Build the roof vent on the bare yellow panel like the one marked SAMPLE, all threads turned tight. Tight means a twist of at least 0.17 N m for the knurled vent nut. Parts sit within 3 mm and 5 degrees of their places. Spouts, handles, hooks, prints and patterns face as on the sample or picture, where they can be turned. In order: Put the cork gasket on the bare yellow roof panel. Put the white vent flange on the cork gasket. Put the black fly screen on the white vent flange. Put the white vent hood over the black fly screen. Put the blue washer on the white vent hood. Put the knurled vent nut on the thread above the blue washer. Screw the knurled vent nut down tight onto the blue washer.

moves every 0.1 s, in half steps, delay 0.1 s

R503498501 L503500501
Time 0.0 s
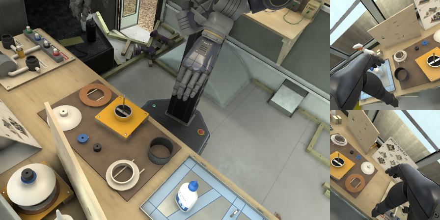C548 R464619450500600500449500414096t515488623i521606624m504606625r487607622l472604602e452610534 L540627388500600500551500586096t515512623i521394624m504394625r487393622l472396602e548624467

B504496500
B513487500
B522478500
B525475500
B520480500
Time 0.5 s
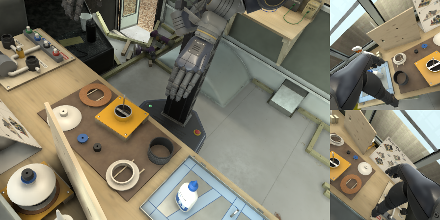C548 R453619447500600500449500414096t515488623i521606624m504606625r487607622l472604602e442610531 L529627385500600500551499586096t515512623i521394624m504394625r487393622l472396602e538624464

hold
hold
R527488506
hold
hold
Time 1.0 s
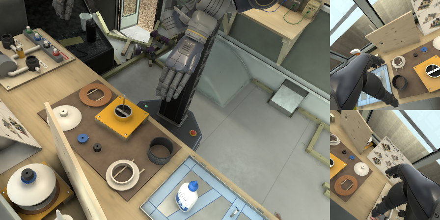C548 R452618447500600500450500414096t515488623i521606624m504606625r487607622l472604602e439610530 L528627385500600500550500586096t515512623i521394624m504394625r487393622l472396602e535624464

L486502496
hold
hold
hold
hold
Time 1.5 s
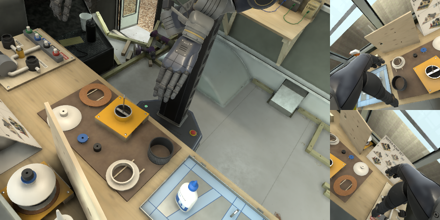C548 R451619447500600500449500414096t515488623i521606624m504606625r487607622l472604602e439610530 L527627385500600500551500586096t515512623i521394624m504394625r487393622l472396602e535624463

hold
Li499500500m500508500r500502501
Li497500500m500530494r500525500l501510505
Li495500500m501553474r501555484l504540505
Li495500500m502552453r502560458l507563484
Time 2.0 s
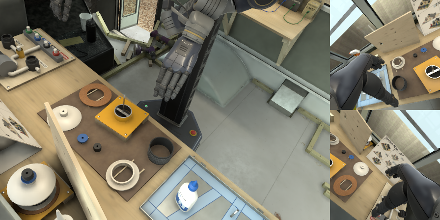C548 R450619447500600500449500414096t515488623i521606624m504606625r487607622l472604602e439610530 L526627384500600500551500586088t515512623i518394624m504425619r488420621l473409608e535624463

Lm502532456r502540445l506553458
Lr501514460l502526456
Lr501502483l501504471
Lr501500496
Ll501500496
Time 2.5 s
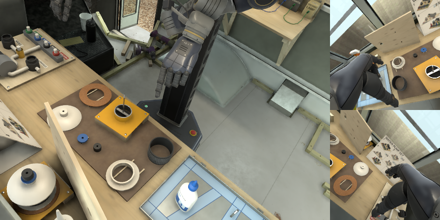C548 R450619447500600500449500414096t515488623i521606624m504606625r487607622l472604602e439610530 L526627384500600500551500586072t515512623i515395624m506456575r490460567l479461562e535624463

Lr500500499
Ri499500500m500491500r500498500 Ll500499499
Ri497500500m500470494r500475500l501490505
Ri495500500m501447474r501445484l504460505 Ll500500499
Ri495500500m502448453r502440459l507437484
Rm502468456r502460446l506447458
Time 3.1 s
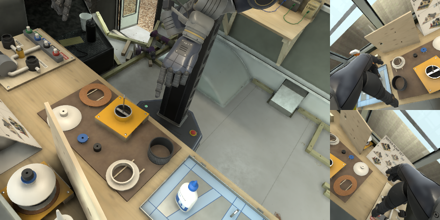C548 R450619447500600500449500414081t515488623i517605624m505564611r488566616l474579610e439610530 L526627384500600500551500586072t515512623i515395624m506456575r490460566l479461560e535624463

Rl503474456
Rm501499492l501496471
Rm500500498
Rm500500499r500500498
R504502501t500504501i500491502l500500498 L502502499t500496501i500507502
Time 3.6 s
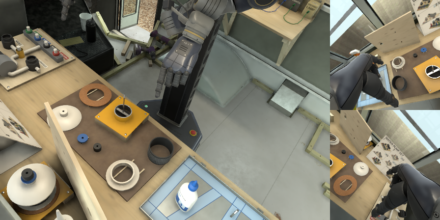C548 R450619447500600500449500414072t515488623i515605624m506544575r490540567l479538561e439610530 L526627384500600500551500586072t515512623i515395624m506456575r490460566l478461559e535624463

R510520499499500496500t500512502i500483502 L496514489501502502500
R515542495495498491500t500511501i500484501 L490530476504502505500t500496501
R523568492491496486500t500513500i500488500 L481548462506504506500t500495501i500504501
R530588490490496482500t500510500i500489500e573582534 L473562452509506508500t500486503i500512502m500500497r500500498l500500499
R534596488489496479500t500512500i500488500e586580536 L471570446509506508500t500494501i500504501m500500499r500500499l501500500
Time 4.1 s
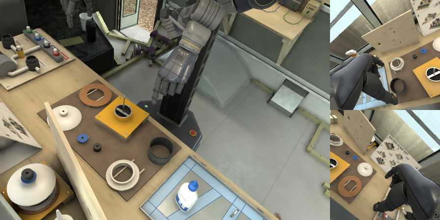C548 R454631445509600496451501413048t515502624i515587625m506544574r490540566l478539560e450624535 L522635378497600504553498585062t515506624i515402626m506456575r490460566l478461559e535625459

R534598488489496479500t500513500i500490500e596574533 L470574443507506508500t500487502i500512502m500500497r500500498l501499498
R534600488489496480500t500511500i500495500e601564529 L469574441508506510500t501482501i501518501m500500497r500500497l501500497
R533600487489496480500t500503500i500495500e595548525 L470574443508506510500t500481501i501519500
R535600486489496479500t501516497i502480495m500500498r500500498l501501498e565520531 L468574443508506510500t500487500m500500497r500500497l500500497
R535600486489496479500t500502500i499500500m500499500r501500500l501500500e520486540 L467574441508506510500t499519497i499478497m500500504r500500502l500500502
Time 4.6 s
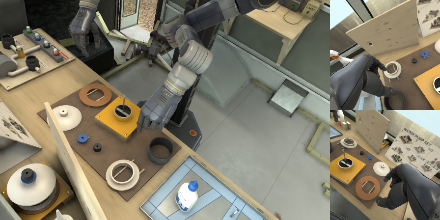C548 R464658441529595486455501411028t515516625i515574626m506544574r490540566l478539560e474638544 L513655363490599513558495581027t516483627i516426628m506456570r490460562l479461556e536626447

R532600489489496479500m500500501e481464538 L467574441508506510500r500499503l500500502
R529596492489496480500t499495501i499511502m500500501l500500501e460460524 L468574443508506510500l500501503
R520578495493498485500r500500501e456466508 L471572446507506508500r500500502l500500502
R512556498496498493500i500501500e463476498 L475566451505504509500
R506528500e478486497 L482556466503502508500
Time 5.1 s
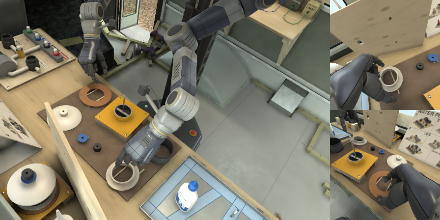C548 R471682438545587480458500409025t515519624i515575625m506543574r491540566l479539560e466630550 L504676348483596523563493577059t515504624i515402625m506456574r490460565l479461559e540623429

L492542482501502504500
R503498503500500500500 L498522494
hold
hold
hold
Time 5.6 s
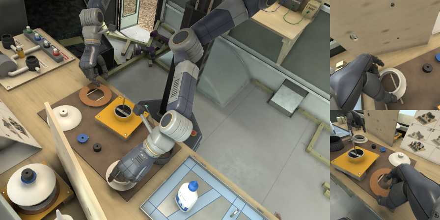C548 R471684438545587479458500409026t515519624i515575625m506543574r490540566l479539560e466629550 L501683344481595524564493576060t515504624i515402625m506456574r490460566l479461559e542623425

R502500499
hold
L504498501
L506498500
hold
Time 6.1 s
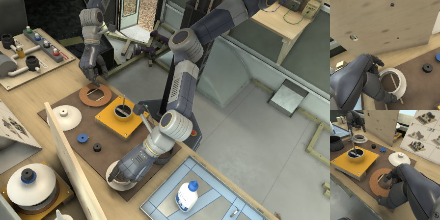C548 R471685437545587479458500409026t515519624i515575625m506543574r490540566l479539560e466629550 L501683344481595524564493576060t515504624i515402625m506456574r490460566l479461559e542623425

hold
hold
R503514501e483492493
R500530500e469484489
R500536500e466482486
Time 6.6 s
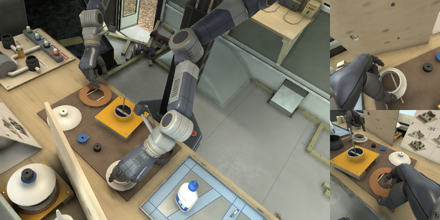C548 R471688437545587479459500409026t515519624i515575625m506543574r490540566l479539560e462628549 L502683344481595524564493576060t515504624i515402625m506456574r490460566l479461559e542623425

R503532501e470484485
R503524501e481492487
R503516501e490500491
hold
hold
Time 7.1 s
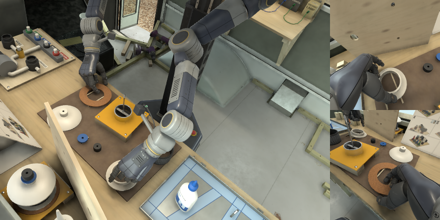C548 R471694437545587479458500409026t515519624i515575625m506543574r490540566l479539560e458625547 L502683344481595524564493576060t515504624i515402625m506456574r490460566l479461559e542623425

L503498501
hold
Rt500505500i500496500
Ri500495500
Rt500505500
Rt500499500i500494500
Ri500494500
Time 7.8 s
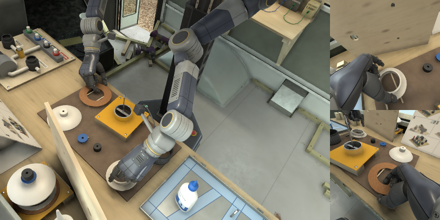C548 R471694437545587479458500409021t515522625i515571626m506543574r490540566l479539560e458625547 L502683344481595524564493576060t515504624i515402625m506456574r490460566l479461559e542623425

Ri500494500
Ri500493500
Ri500493500
Rt500501500i500493499
Ri500492499
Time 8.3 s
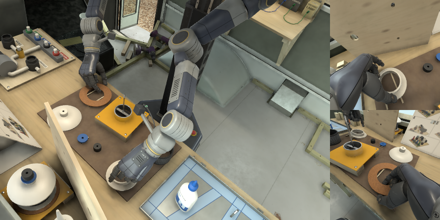C548 R471694437545587479458499409018t515521624i516564626m506543574r490540566l479539560e458626547 L502683344481595524564493576060t515504624i515402625m506456574r490460566l479461559e542623425

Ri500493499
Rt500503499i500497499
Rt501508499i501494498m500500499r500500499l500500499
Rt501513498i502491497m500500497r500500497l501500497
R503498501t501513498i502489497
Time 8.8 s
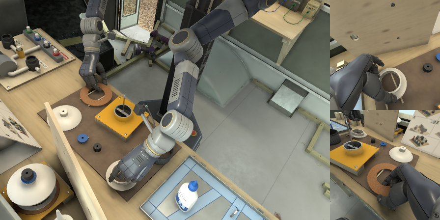C548 R471694437545587479458500409015t515522624i516561626m506544573r490540565l479539559e458626547 L502683344481595524564493576060t515504624i515402625m506456574r490460566l479461559e542623425

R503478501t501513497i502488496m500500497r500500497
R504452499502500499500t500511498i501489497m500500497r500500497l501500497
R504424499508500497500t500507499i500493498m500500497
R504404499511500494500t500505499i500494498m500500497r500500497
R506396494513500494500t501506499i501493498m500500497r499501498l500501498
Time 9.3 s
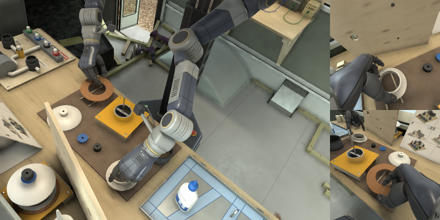C548 R471676437548586484458506409012t515524624i516558625m506544568r491540560l480539555e456622548 L502683344481595524564493576060t515504624i515402625m506456574r490460566l479461559e542623425

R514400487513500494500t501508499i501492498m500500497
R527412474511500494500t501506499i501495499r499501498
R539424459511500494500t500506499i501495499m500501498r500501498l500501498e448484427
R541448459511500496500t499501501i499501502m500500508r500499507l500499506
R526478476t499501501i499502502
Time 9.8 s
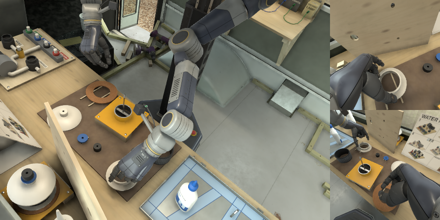C548 R479656429551585493459518411001t515532623i517553625m507544569r490540562l479540556e444618534 L502683344481595524564493576060t515504624i515402625m506456574r490460566l479461559e542623425

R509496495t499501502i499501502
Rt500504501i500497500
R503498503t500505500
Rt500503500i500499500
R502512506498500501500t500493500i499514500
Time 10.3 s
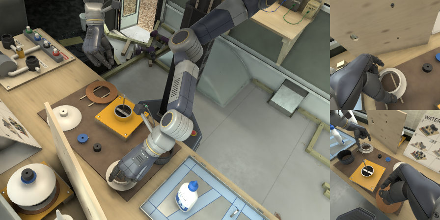C548 R479656429552585493459518411000t515536625i516552626m507544574r490540566l479539559e444618533 L502683344481595524564493576060t515504624i515402625m506456574r490460566l479461559e542623426

R499532517495498504500t500484500i498524500
R496554533489498506500t500483500
R496572544485498505500
R495580548485498505500e546502567
R495584546485496507500i500501500e517474549
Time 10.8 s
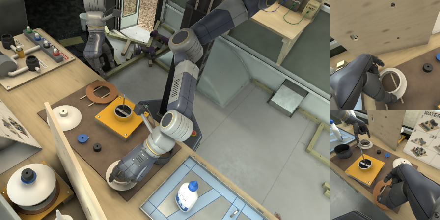C548 R477672438548586485460507409026t515519625i515575626m507544574r490540566l479539559e455621548 L502683344481595524564493576060t515504624i515402625m506456574r490460566l479461559e542623426

R495574535487496506500e496468527
R497556522e494484508
R499532511496500501500e497498499
R503512503e497500497
Re497500497
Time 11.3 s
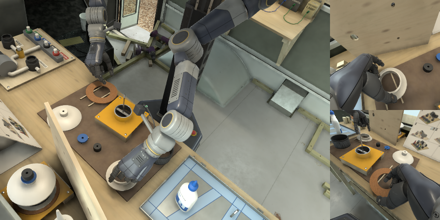C548 R476685443546586480461500408027t515518625i515575626m507544574r490540566l479539559e455617551 L502683344481595524564493576060t515504624i515402625m506456574r490460566l479461559e542623425

hold
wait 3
R506496500
hold
hold
R502514499
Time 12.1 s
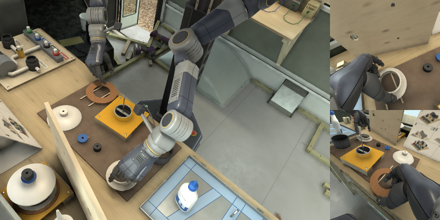C548 R477685443546586480461500408027t515518625i515575626m507544574r490540566l479539559e455617552 L502683344481595524564493576060t515504624i515402625m506456574r490460566l479461559e542623425

R499530498
R499534498
R500532500
R503524501
R504516501
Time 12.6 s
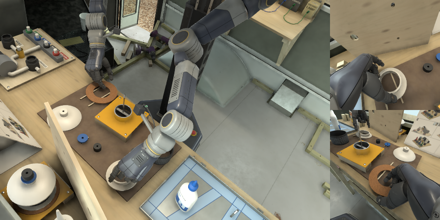C548 R476692442546586481461500408027t515518625i515575626m507544574r490540566l479539559e454619549 L502683344481595524564493576060t515504624i515402625m506456574r490460566l479461559e542623425

hold
hold
hold
Rt500506500i500494500
hold
Rt500506500
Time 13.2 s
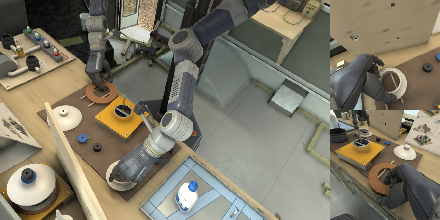C548 R476694442546586480461500408021t515522625i515572626m507544574r490540566l479539559e454619548 L502683344481595524564493576060t515504624i515402625m506456574r490460566l479461559e542623425

Rt500505500i500493500
Rt500505500i500493500
Rt500505500
Rt500505500i500492500
Rt500503499i500493498
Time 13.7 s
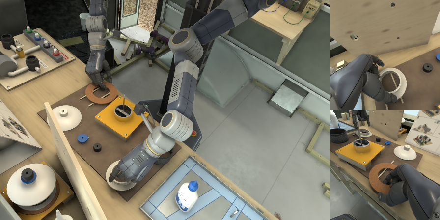C548 R476694442546586480461499408014t515527625i515568626m507544574r490540566l479539559e454619548 L502683344481595524564493576060t515504624i515402625m506456574r490460566l479461559e542623425

Rt501508497i502488496m500500498r500501498l500500498
Rt501514496i502484495m500500497r500500497
R503490501t501516496l501500497
R503466501t501515496i501488496m500500497r500500497
R502436499504502499500t501510498i501492498m500500497r500500497l501501497
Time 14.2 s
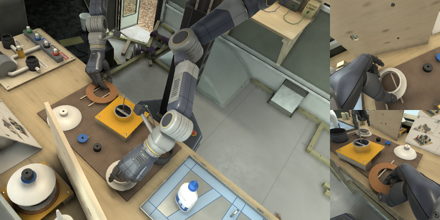C548 R476691442546587480461500408012t515527624i515565626m507544571r490540563l479539557e455619549 L502683344481595524564493576060t515504624i515402625m506456574r490460566l479461559e542623425

R502412499509502497500t501507498i501494498m500500497
R505398496513500496500i501493498m500500497r500500497l500500498
R509396489513498494500t501509498i502491498m500500497l500500498e459464478
R517404475513500494500t501511497i502489497m500500497r500501497l500500498e452472459
R529418461513500494500t501512497i502488497m500500497l500501498e450488434
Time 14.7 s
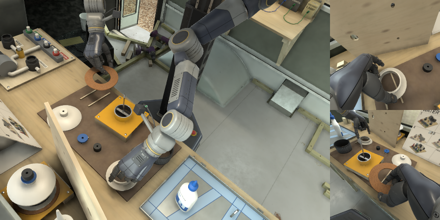C548 R477667441549586488461510409013t515527624i515566625m507544566r490540559l479540554e448612547 L502683344481595524564493576060t515504624i515402625m506456574r490460566l479461559e542623425

R540432444511500496500t501513497i502486496m500500497r500501498e450502407
R550446428513500496500t501515497i502485496m500501498r500501498l500501499e447504381
R555456420513500494500l500501499e456498363
R558462415513500494500t501515496r499501499e468492357
R556472422511500494500r499501499e485492370
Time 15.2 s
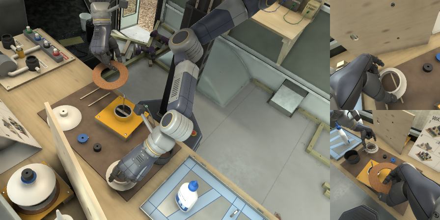C548 R489651423554584499462523411012t515528625i515565626m507545563r490541557l478541551e436611514 L502683344481595524564493576060t515504624i515402625m506456574r490460566l479461559e542623426

R548488437509500495500t501513496i502486496r500502499e498492395
R537512454507500496500t500511497i501488497
R524534466506500498500t500506498i501492498
R516558480508500497500r500500501
R509582490509500495500i501493498m500500501l501500501
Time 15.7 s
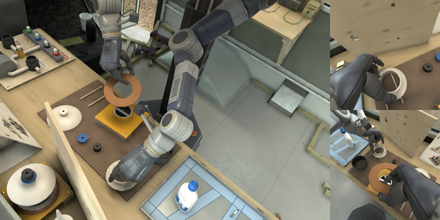C548 R499656409558581507463534413013t515527624i515566626m507545563r490543556l478542551e438613496 L502683344481595524564493576060t515504624i515402625m506456574r490460566l479461559e542623426

R504586499508500497500e517532501
R503570501t501508498i501493498m500500502r500499501e513522502
R503544501t501510498i501491498m500500501e510516503
R503518501t501507499i501493499e503508503
hold
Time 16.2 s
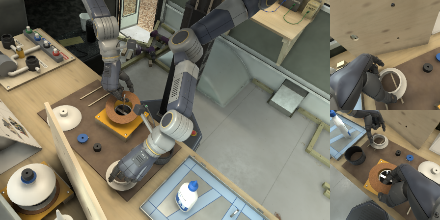C548 R499672409559580510464537415013t515527624i515566626m507545565r490542557l479542552e441619496 L502683344481595524564493576060t515504624i515402625m506456574r490460566l479461559e542623426

Ri501492498
hold
R503500501498500501500
R505500503495498504500
R505506503496498506500
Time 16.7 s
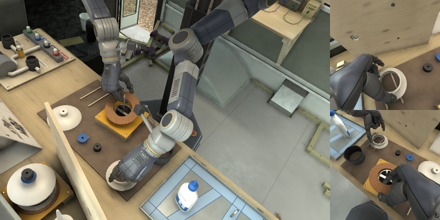C548 R499672409558581509464535414013t515527624i515565626m507545565r490542557l479542552e441619497 L502683344481595524564493576060t515504624i515402625m506456574r490460566l479461559e542623426

R504516501497500503500
R503522501
R503522501
R503516501
R503508501
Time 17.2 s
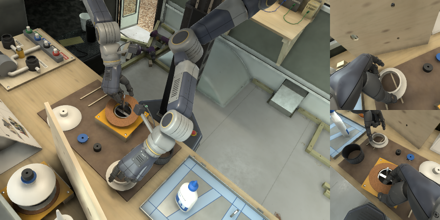C548 R499677409557582508463534413013t515527624i515565626m507545565r490542557l479542552e443622498 L502683344481595524564493576060t515504624i515402625m506456574r490460566l479461559e542623426

hold
hold
hold
hold
Rt500505499i501495499 L502512499
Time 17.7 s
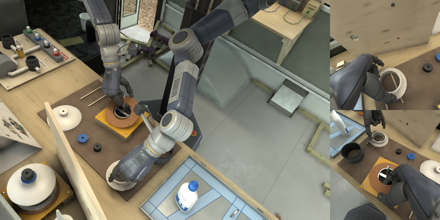C548 R499677409557582508463534413013t515527624i515565626m507545565r490542557l479542552e443622498 L502683344481595524564493576060t515504624i515402625m506456574r490460566l479461559e542623426

Rt500502500i500498500 L502526499
Rt500499500i500501500 L503530501
R503496501t500498500i500502500 L503526501
R501486502t500497500i500503500 L503520501
R497476503t500496500i500504500 L503514501
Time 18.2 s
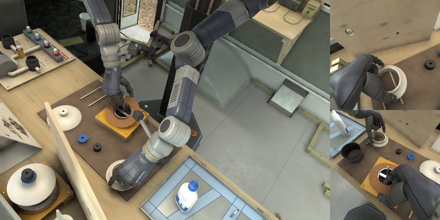C548 R499676409557582508463534413017t515525625i515568626m507545565r490542557l479542552e443621498 L502690344481595524564493576060t515504624i515402625m506456574r490460566l479461559e544625424

R488472502t500493500i500509500m500500502r500499504l500499502 L503506501
R474474498499500504500i500507499m500500506l501497503e485476499
R451482491498500513500i500504500m499500506l501497504e482470496
R432492485497500522500t500499500m499500506r500500502e483470493
R419500479497500528500m500499504r500500502l500500502e486472490
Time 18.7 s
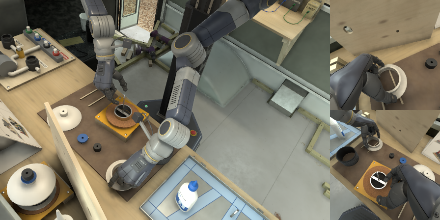C548 R485671406547588506460528413027t515518625i515576626m506545572r491541562l479538556e439615498 L502691344481595524564493576060t515504624i515402625m506456574r490460566l479461559e544625424

R411504475496500533500i500499500m500499503l500500502e489472487
R407508475495500535500r499500502e492476488
R408510476495500535500m500500501r499500502l500500502e492478488
R409510476494500534500e494482487
R412510477494500534500r500500502e497488486
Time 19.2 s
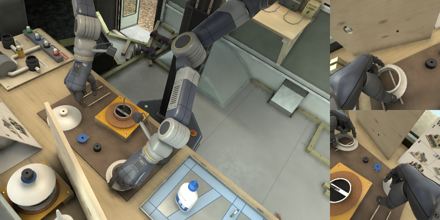C548 R458674399517599502454510412026t515518625i515575626m506544574r490541565l479539559e436609496 L502691344481595524564493576060t515504624i515402625m506456574r490460566l479461559e544625424

R421510480496500531500l500501501e499492485
R435512482496500527500r500499501e502498487
R458520489498500518500e504504488
R482524496
R496514499499500503500
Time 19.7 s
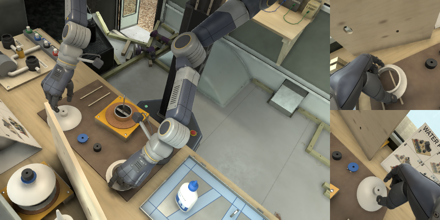C548 R444679395500600500453501412026t515518625i515575626m506544574r490540566l479539560e437608493 L502691344481595524564493576060t515504624i515402625m506456574r490460566l479461559e544625424

hold
hold
hold
R503500501
Lt500494500i500506500
hold
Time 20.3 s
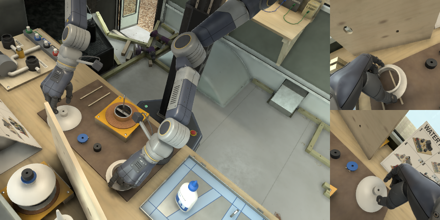C548 R444680395500600500453500412026t515518625i515575626m506544574r490540566l479539560e437609493 L502691344481595524564493576060t515504624i515402625m506456574r490460566l479461559e544625424

Lt500494500i500505500
Lt500494500i500505500
Lt500494500i500506500
Lt500494500
Lt500497500i500503500
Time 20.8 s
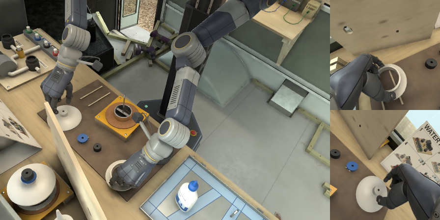C548 R444680395500600500453500412026t515518625i515575626m506544574r490540566l479539560e437609493 L502691344481595524564493576048t515496624i515410625m506456574r490460566l479461559e544625424

Lt500492501i500507501m500500498r500500499l500500499
Lt501488500i501512500m500500497r500500497l501500497
Lt501487500
L503488501i501513500m500500497r500500497
L503466501m500500497r500500497l501500497
L501442504m500500497
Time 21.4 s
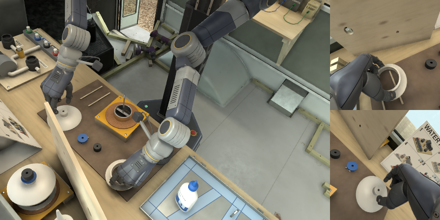C548 R444680395500600500453500412026t515518625i515575626m506544574r490540566l479539560e437609493 L502686344481595524564493576046t515495624i515411625m506456570r490460561l479461555e543624425

L503426509501500502500m500500497r500500497
L501422523t500488500m500500497r500500497l500500498e474484524
L500426542501500504500e472488541
L497434566501500504500m500500497r499499498l500499498
L495442584501502504500
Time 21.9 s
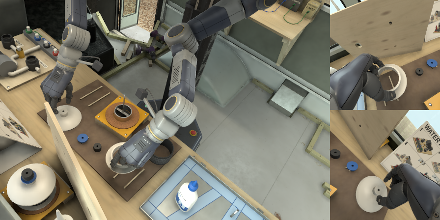C548 R444680395500600500453500412026t515518625i515575626m506544574r490540566l479539560e437609493 L501669352479595524564495577046t515495624i515411625m506456566r491460558l479461553e537623435

R503498501 L494448593501502504500
L494450595501500504500m500499498r500499499l500499499
L495452597501500504500e495506580
L495452597501502504500e499502578
L496456594501502504500r500499499l500499499e506502574
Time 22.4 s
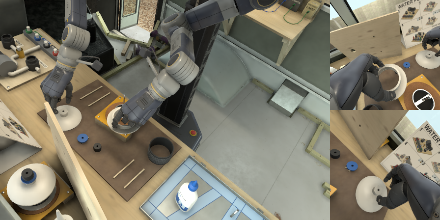C548 R444680395500600500453500412026t515518625i515575626m506544574r490540566l479539560e437609493 L498655378476594524565498576047t515495624i515411625m506455563r490459557l479459551e536626458

L496464588e510502568
L497480577503500501500
L497500560501500502500r499498499
L498526543501502502500
L501552527501502504500
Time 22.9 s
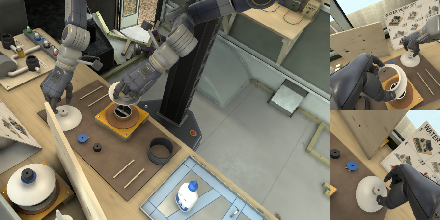C548 R444680396500600500453500412026t515518625i515575626m506544574r490540566l479539560e437609493 L497652397474594524565499576047t515495624i515411625m506455563r490457556l478458551e542629475

L501572516
L503590508e536528513
L503588503501500502500e530522507
L503568501e524518502
L503542501e515512499
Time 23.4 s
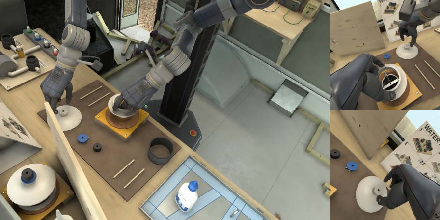C548 R444680395500600500453500412026t515518625i515575626m506544574r490540566l479539560e437609493 L497675399472593525565499576047t515495624i515411625m506455563r489457556l478458551e551636478

L503518501e504504499
hold
hold
L503500503497500499500t500489500i500511500
L504504505497500497500t500491500i500509500
L505512503t500492500i500508500
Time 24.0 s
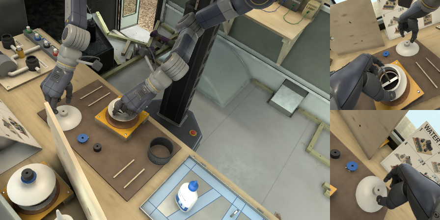C548 R444680395500600500453500412026t515518625i515575626m506544574r490540566l479539560e437609493 L497676399473593524565500576047t515495624i515411625m506455563r489457556l478458551e553637479

L503518501t500493500i501507501m500500501r500501501l500500501
L503520501t500494500r500501502
L503522501i501506501m500500502l501501502
L503522501t500495500m500501502r500500502l501501502
L503518503m500501502
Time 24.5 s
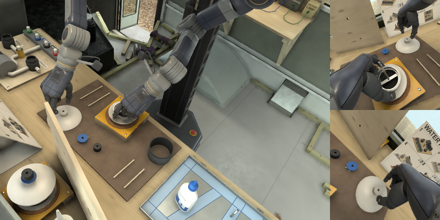C548 R444680395500600500453500412026t515518625i515575626m506544574r490540566l479539560e437609493 L497682399474593524565499576048t515495624i515410626m506455564r490458557l478459552e555639478

L503510501i500506500m500500502r500501502
L503502501i500505500m500500502l500500501
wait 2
Lt501496500i500504500
Lt500499500i500501500
Lt500501500i500499500
Lt500502500i500498500
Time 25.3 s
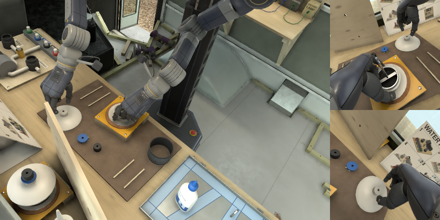C548 R444680395500600500453500412026t515518625i515575626m506544574r490540566l479539560e437609493 L497684399473594523565499576050t515497624i515409625m506456567r490459560l478459554e555639478

Lt500504500i500497500
Lt500505500i500496500
Lt500512500i500489500m500500503r500500502l501501502
Lm500500505r500500503l501501504
Lm500500505r500499503
Lm500500504r500500502l501501503
Lr500500502l500500502
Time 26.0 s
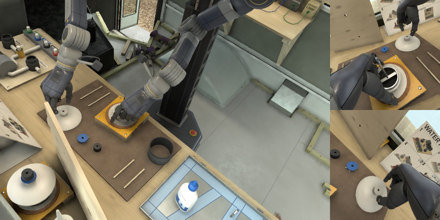C548 R444680395500600500453500412026t515518625i515575626m506544574r490540566l479539560e437609493 L497684399473594524565499576068t515510624i515397625m506456573r490458563l479461558e555639478

hold
Lm500500501r500500502l500500501
Lr500501501
Lr500501501
Lr500501501
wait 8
L503496501
L503486501
L504476499
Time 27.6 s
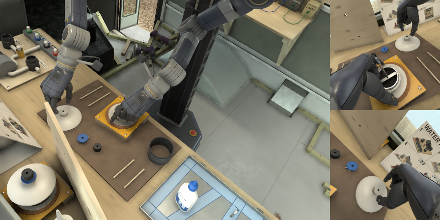C548 R444680395500600500453500412026t515518625i515575626m506544574r490540566l479539560e437609493 L497682400473594524565499576068t515510624i515397625m506456574r490460566l479461559e555639479

L512470492
L525470481
L544474462497498497500e485498474
L563482443496496493500e485502463
L574488433494494494500e488506453
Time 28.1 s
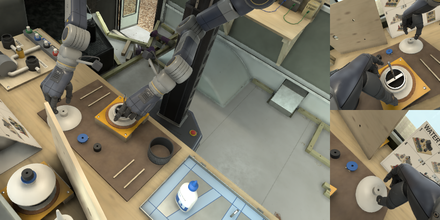C548 R444680395500600500453500412026t515518625i515575626m506544574r490540566l479539560e437609493 L504676393475594522564500577068t515510624i515397625m506456574r490460566l479461559e552639473

L579492429493494492500e493508448
L579494429493494492500e493506441
L579496429493494492500e492504439
L572498438494496494500e495502442
L560502448496496495500e498500452
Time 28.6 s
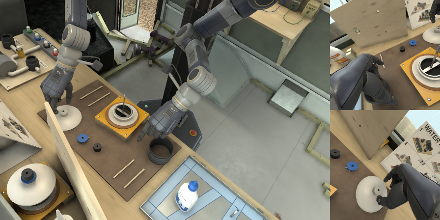C548 R444680395500600500453500412026t515518625i515575626m506544574r490540566l479539560e437609493 L525674373481597515560500580068t515510624i515397625m506456574r490460566l479461559e551641458

L539512466497496497500e502500470
L521518482497498497500
L509514495
hold
hold
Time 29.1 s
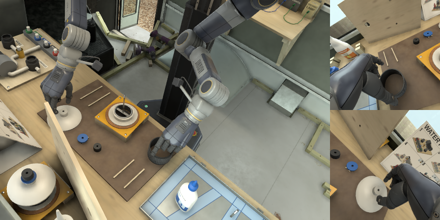C548 R444680395500600500453500412026t515518625i515575626m506544574r490540566l479539560e437609493 L532677366484598513559499581068t515510624i515397625m506456574r490460566l479461559e552641455

hold
L504512501
L504526501
L503528501
L503524501
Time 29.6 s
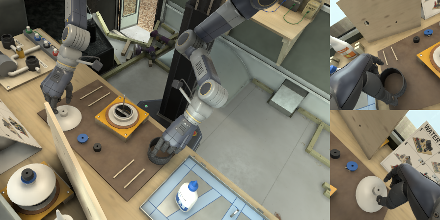C548 R444680395500600500453500412026t515518625i515575626m506544574r490540566l479539560e437609493 L532682366484598512559499581068t515510624i515397625m506456574r490460566l479461559e554642455

L503518501
L503514501
hold
L503502501
hold
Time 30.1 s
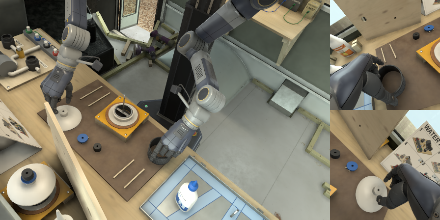C548 R444680395500600500453500412026t515518625i515575626m506544574r490540566l479539560e437609493 L532685366484598512559500581068t515510624i515397625m506456574r490460566l479461559e555643456

hold
Lt501494501i500507501
Lt501493501i500508501
Lt500494500
Lt500496500i500505500
Lt500496500i500504500
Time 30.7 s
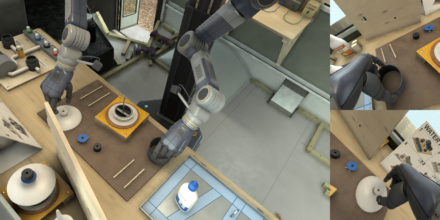C548 R444680395500600500453500412026t515518625i515575626m506544574r490540566l479539560e437609493 L532685366484598512559500581057t515503624i515406625m506456574r490460566l479461559e555643456

Lt500498500i500502500
Lt500493501i500505501m500500498r500500499l500500499
Lt500489501i500510501m500500497r500500497l501500497
L503496501t500488501i500512501
L503478501t500487501i500513501m500500497r500500497
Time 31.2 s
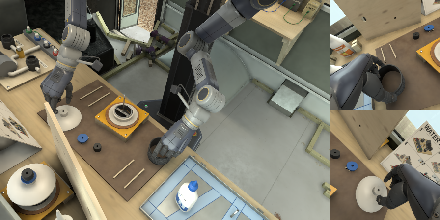C548 R444680395500600500453500412026t515518625i515575626m506544574r490540566l479539560e437609493 L532684366484598513559499581055t515501624i515407625m506456572r490460563l479461557e555643456

L503456501m500500497r500500497l501499498e480486490
L503432501m500500497l501500498e471480484
L497416505500502500500m500500497r500500497l500500498e468478481
L489414512500504500500m500500497r500500497l500500498e470478487
L478422522e472478497
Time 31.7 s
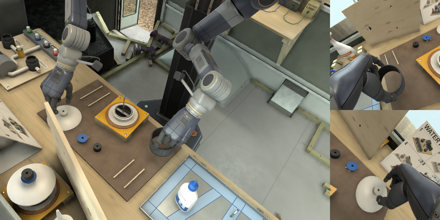C548 R444680395500600500453500412026t515518625i515575626m506544574r490540566l479539560e437609493 L531667368484598512560500580055t515501624i515407626m506456567r490460560l479460554e548639453

L462432538m500500497r500499497l500499498e475480515
L450440551501502502500e479482530
L440446560501504502500
L435452562500504500500m500499498r500499499l500499499
L433456563500504500500
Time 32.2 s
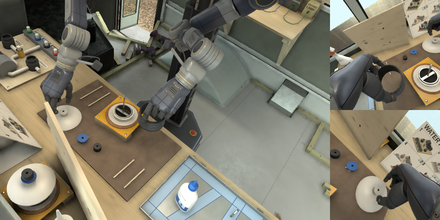C548 R444680395500600500453500412026t515518625i515575626m506544574r490540566l479539560e437609493 L516651381484598513562500579055t515501624i515407626m506456564r490459557l478459552e544634462

L435458562e487480542
L441464558500502500500r499499499l500499499e488480540
L448476553500504500500e494486534
L458498544
L469518532
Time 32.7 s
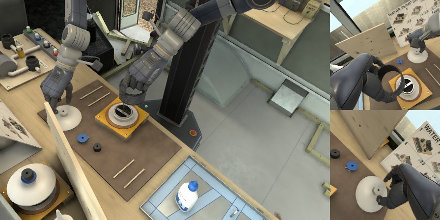C548 R444680396500600500453500412026t515518625i515575626m506544574r490540566l479539560e437609493 L500644396484598513564500577055t515501624i515407626m506455563r490458556l478458551e543631473

L481544519501502502500
L489566512
L496582508500502500500
L501588504500502500500e542528507
L503574501
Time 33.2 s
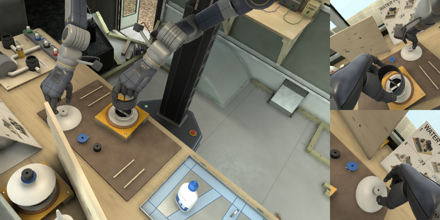C548 R444680395500600500453500412026t515518625i515575626m506544574r490540566l479539560e437609493 L497664399485598514565500576055t515501624i515407626m506455563r490458556l478458551e554639476

L503552501
L504528501
hold
hold
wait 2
L503502501501500502500t501489501i501511501r500499500
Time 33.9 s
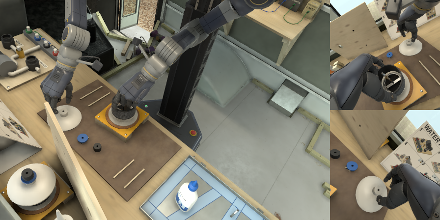C548 R444680395500600500453500412026t515518625i515575626m506544574r490540566l479539560e437609493 L497669399484598514565500576055t515501624i515407626m506455563r490458556l478458551e557641477

L503506503501500504500t501491501i501509501
L503512503t501492501i501508501
L503518501t500493501i500507501m500500501r500500501l501501501
L502520499t500494501i500506501
L503518501m500501502r500501502l501501502
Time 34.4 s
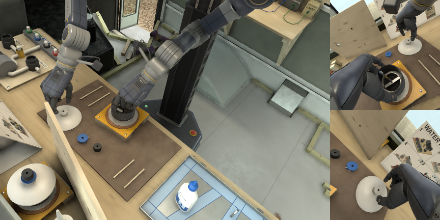C548 R444680395500600500453500412026t515518625i515575626m506544574r490540566l479539560e437609493 L496674399483598514565500576056t515501625i515406626m506455564r490457557l478459552e560643477

L503510501m500501502
Lt500495500i500506500m500501502r500501502l500501502
Li500505500m500500502
hold
R503500501 Lt500496501i500504501
R503512501 Lt500499500i500501500
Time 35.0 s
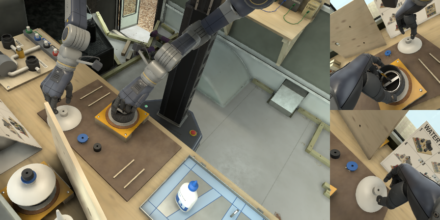C548 R444680395500600500453500412026t515518625i515575626m506544574r490540566l479539560e437609493 L496675399483598514565500576056t515502624i515406625m506456567r490459559l478460554e561643477

R502524499 Lt500501500i500499500m500500499
R502528499 Lt500502500i500498500
R503524501 Lt500503500i500497500
R504518501 Lt500504500i500496500
R504512501 Lt500505500i500494500m500501504r500500502l500500502
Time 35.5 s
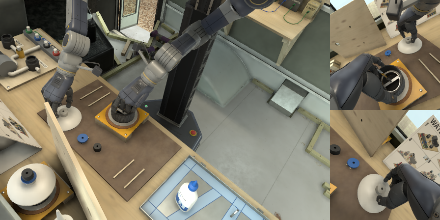C548 R444686395500600500453500412026t515518625i515575626m506544574r490540566l479539560e439613493 L496675399483598514565500576061t515505624i515402625m506456566r490459559l478460554e561643477

R503506501 Lm500500506r500501505l501501504
L503498501m500500506
L503488501i500499500m500500505r500501504l501501503
L504476501r500500502
L513468496r500500502l500500502
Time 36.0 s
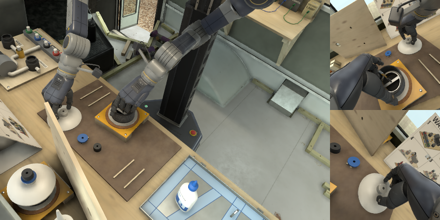C548 R444687395500600500453500412026t515518625i515575626m506544574r490540566l479539560e439613493 L497671399483597514565500576067t515509624i515397625m506457574r490460565l479461558e560643477

L526464489499502498500
L545464478497506497500e484496484
L565466467494508494500e490500476
L579470460491510492500e495506466
L586474456491512492500e494508458
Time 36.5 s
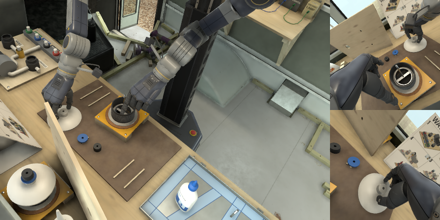C548 R444687395500600500453500412026t515518625i515575626m506544574r490540566l479539560e439613493 L512663391489599510570501571067t515509624i515397625m506457574r490460566l478461560e558643472

L588474455493512492500e490504453
L588474455490512491500e489500449
L587474458490512491500
L585476458493512492500
L574482462494510494500
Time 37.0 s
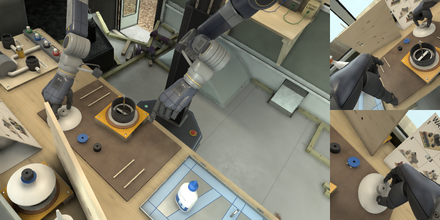C548 R444687395500600500453500412026t515518625i515575626m506544574r490540566l479539560e439613493 L534656380497600504577500564067t515509624i515397625m506457574r490460566l478461560e556644458

L560490471494508494500
L538504483
L520516491497502499500
L509512497
L504504501e494496500
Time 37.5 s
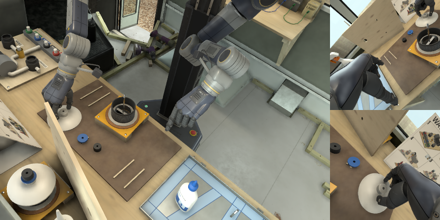C548 R444687395500600500453500412026t515518625i515575626m506544574r490540566l479539560e439613493 L543657375500600500580500560067t515509624i515397625m506457574r490460566l478461560e557645453

hold
hold
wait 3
L501500502
hold
hold
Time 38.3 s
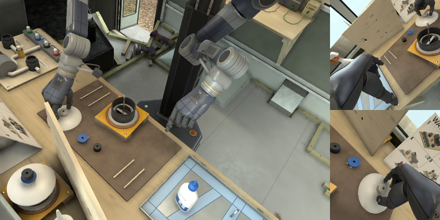C548 R444687395500600500453500412026t515518625i515575626m506544574r490540566l479539560e439613493 L542657375500600500580500561067t515509624i515397625m506457574r490460566l478461560e556644453

hold
Rt500505500i500493500 Lt500491501i500508501
Lt500487501i500512501
Rt500505500i500493500 Lt500488500i500512500
Rt500505500i500493500 Lt500491499i500510499
Rt500504500i500493500 Lt500492499i500510499
Rt500505500i501493500 Lt500488500i500512500
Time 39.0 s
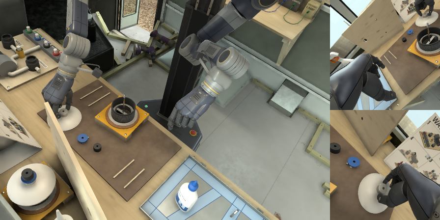C548 R444687395500600500453500412016t515524625i515566626m506544574r490540566l479539560e439613493 L543657375500600500580500561044t515494624i515413625m506457574r490460566l478461560e556644453

Rt500502499i500496499 Lt500488500i500511500
Rt500506499i501493498m500500499r500500499l500500499 Lt500490500i500505500
Rt501511497i502489496m500500497r500500497l500500497 Lt500498500i500504500
Rt501513497i502488496l501500497 Lt500499500
Rm500500497r500500497
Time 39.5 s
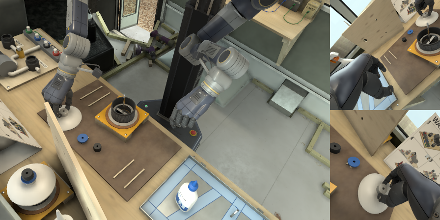C548 R444687395500600500453500412013t515525624i516563626m507544572r490540564l478539558e439613493 L542657375500600500580500561026t515482624i515425625m506457574r490460566l478461560e556644453

Rt501513497i501488497m500500497r500500497l501501498 Lt501494499i501507499m500500499r500500498l500500499
Rm500500497l501501498 Lt500499500i500501500m500500501r500501500l501500500
Rm500500497r500500497l500500498 Lt500495499i500505499m500500499r500500499l501500499
Rm500500497r500501497l500500498 Lt500501501i500497501m500500501r500500501l500500501
Lt500501500
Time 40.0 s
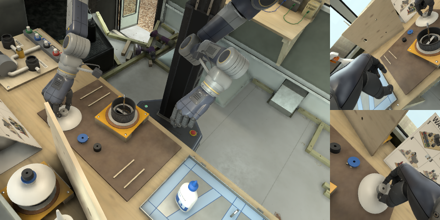C548 R444687395500600500453500412013t515526624i515563626m507544568r490540560l479540555e439613493 L543657375500600500580500561020t515478624i515429625m506457574r490460565l479461559e556644453

Rm500500497r500501497l500501498 Li500497501
hold
Rm500500497r500501498l500501498
hold
R504486501
R504464501m500501499r500501499e490478497
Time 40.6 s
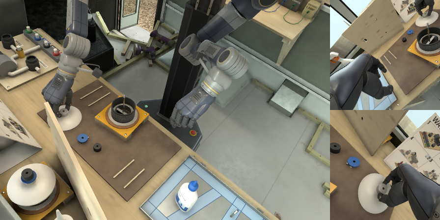C548 R445685395500600500453500412013t515526624i515563626m507544563r490542557l478541551e439613493 L542657375500600500580500561024t515480624i515426626m506457574r490460566l478461560e556644453

R503436501e483464499
R503412501e480454503
R511402501500498500500e481452500
R524404502e484454497
R544418504500498500500e490464491
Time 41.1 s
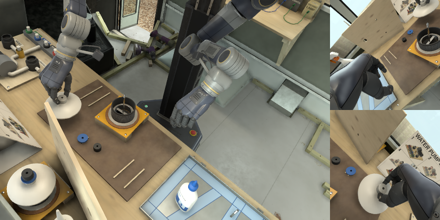C548 R446665395500600500454500411014t515526624i515563626m507545563r490542556l478541551e434602494 L542658375500600500580500561024t515480624i515426626m506457574r490460566l478461560e556644453

R563432506500498500500e496472482
R582446506502496499500e501478472
R597456507e508490461
R604464507500498500500e515496451
R606466508500498500500e519492443
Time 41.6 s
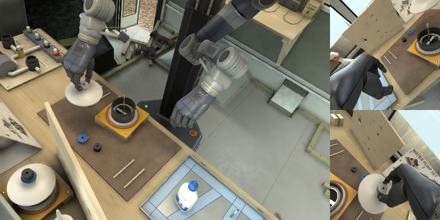C548 R472650397500600500456500410014t515526624i515563626m507545563r490542556l478541551e435597486 L543657375500600500580500561024t515480624i515426626m506457574r490460566l478461560e557644453

R604466507500498500500e523490437
R602468508500498500500e527492436
R589480508e527494442
R568494507500498500500
R542510505
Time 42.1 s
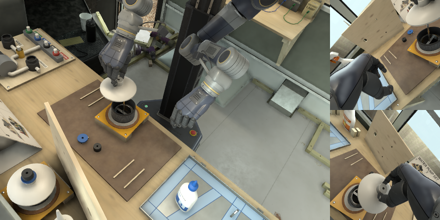C548 R493644399500600500457500409014t515526624i515563626m507545563r490542556l478541551e441595471 L543658375500600500580500561024t515480624i515426626m506457574r490460566l478461560e557644453

R520528502
R507528502
R503514501
hold
hold
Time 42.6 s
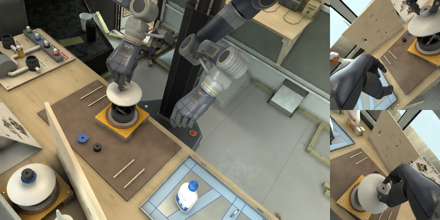C548 R495649399500600500458500409014t515526624i515563626m507545563r490542556l478541551e443598470 L542657375500600500580500561024t515480624i515426626m506457574r490460566l478461560e556644453

hold
hold
R505500503497500497500
R505504503495500497500
R503508503
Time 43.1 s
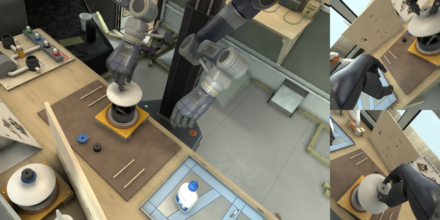C548 R496650399502600498458499409014t515526624i515563626m507545563r490542556l478541551e442599471 L543657375500600500580500561024t515480624i515426626m506457574r490460566l478461560e556644453

R501510502
R503510501
R503510501
R503510501
R502508499
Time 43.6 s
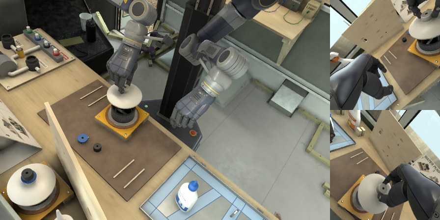C548 R495653399501600498458499409014t515526624i515563626m507545563r490542556l478541551e442601472 L543657375500600500580500561024t515480624i515426626m506457574r490460566l478461560e556644453

R503508501
R503510501
R503510501
R503508501e498498501
R503508501
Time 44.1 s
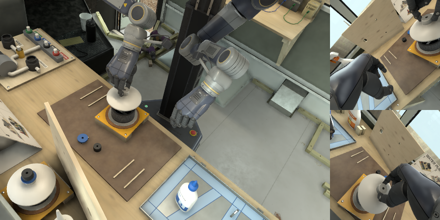C548 R495656399501600498458498409014t515526624i515563626m507545563r490542556l478541551e443602472 L542657375500600500580500561024t515480624i515426626m506457574r490460566l478461560e557644453

R504508501
R504510501
R503510501
R503510501
R503508501
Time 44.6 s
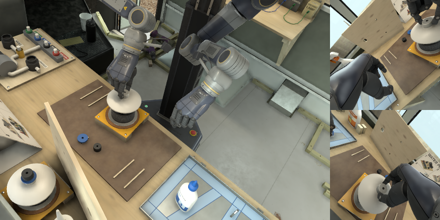C548 R495659399501600498458499409014t515526624i515563626m507545563r490542556l478541551e443603472 L543657375500600500580500561024t515480624i515426626m506457574r490460566l478461560e557644453

R503508501
R503510501
R503510501
R503508501
R503508501
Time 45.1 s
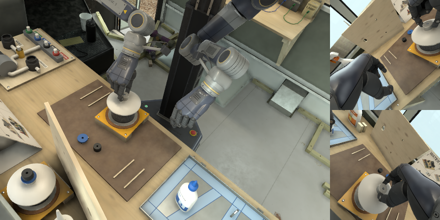C548 R495662399501600498458499409014t515526624i515563626m507545563r490542556l478541551e443605473 L543657375500600500580500561024t515480624i515426626m506457574r490460566l478461560e557644453

R503510501
R503510501
R503510501
R503508501
R504506501
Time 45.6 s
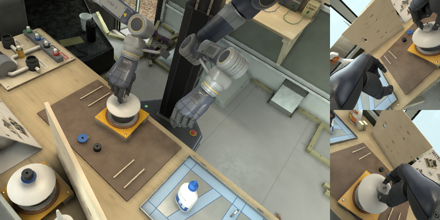C548 R495665399501600498458499409014t515526624i515563626m507545563r490542556l478541551e444607473 L543657375500600500580500561024t515480624i515426626m506457574r490460566l478461560e557644453

hold
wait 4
R501498502
Re497494499
R503500501
hold
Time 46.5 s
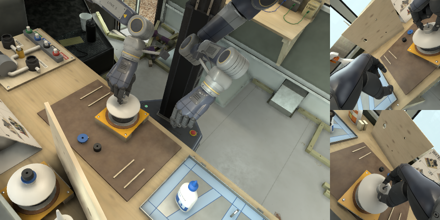C548 R495665400501600498458498409014t515526624i515563626m507545563r490542556l478541551e444606473 L542658375500600500580500561024t515480624i515426626m506457574r490460566l478461560e556644453

hold
Rt501509498i502490497r500501500 L487500500
Rt500503499i500497499r500501500 L468502498
Rt500499500i500501500r500499500 L447506495
Rt500498500i500502500r500499500 L436508492
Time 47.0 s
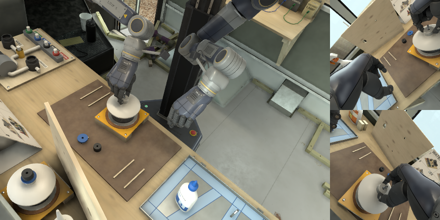C548 R495666399501600498458498409015t515525624i515564626m507545563r490543556l478541551e444606473 L537658374500600500580500561024t515480624i515426626m506457574r490460566l478461560e555643454

Rt500497500i500503500 L441508493
Rt500496500i500504500 L452510495
Rt500489500i500513500m500499505r500500503l500499501 L472518497
Rt500492500m500499506r500499504l501498505 L489522499
Rt500495500m500500506r500499508l500499504 L498514501
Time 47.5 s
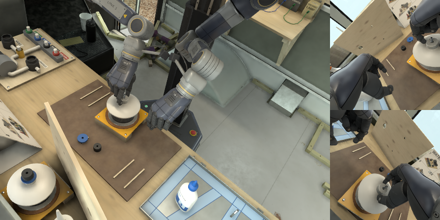C548 R495666400501600498458498409029t515516624i515576626m507544566r490541558l478540553e444606473 L524662373500600500580500561024t515480624i515426626m506457574r490460566l478461560e554642455

Rm499500506r500499506l500499503 L503504501
Rm499500505l500500502
R503496501m500499505r500500502
R503486501r500500502l501500502
R503474501
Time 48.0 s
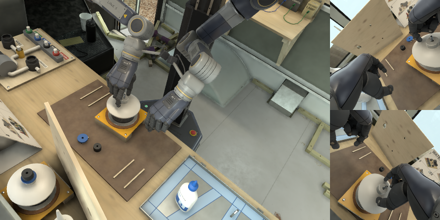C548 R495665400501600498458499409031t515515624i515579626m506544574r490540565l478540557e444606473 L524663373500600500580500561024t515480624i515426626m506457574r490460566l478461560e554643456

R500458500500498500500l500500502
R497450497500494500500l500500502e489470499
R490460489500490500500e488468502
R478482480501486502500
R459510467501482502500
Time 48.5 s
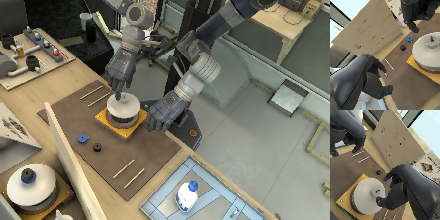C548 R492655397501600498464498407031t515515624i515579626m507543574r490540566l479539559e441600474 L524663373500600500580500561024t515480624i515426626m506457574r490460566l478461560e554643456

R447532457500476500500
R439548451500470500500e491498518
R436558448501466502500e496496506
R433560447501466502500e502496493
R435560446501468502500e511504482
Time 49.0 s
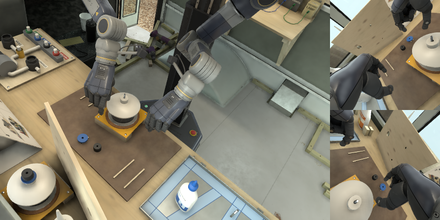C548 R476668384501600500492500400031t515515624i515579626m507543574r490540566l479539559e439599477 L524663373500600500580500561024t515480624i515426626m506457574r490460566l478461560e554643456

R442558452501470502500
R453558461498474501500
R471552478498482501500
R489542493499490503500
R502524499499494503500
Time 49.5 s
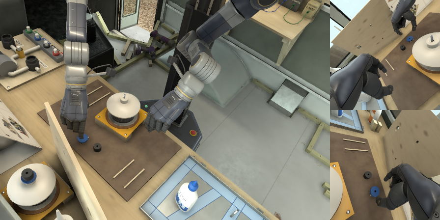C548 R464682375500600500511500401031t515515624i515579626m507543574r490540566l479539559e444605472 L524663373500600500580500561024t515480624i515426626m506457574r490460566l478461560e554642456

hold
hold
hold
R503516501
R504532501e513516489
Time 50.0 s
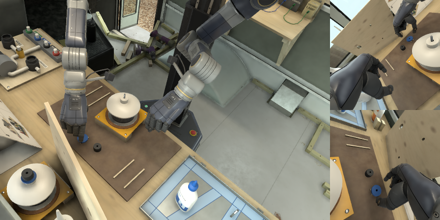C548 R464685375500600500513500401031t515515624i515579626m507543574r490540566l479539559e445607472 L524663373500600500580500561024t515480624i515426626m506457574r490460566l478461560e554642456

R505536503e514518487
R504532501
R503526503
R503518503
hold
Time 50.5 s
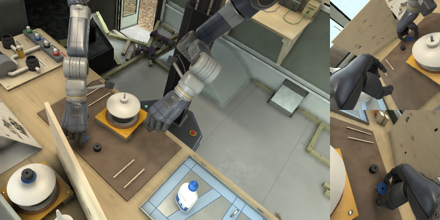C548 R465694375500600499513500401031t515515624i515578626m507543574r490540566l479539559e447611471 L524663373500600500580500561024t515480624i515426626m506457574r490460566l478461560e554643456

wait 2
Rt500504500i500495500
Rt500505500i500494500
hold
Rt500505500i500493500
Rt500504500i500493500
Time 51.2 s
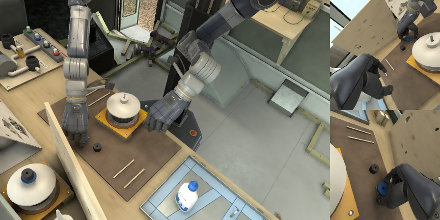C548 R465694374500600499513499401025t515519624i515575626m507543574r490540566l479539559e447611471 L524663373500600500580500561024t515480624i515426626m506457574r490460566l478461560e554643456

Rt500504500i500492499
Rt500504500i501491499
Rt500504500i501492500
Rt500502499i501496499
Rt500507498i501493498m500500498r500500498l500500499
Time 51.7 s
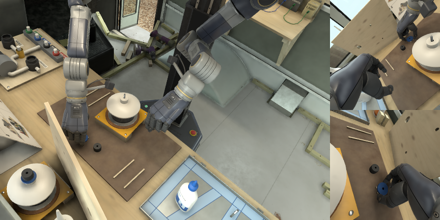C548 R465693375500600499513499401019t515522625i515568626m507543574r490540566l479539559e447611471 L524663373500600500580500561024t515480624i515426626m506457574r490460566l478461560e554643456

Rt501512497i502489496m500500497r500500497l501500497
Ri501488497
R503498503m500500497r500500497
R503480503m500500497r500500497l500500498
R503460503m500500497l500500498
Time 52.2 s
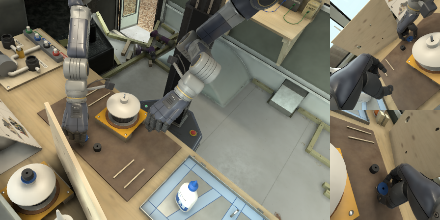C548 R465693375500600500513500401017t515523624i515568625m507543571r491540562l479539557e447610471 L524663373500600500580500561024t515480624i515426626m506457574r490460566l478461560e554643456

R514442510m500500497r500500497l500500498e479466507
R527434518m500500497r499500497l500501498e475458513
R543430532e474456515
R555428543m500500497r500501497l500501498
R561430549
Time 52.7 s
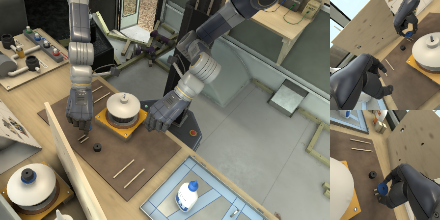C548 R473675381499600499513499401017t515523624i515567625m507543566r490540558l478541553e440599476 L524663373500600500580500561024t515480624i515426626m506457574r490460566l478461560e554643456

R563432548
R565432548m500501498r499501499l500501499e486468513
R565434550
R560440547502500499500
R554450541r500502499l500500499
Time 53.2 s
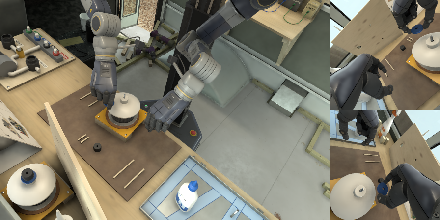C548 R488659393499600499512499401018t515523624i515567625m507544563r490542556l478542552e436592480 L524663373500600500580500561024t515480624i515426626m506457574r490460566l478461560e554643455

R543470532
R531490523e501494496
R519514513
R508528506
R504520501
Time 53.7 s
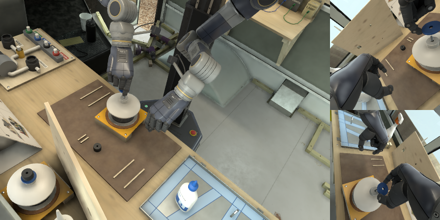C548 R496655400500600500512500401018t515523624i515567625m507545563r490543556l478542551e436593480 L524663373500600500580500561024t515480624i515426626m506457574r490460566l478461560e554643455

hold
R503500501
hold
R503500501
R504502499
R504506499499500503500
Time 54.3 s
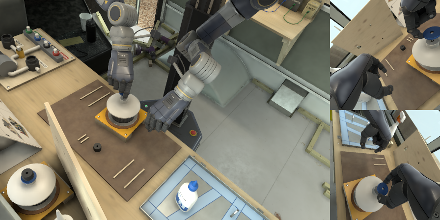C548 R496658399500600500513500401018t515523624i515567625m507545563r490543556l478542551e436594480 L524663373500600500580500561024t515480624i515426626m506457574r490460566l478461560e554643456

R504508501
R504508501
R503508501
R503510501
R503510501
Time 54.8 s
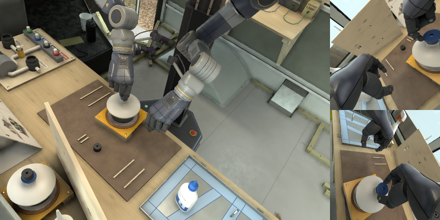C548 R496660399499600500513500401018t515523624i515567625m507545563r490543556l478542551e437596480 L524663373500600500580500561024t515480624i515426626m506457574r490460566l478461560e554643456

R503508501
R503508501
R503510501
R504510501
R504508501
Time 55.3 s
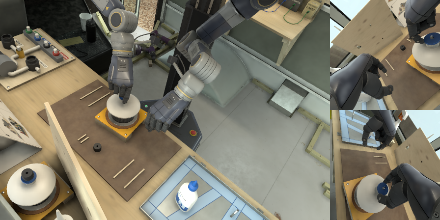C548 R496663399499600500513500401018t515523624i515567625m507545563r490543556l478542551e437597480 L524663373500600500580500561024t515480624i515426626m506457574r490460566l478461560e554643456

R503504501
hold
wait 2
Rt501506499i501494499
Rt499500500i500499500
Rt500498500i500501500
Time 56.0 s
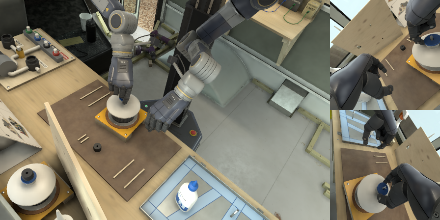C548 R496663399499600499513500401019t515522624i515568625m507545563r490543556l478542551e437598480 L524663373500600500580500561024t515480624i515426626m506457574r490460566l478461560e554643456

Rt500497500i500503500
Rt500496500i500504500
Rt500493500i500510500m500499503r500499502l500499501
Rt500485500i500517500m500500506r500496504l501497503
Rt500480500i500521500m500498507r500499505l501498505
Rt500485500m499500506r500499503
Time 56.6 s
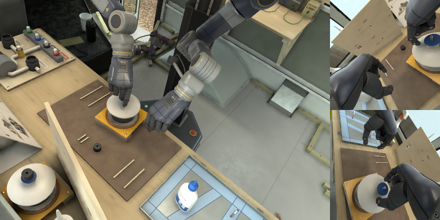C548 R496664399499600499513500401043t515507624i514586626m507544568r490541559l478539554e437598480 L524663373500600500580500561024t515480624i515426626m506457574r490460566l478461560e554643456

Rm499500505r500501505
Rl500501503
Rm500500503
Rr500500502l500500503
hold
R503494501r500499501
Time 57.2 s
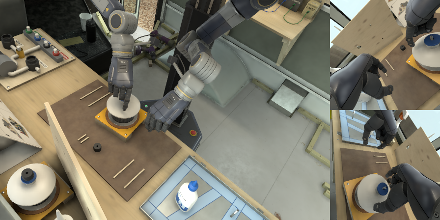C548 R496664399499600499513500401055t515499624i514594626m506543574r490541565l478539559e437598480 L524663373500600500580500561024t515480624i515426626m506457574r490460566l478461560e554643456

R503484501r500499501e498482494
R499474504
R493472511
R483476518498506494500 L492502501
R475486527497516484500 L472510499e485488501
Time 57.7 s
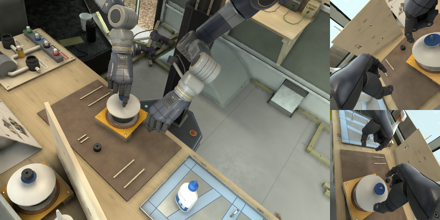C548 R494658401499600499512499401055t515499624i514594626m506543574r490540566l478539559e435594483 L524663373500600500580500561024t515480624i515426626m506457574r490460566l478461560e554642456

R470494529494522477500 L447520495
R468500530494524475500 L425528492
R470502531495524474500 L414532489
R472502531495524474500 L408534489
R472504531494522475500 L406536490
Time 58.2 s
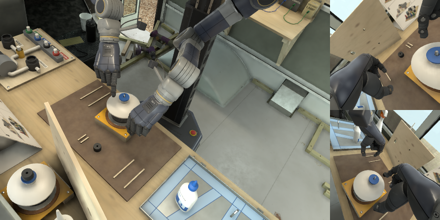C548 R486657409521598492490494401055t515499624i514594626m506543574r490540566l478539559e433602505 L505670370500600501580500560024t515480624i515426626m506457574r490460566l478461560e548638454

R470506531494524475500e507520578 L405536488e463468479
R470504531495524474500e512516572 L409534488
R470504531495524474500e516516571 L419532492
R472506531494524475500e521518569 L441532493
R472506531494524475500e522514566 L467532496
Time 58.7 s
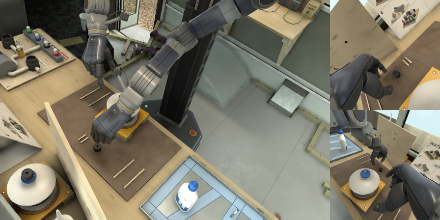C548 R478659416541589480466494406055t515499624i514594626m506543574r490540566l478539559e437608526 L481680368500600501580499560024t515480624i515426626m506457574r490460566l478461560e540630448

R474508530494522475500e525510561 L489524498
R472510531495522474500 L498510501
R477514527497520478500
R486522520497514486500
R493520511497508492500
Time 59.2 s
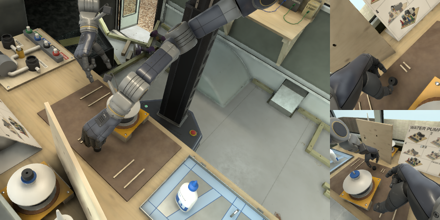C548 R471661423554577466447499415055t515499624i514594626m506543574r490540566l478539559e443611540 L478684367500600500580500561024t515480624i515426626m506457574r490460566l478461560e540630447

hold
R503502501
hold
hold
L503514501
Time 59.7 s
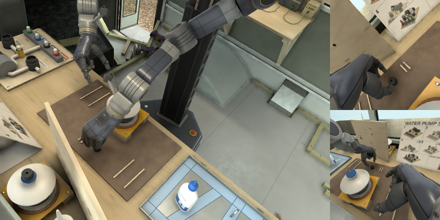C548 R470663424555575464445500416055t515499624i514594626m506543574r490540566l478539559e444611541 L478684367500600500580500561024t515480624i515426626m506457574r490460566l478461560e540630447

L502528499
L504532499
L504528501
L503522501
L503514501
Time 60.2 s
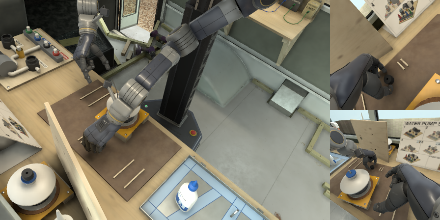C548 R470663424555575464445500416055t515499624i514594626m506543574r490540566l478539559e444611541 L478692367500600500580500561024t515480624i515426626m506457574r490460566l478461560e542631445

L503506501
hold
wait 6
L504498501t500495500i500506499
hold
L503498501i500505500
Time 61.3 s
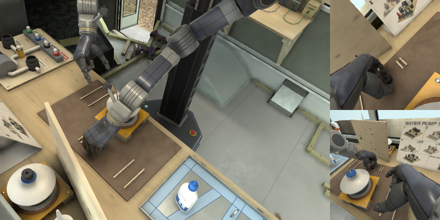C548 R470663424555575464445500416055t515499624i514594626m506543574r490540566l478539559e444611541 L478693367500600500580500561017t515476624i515431625m506457574r490460566l478461560e542632445

Lt500496500i500503500
Lt500497500i500503500
Lt500497500i500504500
Lt500496500i500504500
Li500504500
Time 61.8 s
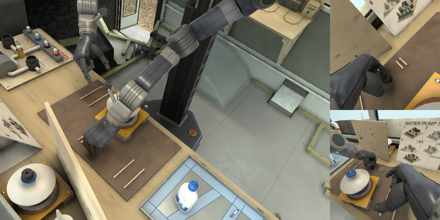C548 R470663424555575464445500416055t515499624i514594626m506543574r490540566l478539559e444611541 L478693367500600500580500561013t515473624i515434625m506457574r490460566l478461560e542632445

Lt500498499i500502499l501500499
Lt501494498i501506498m500500498r500500498l501500498
Lt501489497i502510497m500500497r500500497l501500497
Li501510497
L503488501m500500497r500500497l501500497
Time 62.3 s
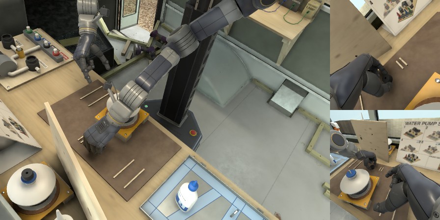C548 R470663424555575464445500416055t515499624i514594626m506543574r490540566l478539559e444611541 L478693367500600500580500561011t515472624i516436625m507457572r490460563l479461557e542632445

L503468501m500500497r500500497
L506446504500498500500m500500497l501500498
L508432512500494500500m500500497r500500497l500500498
L515426526500490500500
L526424544500486500500m500500497r500499497l500500498e497502554
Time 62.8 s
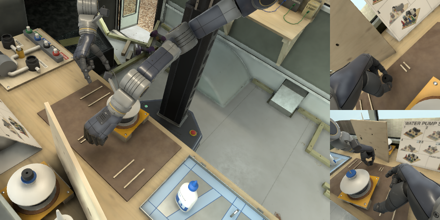C548 R470663424555575464445500416055t515499624i514594626m506543574r490540566l478539559e444611541 L479678370499600500577501564011t515472624i515436625m507457568r490460560l479461554e541631451

L535426560502484499500e502506563
L540428567502486499500m500500497r500499498l500499498e510508562
L540432569500486500500e515508558
L540434569500484500500e517504556
L540438567502486499500m500499498r499499499l500499499e515502550
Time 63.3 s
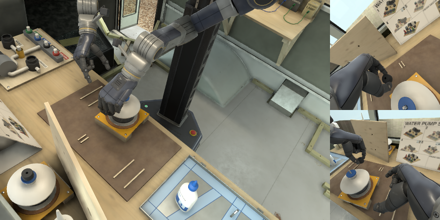C548 R470663424555575464445500416055t515499624i514594626m506543574r490540566l478539559e444611541 L488659387499600499567501574011t515472624i515436625m507457564r490459557l479460552e545634468

L538444563502488499500e513500544
L533460554502490499500
L524480540t500490498m500499500r500498499l500499499
L515502525
L508524512501500497500
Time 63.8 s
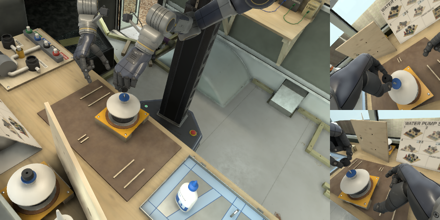C548 R470663424555575464445500416055t515499624i514594626m506543574r490540566l478539559e444611541 L495651400499600500562501579012t515472624i515436625m507455563r490457556l478458550e550636477

L505526503
L504514501
hold
hold
hold
L500500500
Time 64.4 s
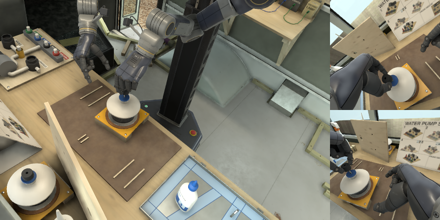C548 R470663424555575464445500416055t515499624i514594626m506543574r490540566l478539559e444611541 L496654400499600500562500579012t515472624i515436625m507455563r490457556l478458550e552637477

L499506498499500496500
L502508499
L503508501
L503508501
L503508501
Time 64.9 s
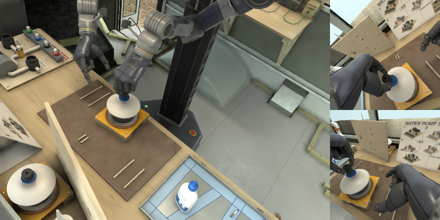C548 R470663424555575464445500416055t515499624i514594626m506543574r490540566l478539559e444611541 L495657400501600500562499579012t515472624i515436625m507455563r490457556l478458550e552638477

L503508501
L503512501502500499500
L503510501
L504508499
L503506501
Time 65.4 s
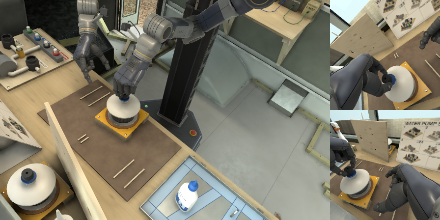C548 R470663424555575464445500416055t515499624i514594626m506543574r490540566l478539559e444611541 L495659400501600501562499579012t514472624i515436625m507455563r490457556l478458550e553639477

Lt502489497
hold
hold
L502500499
hold
hold
L503500501
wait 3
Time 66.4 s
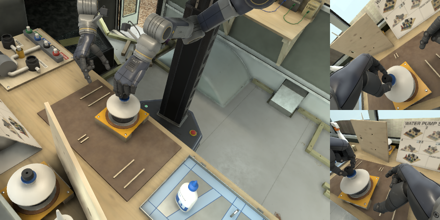C548 R470663424555575464445500416055t515499624i514594626m506543574r490540566l478539559e444611541 L495659400502600501562499579012t515472624i515436625m507455563r490457556l478458550e553639477

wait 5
R513512489 Lt502491498i501507499
R523530475 Lt501497499i501503499
R535546459 Lt500501500i500499500
R542558450 Lt500502500i500498500
R546566449 Lt500503500i500497500
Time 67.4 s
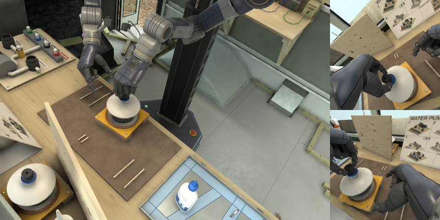C548 R477673416555575464446500416055t515499624i514594626m506543574r490540566l478539559e449625533 L495659400502600501562498579014t514474624i515435625m507455563r490457556l478458550e553639476

R545564451 L503498501t500504500i500496500
R534554463 Lt501508500i500492500m500501504r500501502l500501501
R521544476 Li500492500m500502507r500502506l501502505
R511530490 Lm500502507r500502504l501502504
R506520498 Lm499500506r500501507l501501506
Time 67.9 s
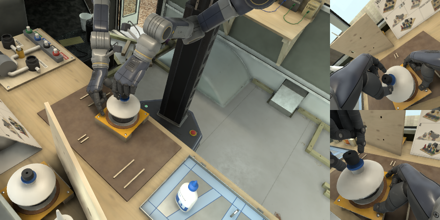C548 R484686407555575464445500416055t516498624i515594626m506543574r490540566l478539559e457636524 L495659400502600501562498579026t515482624i515425625m507457569r490459560l478460554e553639477

R503520501 Lm499500505r500501505
R504526501 Lr500501505l500500504
R504526501t496502500 L503502497i500499501m500500502r500500502
Rt494503500 Lr500500501
Rt492504500i497501499
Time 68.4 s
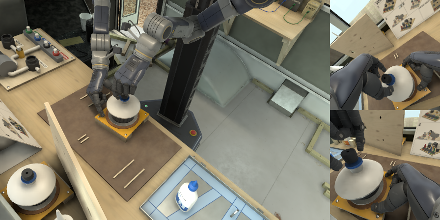C548 R484687407555574462445498417057t520497624i517594626m506543574r490540566l478539559e458636524 L496659400502600501562499579027t515482624i515423626m506457574r490460566l478460559e553639476

Rt491504500
Rt490505500i496501499
Rt489505501
Rt488506501i495501500 L501500497
Rt487506501 L501500496
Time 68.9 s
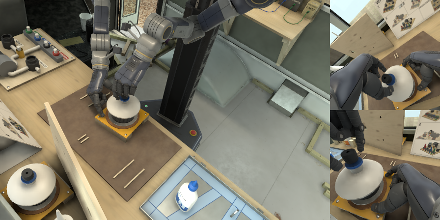C548 R484687407556574462445499416057t519497624i516594625m506543574r490540566l478539559e457636524 L496659400502600501562499579027t515482624i515423626m506457574r490460566l478460559e553639476

Rt487507500i495501500
Rt486507500
Rt493504500i498497500l501500500
Rt496507501i500492501m500500498r500500498l501500499
Rt497512501i500487501m500500497r500500497l501500497 L505500503
Rm500500497 L515496512
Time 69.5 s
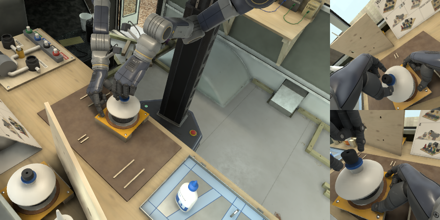C548 R484687406555574462445498417056t520497625i517593626m506543573r490540564l479539558e457636524 L496659400502600501562499579027t515482624i515423626m506457574r490460566l478460559e553639476

Rt495512501i498489501m500500497r500500497 L513496521
Rt494506500i498494500m500500497r500500497l500500498 L501498529
L501500534
Rm500500497r500501498l500501498 L512500534i500504499
Rt494508501i498493500 L527500525
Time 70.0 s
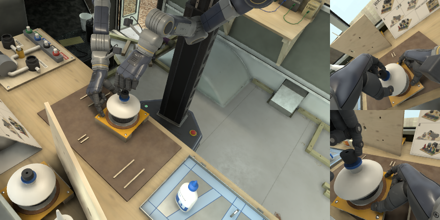C548 R483687406555574462445498417055t521498624i518592626m506543569r490540560l479540555e458636524 L497658408501600500562499579030t515482624i515419626m506457574r490460566l478460559e559641480

Rt494509501i497492500m500501498r500501499l500501499 L541500509i500507499
Rt494507500i497493500m500501498r500501498 L544500487i499506499
Rt494505500i497494500m500500499r500501499 L536502464
Rt494504500i497495500m500500501 L515504457i498498500e478492491
Rm500499502r500500502l501499501 L490504459i498495501
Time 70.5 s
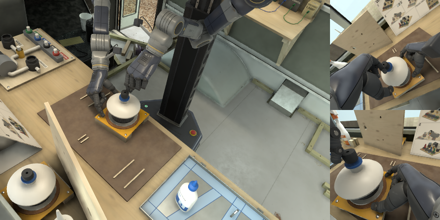C548 R484687406555574462445498416055t521499624i518593625m506544566r490542559l478541554e457636524 L505658405501600500562499579023t515483624i516432624m506457574r490460566l478460559e562643478

Rm500500503r500499503l501499502 L471504472i498492501
Rm500500503 L460502488i499491502
Rr500499502l500500502 L461502511i500492501
Rt494503501i498500501m500500502r500500502l500500502 L474502528i501497501
Rt494504500i498496500m500500502 L491500535
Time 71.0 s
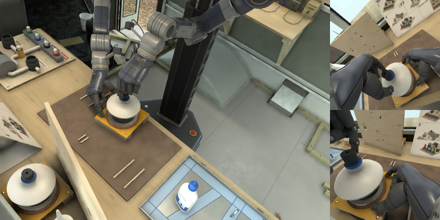C548 R484687406555574462445498417055t521498624i518592625m506544570r491541562l479540557e458636524 L497659404502600501561499579030t515482624i514419626m506457574r490460566l478460559e557640478

Ri497496500 L510500535i501503500
Rr500500501l500500501 L529500522i501505500
Rm500500501 L541500507i501507499
L544500487i500508499e516508499
L536502464e496502493
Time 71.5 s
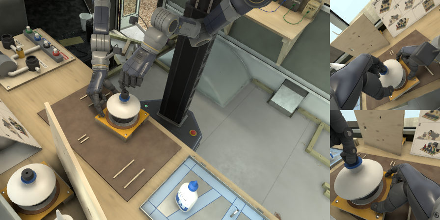C548 R484687407555574462445498417055t522499624i518593625m506544572r491541564l479540558e458637524 L503658409501600500562499578025t515483624i517429625m506457574r490460566l478460559e564643480

L516502454i498499500
L492504456i497495501
L471504472i498492501
L460504488i498490501
Rr500499501 L461502509i500491500
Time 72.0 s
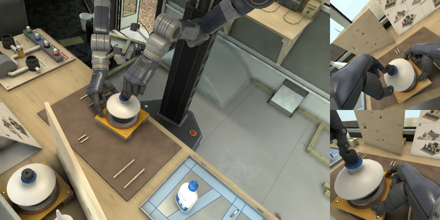C548 R484687406555574462445498417055t521498624i518593625m506544572r491541564l479540558e457636524 L500659401502600500561499579027t515482624i514424625m506457574r490460566l478460559e557641477

L472502529i500496500
L491500535i501500500
L512500534
L529500522i501505500
L541500507i501508500e528512507
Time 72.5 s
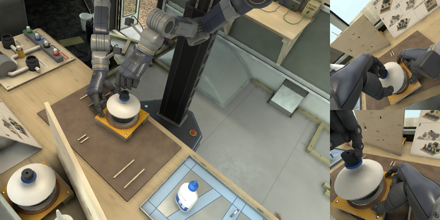C548 R484687406555574462445498416055t522499624i518593625m506544572r491540565l479540558e458637524 L498659410501600500562499578031t515483624i515416625m506457574r490460566l478460559e562642480

L544500487i500509500e515508501
L538502464i499507500
L516502452i498500500
L492504456i498496500
L471504472i498491501
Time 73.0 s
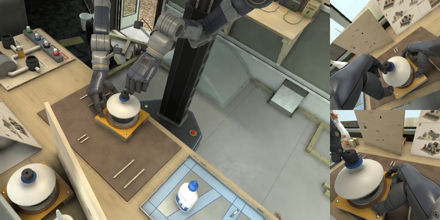C548 R484687406555574462445498416055t521499624i518593625m506544572r491540565l479540558e457636524 L504659403502600501561499579022t515482624i516434624m506457574r490460566l478460559e560643478

L460504488i498488501
L459496497i499489501
L470484493
L487480486i501500500
Li501502500
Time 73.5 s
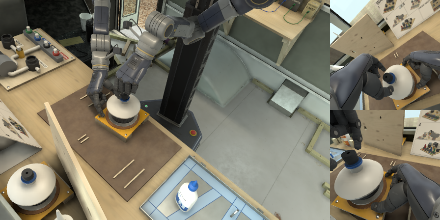C548 R484687406555574462445498416055t522499624i518593625m506544572r491540565l479540558e458637524 L496656400502600501562498579029t515482624i514421625m506457574r490460566l478460559e553638476

Li501503500
R506522504
hold
hold
hold
L502502499
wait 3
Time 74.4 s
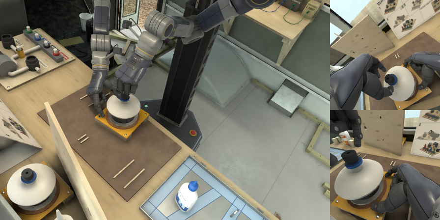C548 R484687406555574462445498416055t522499624i518593625m506544572r491540565l479540558e458637524 L496656400501600501562499579028t515483624i515423625m506457574r490460566l478460559e553638476

L509508508
L513514519
L505510528
L496504533e515502518
L503502535i501504500e519502519
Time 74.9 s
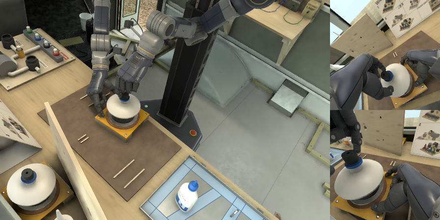C548 R484687406555574462445498416055t521499624i518593625m506544572r491540565l479540558e458636524 L497658405501600500561499579030t515483624i514419626m506457574r490460566l478460559e557640479

L519502532i501506500e527510516
L536502518i501507500
L544500500i500506499
L538500476i499504499
L523502463
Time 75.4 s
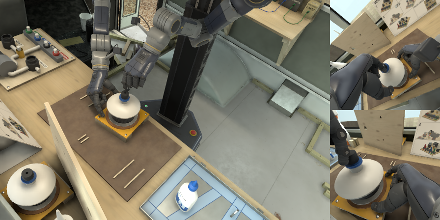C548 R484687407555574462445498416055t522499624i518594625m506544572r491540565l479540558e458637524 L504658408501600500562499579025t515483624i516428625m506457574r490460566l478460559e564644480

L499504460i499498500
L478502467i498495501
L465502484i499492501
L460502501i499490501
L465500522i500494501
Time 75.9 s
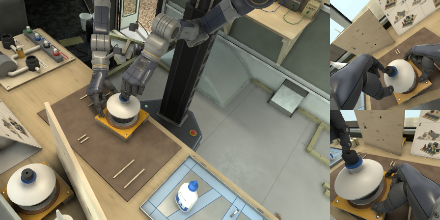C548 R484687406555574462445498416055t522499624i518593625m506544572r491540565l479540558e458636524 L499659402502600501561498579028t515482624i514421625m506457574r490460566l478460559e557641477

L478500535i501498501
L493500530i501502500e510498518
L502500518
L498500511i501505500
L490500508i501506500
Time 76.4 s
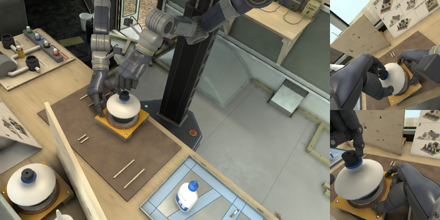C548 R484687406555574462445498416055t522499624i518593625m506544572r491540565l479540558e458636524 L496659408502600501562499579028t515483624i515422626m506457574r490460566l478460559e558640480

L488500489i501505500
L494498468i500502500
L505488460
L514480461
L513484477
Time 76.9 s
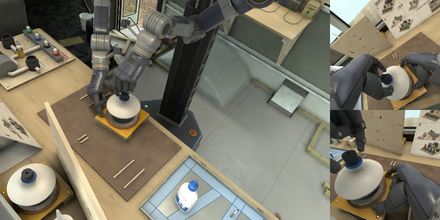C548 R484687406555574462445498416055t522499624i518593625m506544572r491540565l479540558e458636524 L496656400502600501561498579027t515483624i515424626m506457574r490460566l478460559e553638476

L506494492
hold
L502500499
L504502501
L509512508
L511522515
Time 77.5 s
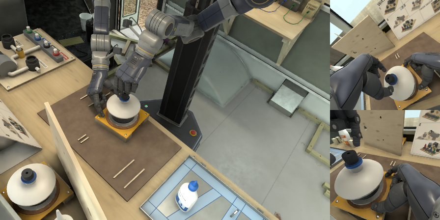C548 R484687406555574462445498416055t522499624i518593625m506544572r491540565l479540558e458636524 L497657401502600501562499579027t515483624i515424626m506457574r490460566l478460559e554639476

L505518526
L496508533
L504502537e517506520
L518500534e523508518
L525500519i501506499
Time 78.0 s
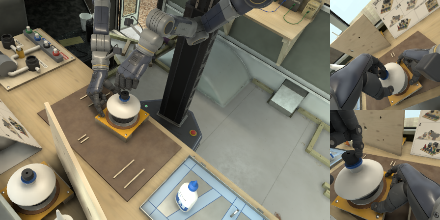C548 R484687406555574462445498416055t522499624i518593625m506544572r491540565l479540558e458637524 L498659409501600500562499579029t515483624i515421626m506457574r490460566l478460559e560642480

L525500504i500506499
L515502508
L504502511
L477500495i500499500
L458498470i500498500
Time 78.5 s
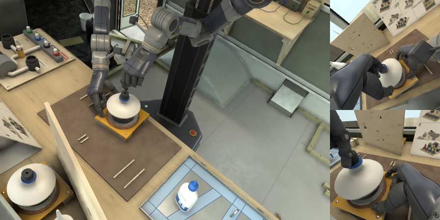C548 R484687407555574462445498416055t522499624i518594625m506544572r491540565l479540558e458636524 L499659411501600501562499579026t515483624i515426625m506457574r490460566l478460559e562642481

L475488445
L502478436
L511484458
L508494485i500499500
hold
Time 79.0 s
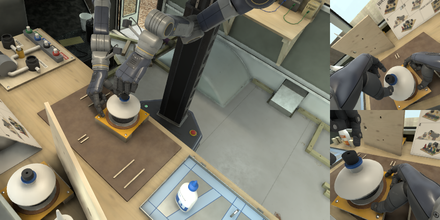C548 R484687406555574462445498416055t522499624i518593625m506544572r491540565l479540558e458636524 L496656400502600501562498579027t515482624i515424625m506457574r490460566l478460559e552638476

hold
hold
Lt500503501i500496501m500500504
Lt499512502i502487502m499495523
Lt500522500i505476500m499472544
Lt500525499i506477499m500448545
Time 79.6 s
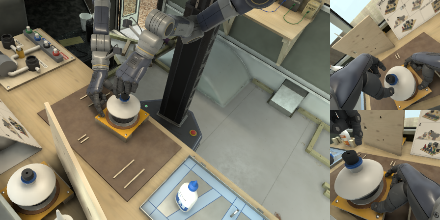C548 R484687406555574462445498416055t522499624i518593625m506544572r491540565l479540558e458636524 L496655400501600501562499579047t515493626i517411627m505452597r490460566l478460559e552638476

Lt500519497i506485498m501447528
Li504492498m501461508
Lm501481500
hold
hold
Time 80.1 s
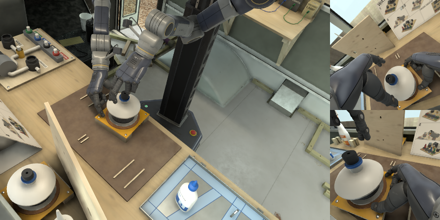C548 R484687406555574462445498416055t522499624i518593625m506544572r491540565l479540558e458636524 L496655400502600501562499579096t515512623i523394624m506394625r490460566l478460559e552638476

L502510499t500490501i500508501m500505500
L502518499t500482501i500516501m500513500e506502504
L502522499t500483501i500515501m500513500
L502520499500494500500t500486500i500513500m500513500
L502514499500462500500t500486500i500513500m500512500
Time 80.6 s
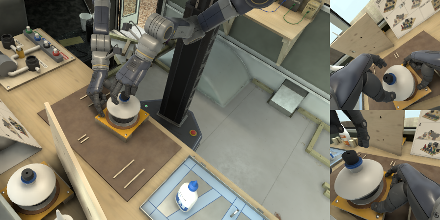C548 R484687406555574462445498416055t522499624i518593625m506544572r491540565l479540558e458636524 L497660400502600501557498582066t515492624i523413625m506409625r490460566l478460559e554639476

L500504500498426501500t500487500i500512500m500512500
L500500500497410499500t500487500i500512500m500512500
L500498500497408499500i500510500m500512500
L501498497498408501500t500498500i500505500m500511500
L503500497498408501500t500499500i500504500m500505500
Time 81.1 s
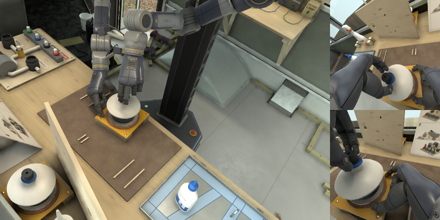C548 R484687406555574462445498416055t522499624i518593625m506544572r491540565l479540558e458636524 L496660400501600501478500597036t515479624i523428625m506428625r490460566l478460559e546631480

L503500497498408501500t500501500i500501500m500499500e436442473
L501498497497414499500t501495500i500503500m500500499r500500499
L501498497500446500500t500501500i500501500m500501500r500500501
L503500497500482500500t500496500i500502500m500504500r500500499
Lt500501500i500499500m500502501r500500501
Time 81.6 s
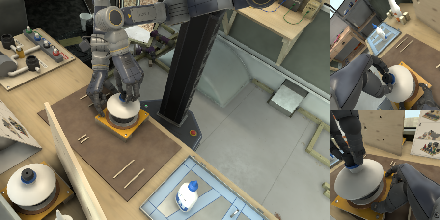C548 R484687406555574462445498416055t522499624i518593625m506544572r491540565l479540558e458636524 L496660400502600500433501575033t515477624i523430625m506429625r490460566l478460559e534620474

L503500501t500496500i500501500m500499500r500500499
Lt500501500i500499500m500499500r500500501
hold
Lt500494500i500508500m500509500
Lt500496500i500502500m500501500
Lt501485496i499507498m500506498r500500498l501500499
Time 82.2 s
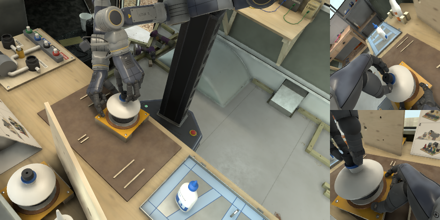C548 R484687406555574462445498416055t522499624i518593625m506544572r491540565l479540558e458636524 L496660400502600500434501575024t515473624i523434626m506434625r490460566l478460559e535620474

Lt500501500i500501500m500505500r500500499l501501501
Li500499500m500504500
Lt500502501m500498501r500500501
Lt501485496i499506498m500503498r500500499l500500499
Lt503474491i499513496m499510495r500500497l500500497
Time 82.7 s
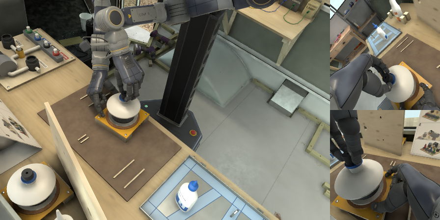C548 R484687406555574462445498416055t522499624i518593625m506544572r491540565l479540558e458636524 L496660400502600500434501575024t515473624i523433625m506435625r490460566l479461560e535620474

Lt503473490i499513496m499512495l501500497
Li499513496r500500497
Lt503474490i498514496m500511496r500500497l501499497
Lt504471488i497515495m500512495
L501500497501524502500t504469487i497516495m500513495r500500497
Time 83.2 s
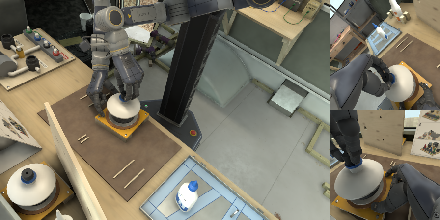C548 R484687406555574462445498416055t522499624i518593625m506544572r491540565l479540558e458636524 L496660400502600500434501575018t515469624i524436625m506437624r490460561l479461555e535620474

L501502497503566501500t504468486i497516494r500500497l500500498
L502502499503596501500t505467485i498517494m500513494l500500498e560554539
L502502499502608499500r500499498l500500498
L502502499500608500500
L500500500501608502500
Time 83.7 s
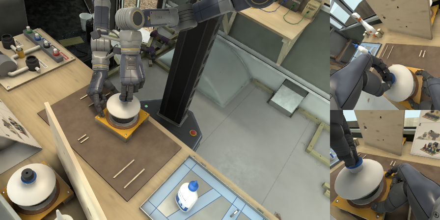C548 R484687406555574462445498416055t522499624i518594625m506544572r491540565l479540558e458636524 L496660400502600501511499599017t516469623i524436625m506438624r491459558l479460552e549634481

L500500500503608501500t503468486r499499499l500499499e532532481
L500500500502608499500
L498500501502608499500
L499502503503610501500r500499499l500499499
L499502503503610501500e470494430
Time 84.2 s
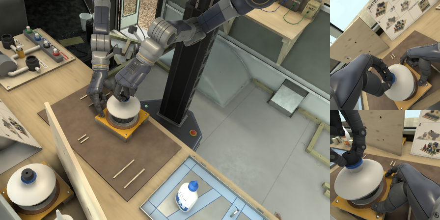C548 R484687406555574462445498416055t522499624i518593625m506544572r491540565l479540558e458636524 L497660399502600500585498553017t516469624i524436625m506438624r490459557l479459551e553640469

L499500503503610501500
L499500504503610501500
L501500504503610501500e462468414
L501500504504600501500
L501500504504586499500
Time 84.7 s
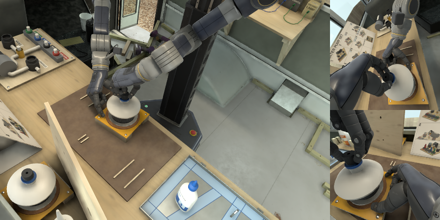C548 R484687406555574462445498416055t522498624i518593625m506544572r491540565l479540558e458636524 L496660399501600500590499456017t518469624i524436625m505438624r490458556l478459551e544634448

L504500505502564499500
L504500505502540499500t498468486m500511495r500499500
L503496501500526500500e515504463
L503498503500522500500e544522443
L504500505501522497500t495468486i498518493e549520439
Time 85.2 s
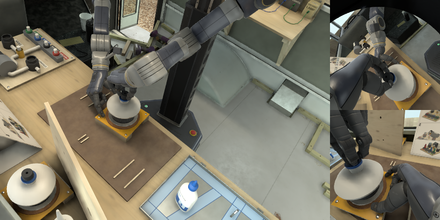C548 R484687406555574462445498416055t522499624i518593625m506544572r491540565l479540558e458637524 L496660399500600499560499420017t521469624i523435625m505439624r490457556l478459551e547634435

L504500507501522497500e535506448
L504500507502522499500e522498459
L504500507502532499500t494468485e521488449
L504500507501546497500e521474432
L504500505501548497500e515468434
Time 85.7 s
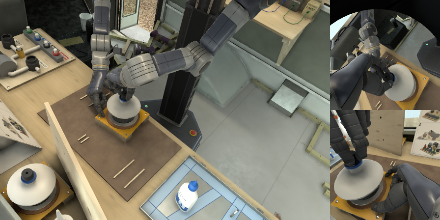C548 R484687406555574462445498416055t522498624i518593625m506544572r491540565l479540558e458636524 L496660399500600500540500409016t520469624i524436625m505440624r490457556l478459551e555632420

L506502504501530497500t493468485
hold
hold
L504500501500500500500t491468485
hold
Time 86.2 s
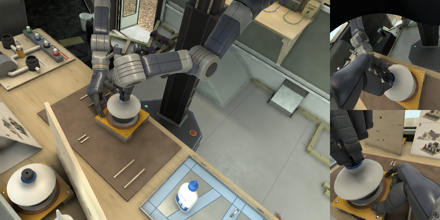C548 R484687406555574462445498416055t522498624i518593625m506544572r491540565l479540558e458637524 L496660399501600500525500403016t520469624i524436625m505439624r490457556l478459551e556630416

L503500501
hold
L502500499500500500500t490468485
hold
hold
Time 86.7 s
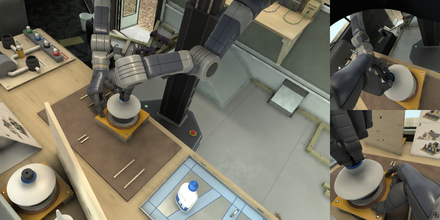C548 R484687406555574462445498416055t522499624i518593625m506544572r491540565l479540558e458637524 L496660399500600501526501403016t519468624i524435625m505439624r490457556l478459551e556630416

hold
L502500499500500500500t490469485m501511495
hold
hold
hold
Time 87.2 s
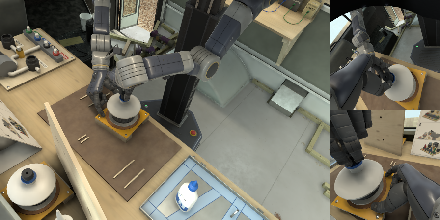C548 R484687406555574462445498416055t522499624i518593625m506544572r491540565l479540558e458637524 L496660399499600501526502404017t518468624i524435625m505438624r490457556l478459551e557630416

Lt492470486i497518494
Lt494485495i499509498m501505498
Lt500501500i501500500m500499500
Lt500502500i500499500m500498500
Lt499503500i500498500m500497500
Lt499503500i500497500m500496500
Lt498506500i500495499m500494500r500501502l500501501
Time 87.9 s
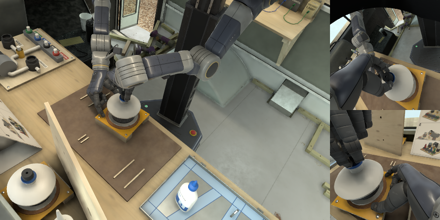C548 R484687406555574462445498416055t522499624i518593625m506544572r491540565l479540558e458637524 L496660399500600501526501403023t518472624i524432625m505435624r490457556l478459551e556630416

Lt498506501i500496500m501494501r500503504l500501503
Lt497504500i499499500m501496501r500502506l501502506
L503500501499476496500r500501504
L504502505499436496500r500500502l500501503
L504502505499406498500t499500500r500500502l500500502
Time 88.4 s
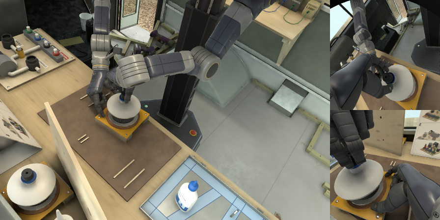C548 R484687406555574462445498416055t522499624i518593625m506544572r491540565l479540558e458637524 L496660400502600500554499416032t516477624i524430625m506430625r490459562l478461557e559634419

L505500503498396501500l500500502
L503500501498396501500r500500502
L502500499500396500500r500500502l500500502
L502500499500422500500r500500502
L502500499500466500500
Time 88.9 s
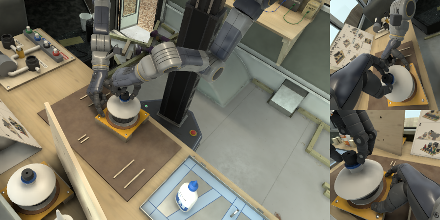C548 R484687406555574462445498416055t522499624i518593625m506544572r491540565l479540558e458637524 L496660400501600500599499485032t515477624i524430625m506430625r490460565l478461559e570647435

L499500498500492500500r500500501
L501500497500500500500
hold
L502500499t500492500i500508500m500509500
L499500498t500497500i500501500m500502500l501500500
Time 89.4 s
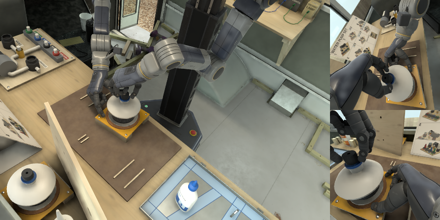C548 R484687406555574462445498416055t522499624i518593625m506544572r491540565l479540558e458637524 L496660400501600500599499485026t515474624i524433625m506433625r490460566l478461559e571648435

Lt501485496i499507498m500507497r500500498l501500498
Lt500501500i500505500m500505500r500500501l501500500
Li500503501m500504501r500500501
Lt500498500i500498501m500499501r500500501l500500501
L502502499500516500500t502481495i499504498m500504497r500500498l500500499
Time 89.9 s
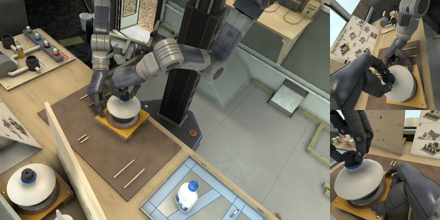C548 R484687406555574462445498416055t522499624i518593625m506544572r491540565l479540558e458637524 L496660400501600500599499484022t515473624i523436626m506437625r490460566l479461559e570647435

L502502499500538500500t503469488i498511495m500509494r500500497l500500497
L501500497500552500500t501480494i499507498m500506497
L500500500502558499500t500480493i499508497m500507497r500500497l501500497
L500500500503560501500t498477492i499510497m500508497r500500497
L500500500503560501500t496474490i499513496m500510496l501499498
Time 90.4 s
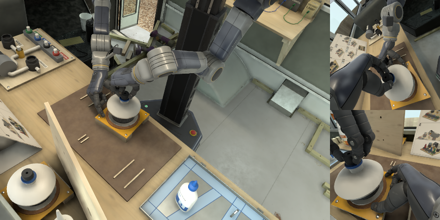C548 R484687406555574462445498416055t522499624i518593625m506544572r491540565l479540558e458637524 L496660399501600500579499439018t522469623i523435625m506438624r490460561l479461555e566642426

L501500502500558500500t495471487i499514495m500510495r500500497l500500498
L501500504500558500500t494470487i499515495m500511495l500500498
L503498503502544499500t491471487i498516494r500500497l500500498
L503498503502522499500t489471487l500499498
Lt487472487m501508495r499499498
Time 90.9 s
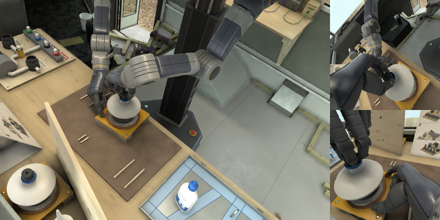C548 R484687406555574462445498416055t522498624i518593625m506544572r491540565l479540558e458637524 L496660399501600500553499415015t526467623i522435625m505441623r491460558l479460552e560636419

Lt486472487l500499499
Lt485472487l500499499
Lt484472487r500499499
hold
Lt482472486r500499499
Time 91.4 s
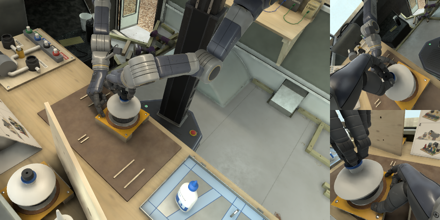C548 R484687406555574462445498416055t522498624i518593625m506544572r491540565l479540558e458637524 L496660399501600500553500415015t526467623i522435625m505440623r490459557l478459551e561636419

hold
hold
hold
hold
L502500499500500500500
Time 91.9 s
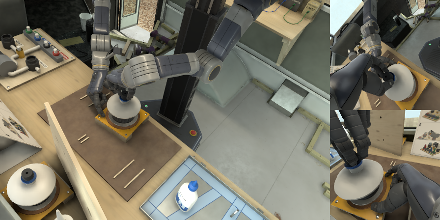C548 R484687406555574462445498416055t522498624i518593625m506544572r491540565l479540558e458637524 L496660399501600500553500415016t523468623i522435625m505439623r490458556l478459551e561636419

hold
hold
hold
L502500499500500500500
Lt485472487i500516495m501510495r500499499l500499500
hold
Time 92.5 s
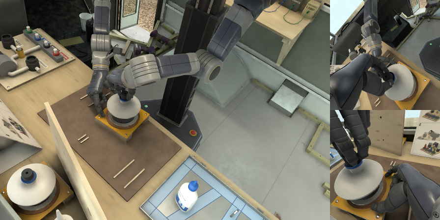C548 R484687406555574462445498416055t522499624i518593625m506544572r491540565l479540558e458637524 L496660399500600500555500416016t522468623i523434625m505439623r490458556l478459551e561636420

hold
Lt491474489i498514496m500509496
Lt494488496i499506498m500504498
Lt500501500i499500500m500499500
Lt500502500i500498500m500498500
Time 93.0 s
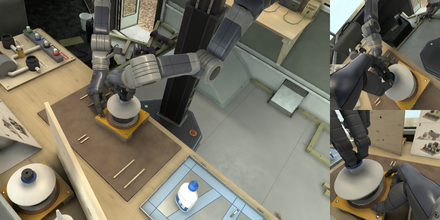C548 R484687406555574462445498416055t522499624i518593625m506544572r491540565l479540558e458637524 L496660399500600500555500416017t523468623i524434625m505439623r490457556l478458551e561636419

Lt499503500i500497500m500496500
Lt498503500i500496500m500495500
Lt499503500m500496500
Li500499500
Lt497503501m500498501r500501502l501502502
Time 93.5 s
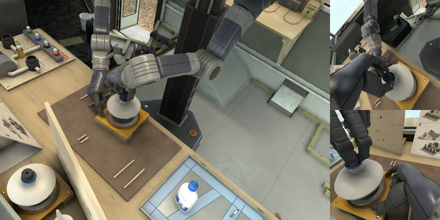C548 R484687406555574462445498416055t522499624i518593625m506544572r491540565l479540558e458637524 L496660399501600500554500416027t522473623i524429625m505433623r490457556l478458551e561636419

Lt495503501m501497501r500502506l500501503
Lt494503501m501497501r500501504l500501504
Lm501498501r500502504l500501503
Lt497501500r500501505l501502504
Lt498503500i500498500m500497500
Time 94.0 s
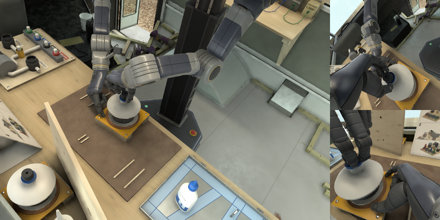C548 R484687406555574462445498416055t522499624i518593625m506544572r491540565l479540558e458637524 L496660399501600500554500416031t516476624i524430625m506430625r490460563l479461557e561636419

L503492501500502500500t499506500i500494500m500494500r500499503l501501504
L503478503501504497500r500500502l500500502
L501470504t500504500
L503470501r500500501
R504512505 L504464501
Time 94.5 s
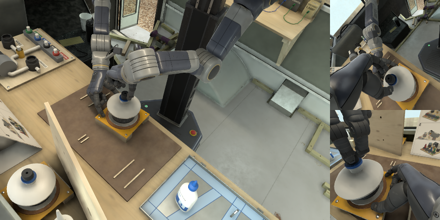C548 R484687406555574462445498416055t522499624i518593625m506544572r491540565l479540558e458637524 L496654400502600500553499415043t515482624i524424625m506424625r490460566l479461559e559634418

R503502503 L506454500e495486485
R503490503 L515452506e515488470
R501480504 L530456513e541492459
R492466509503500501500t498500500i500502500 L549464521e560500459
R482456515503500503500t499498500i500505500m500500502r499500501l500500501 L567472528501500502500e573508467
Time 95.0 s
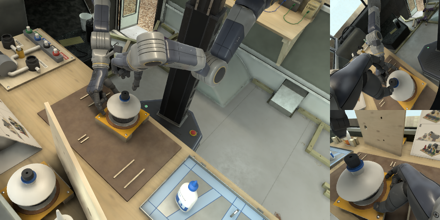C548 R483683407555576464445500416050t516502624i515589625m506544572r491540565l479540558e457636525 L502643402502600500553499415043t515482624i524424625m506424625r490460566l479461559e566632410

R475454521504500507500 L575484534e576512476
R480466517504500507500 L555492526e555508488
R492486509 L525498513e521502495
hold
hold
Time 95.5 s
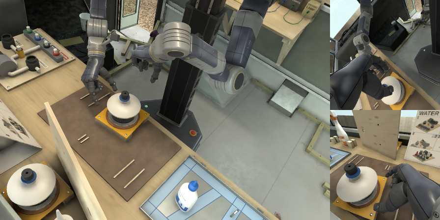C548 R479676410552579466445500416054t515499624i515594625m506544574r490540566l478540559e453632528 L513641407501600500553500415043t515482624i524424625m506424625r490460566l479461559e578634407

hold
hold
R508480518502500506500 L524498509e518504498
R513460533506500511500 L542496517e537508498
R519450542506500513500 L544496519498498501500e538508500
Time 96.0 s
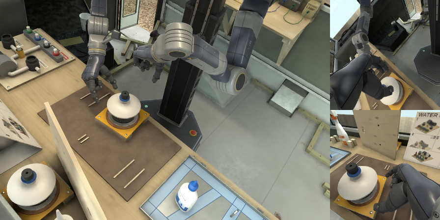C548 R480672414549581468445500416054t515499624i515594625m506544574r490540566l478540559e454631530 L517640408501600500553500415043t515482624i524424625m506424625r490460566l479461559e582635407

R521448544506500513500 L535498516e530506500
R519448542508500512500 L520500510e516502499
R516452541508500512500
R513460533506500511500
R513470525504498507500
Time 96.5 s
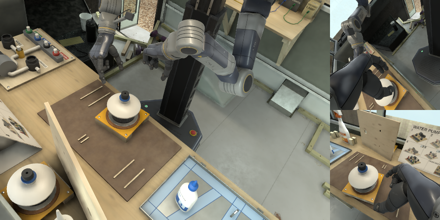C548 R484659426538588473445498417054t515499624i515594625m506544574r490540566l478540559e454629536 L521640410501600500553499415043t515482624i524424625m506424625r490460566l479461559e586636407

R509484514
R504496505501500502500
R503500501
hold
hold
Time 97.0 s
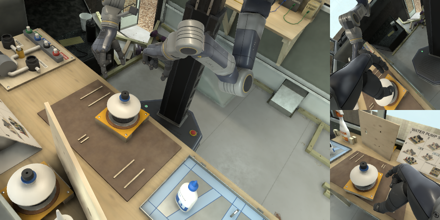C548 R484658427537589474445498416054t515499624i515594625m506544574r490540566l478540559e454628536 L521640410501600500553499415043t515482624i524424625m506424625r490460566l479461559e586636407

hold
hold
L503498501
hold
hold
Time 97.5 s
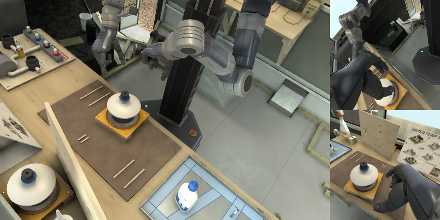C548 R484658427538589474445498416054t515499624i515594625m506544574r490540566l478540559e454628536 L521640410501600500553499415043t515482624i524424625m506424625r490460566l479461559e586636407

hold
hold
hold
hold
hold
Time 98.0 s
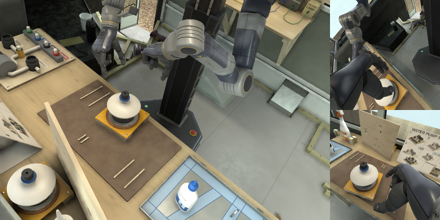C548 R484658427538589474445498416054t515499624i515594625m506544574r490540566l478540559e454628536 L521640410501600500553499415043t515482624i524424625m506424625r490460566l479461559e586636407

done
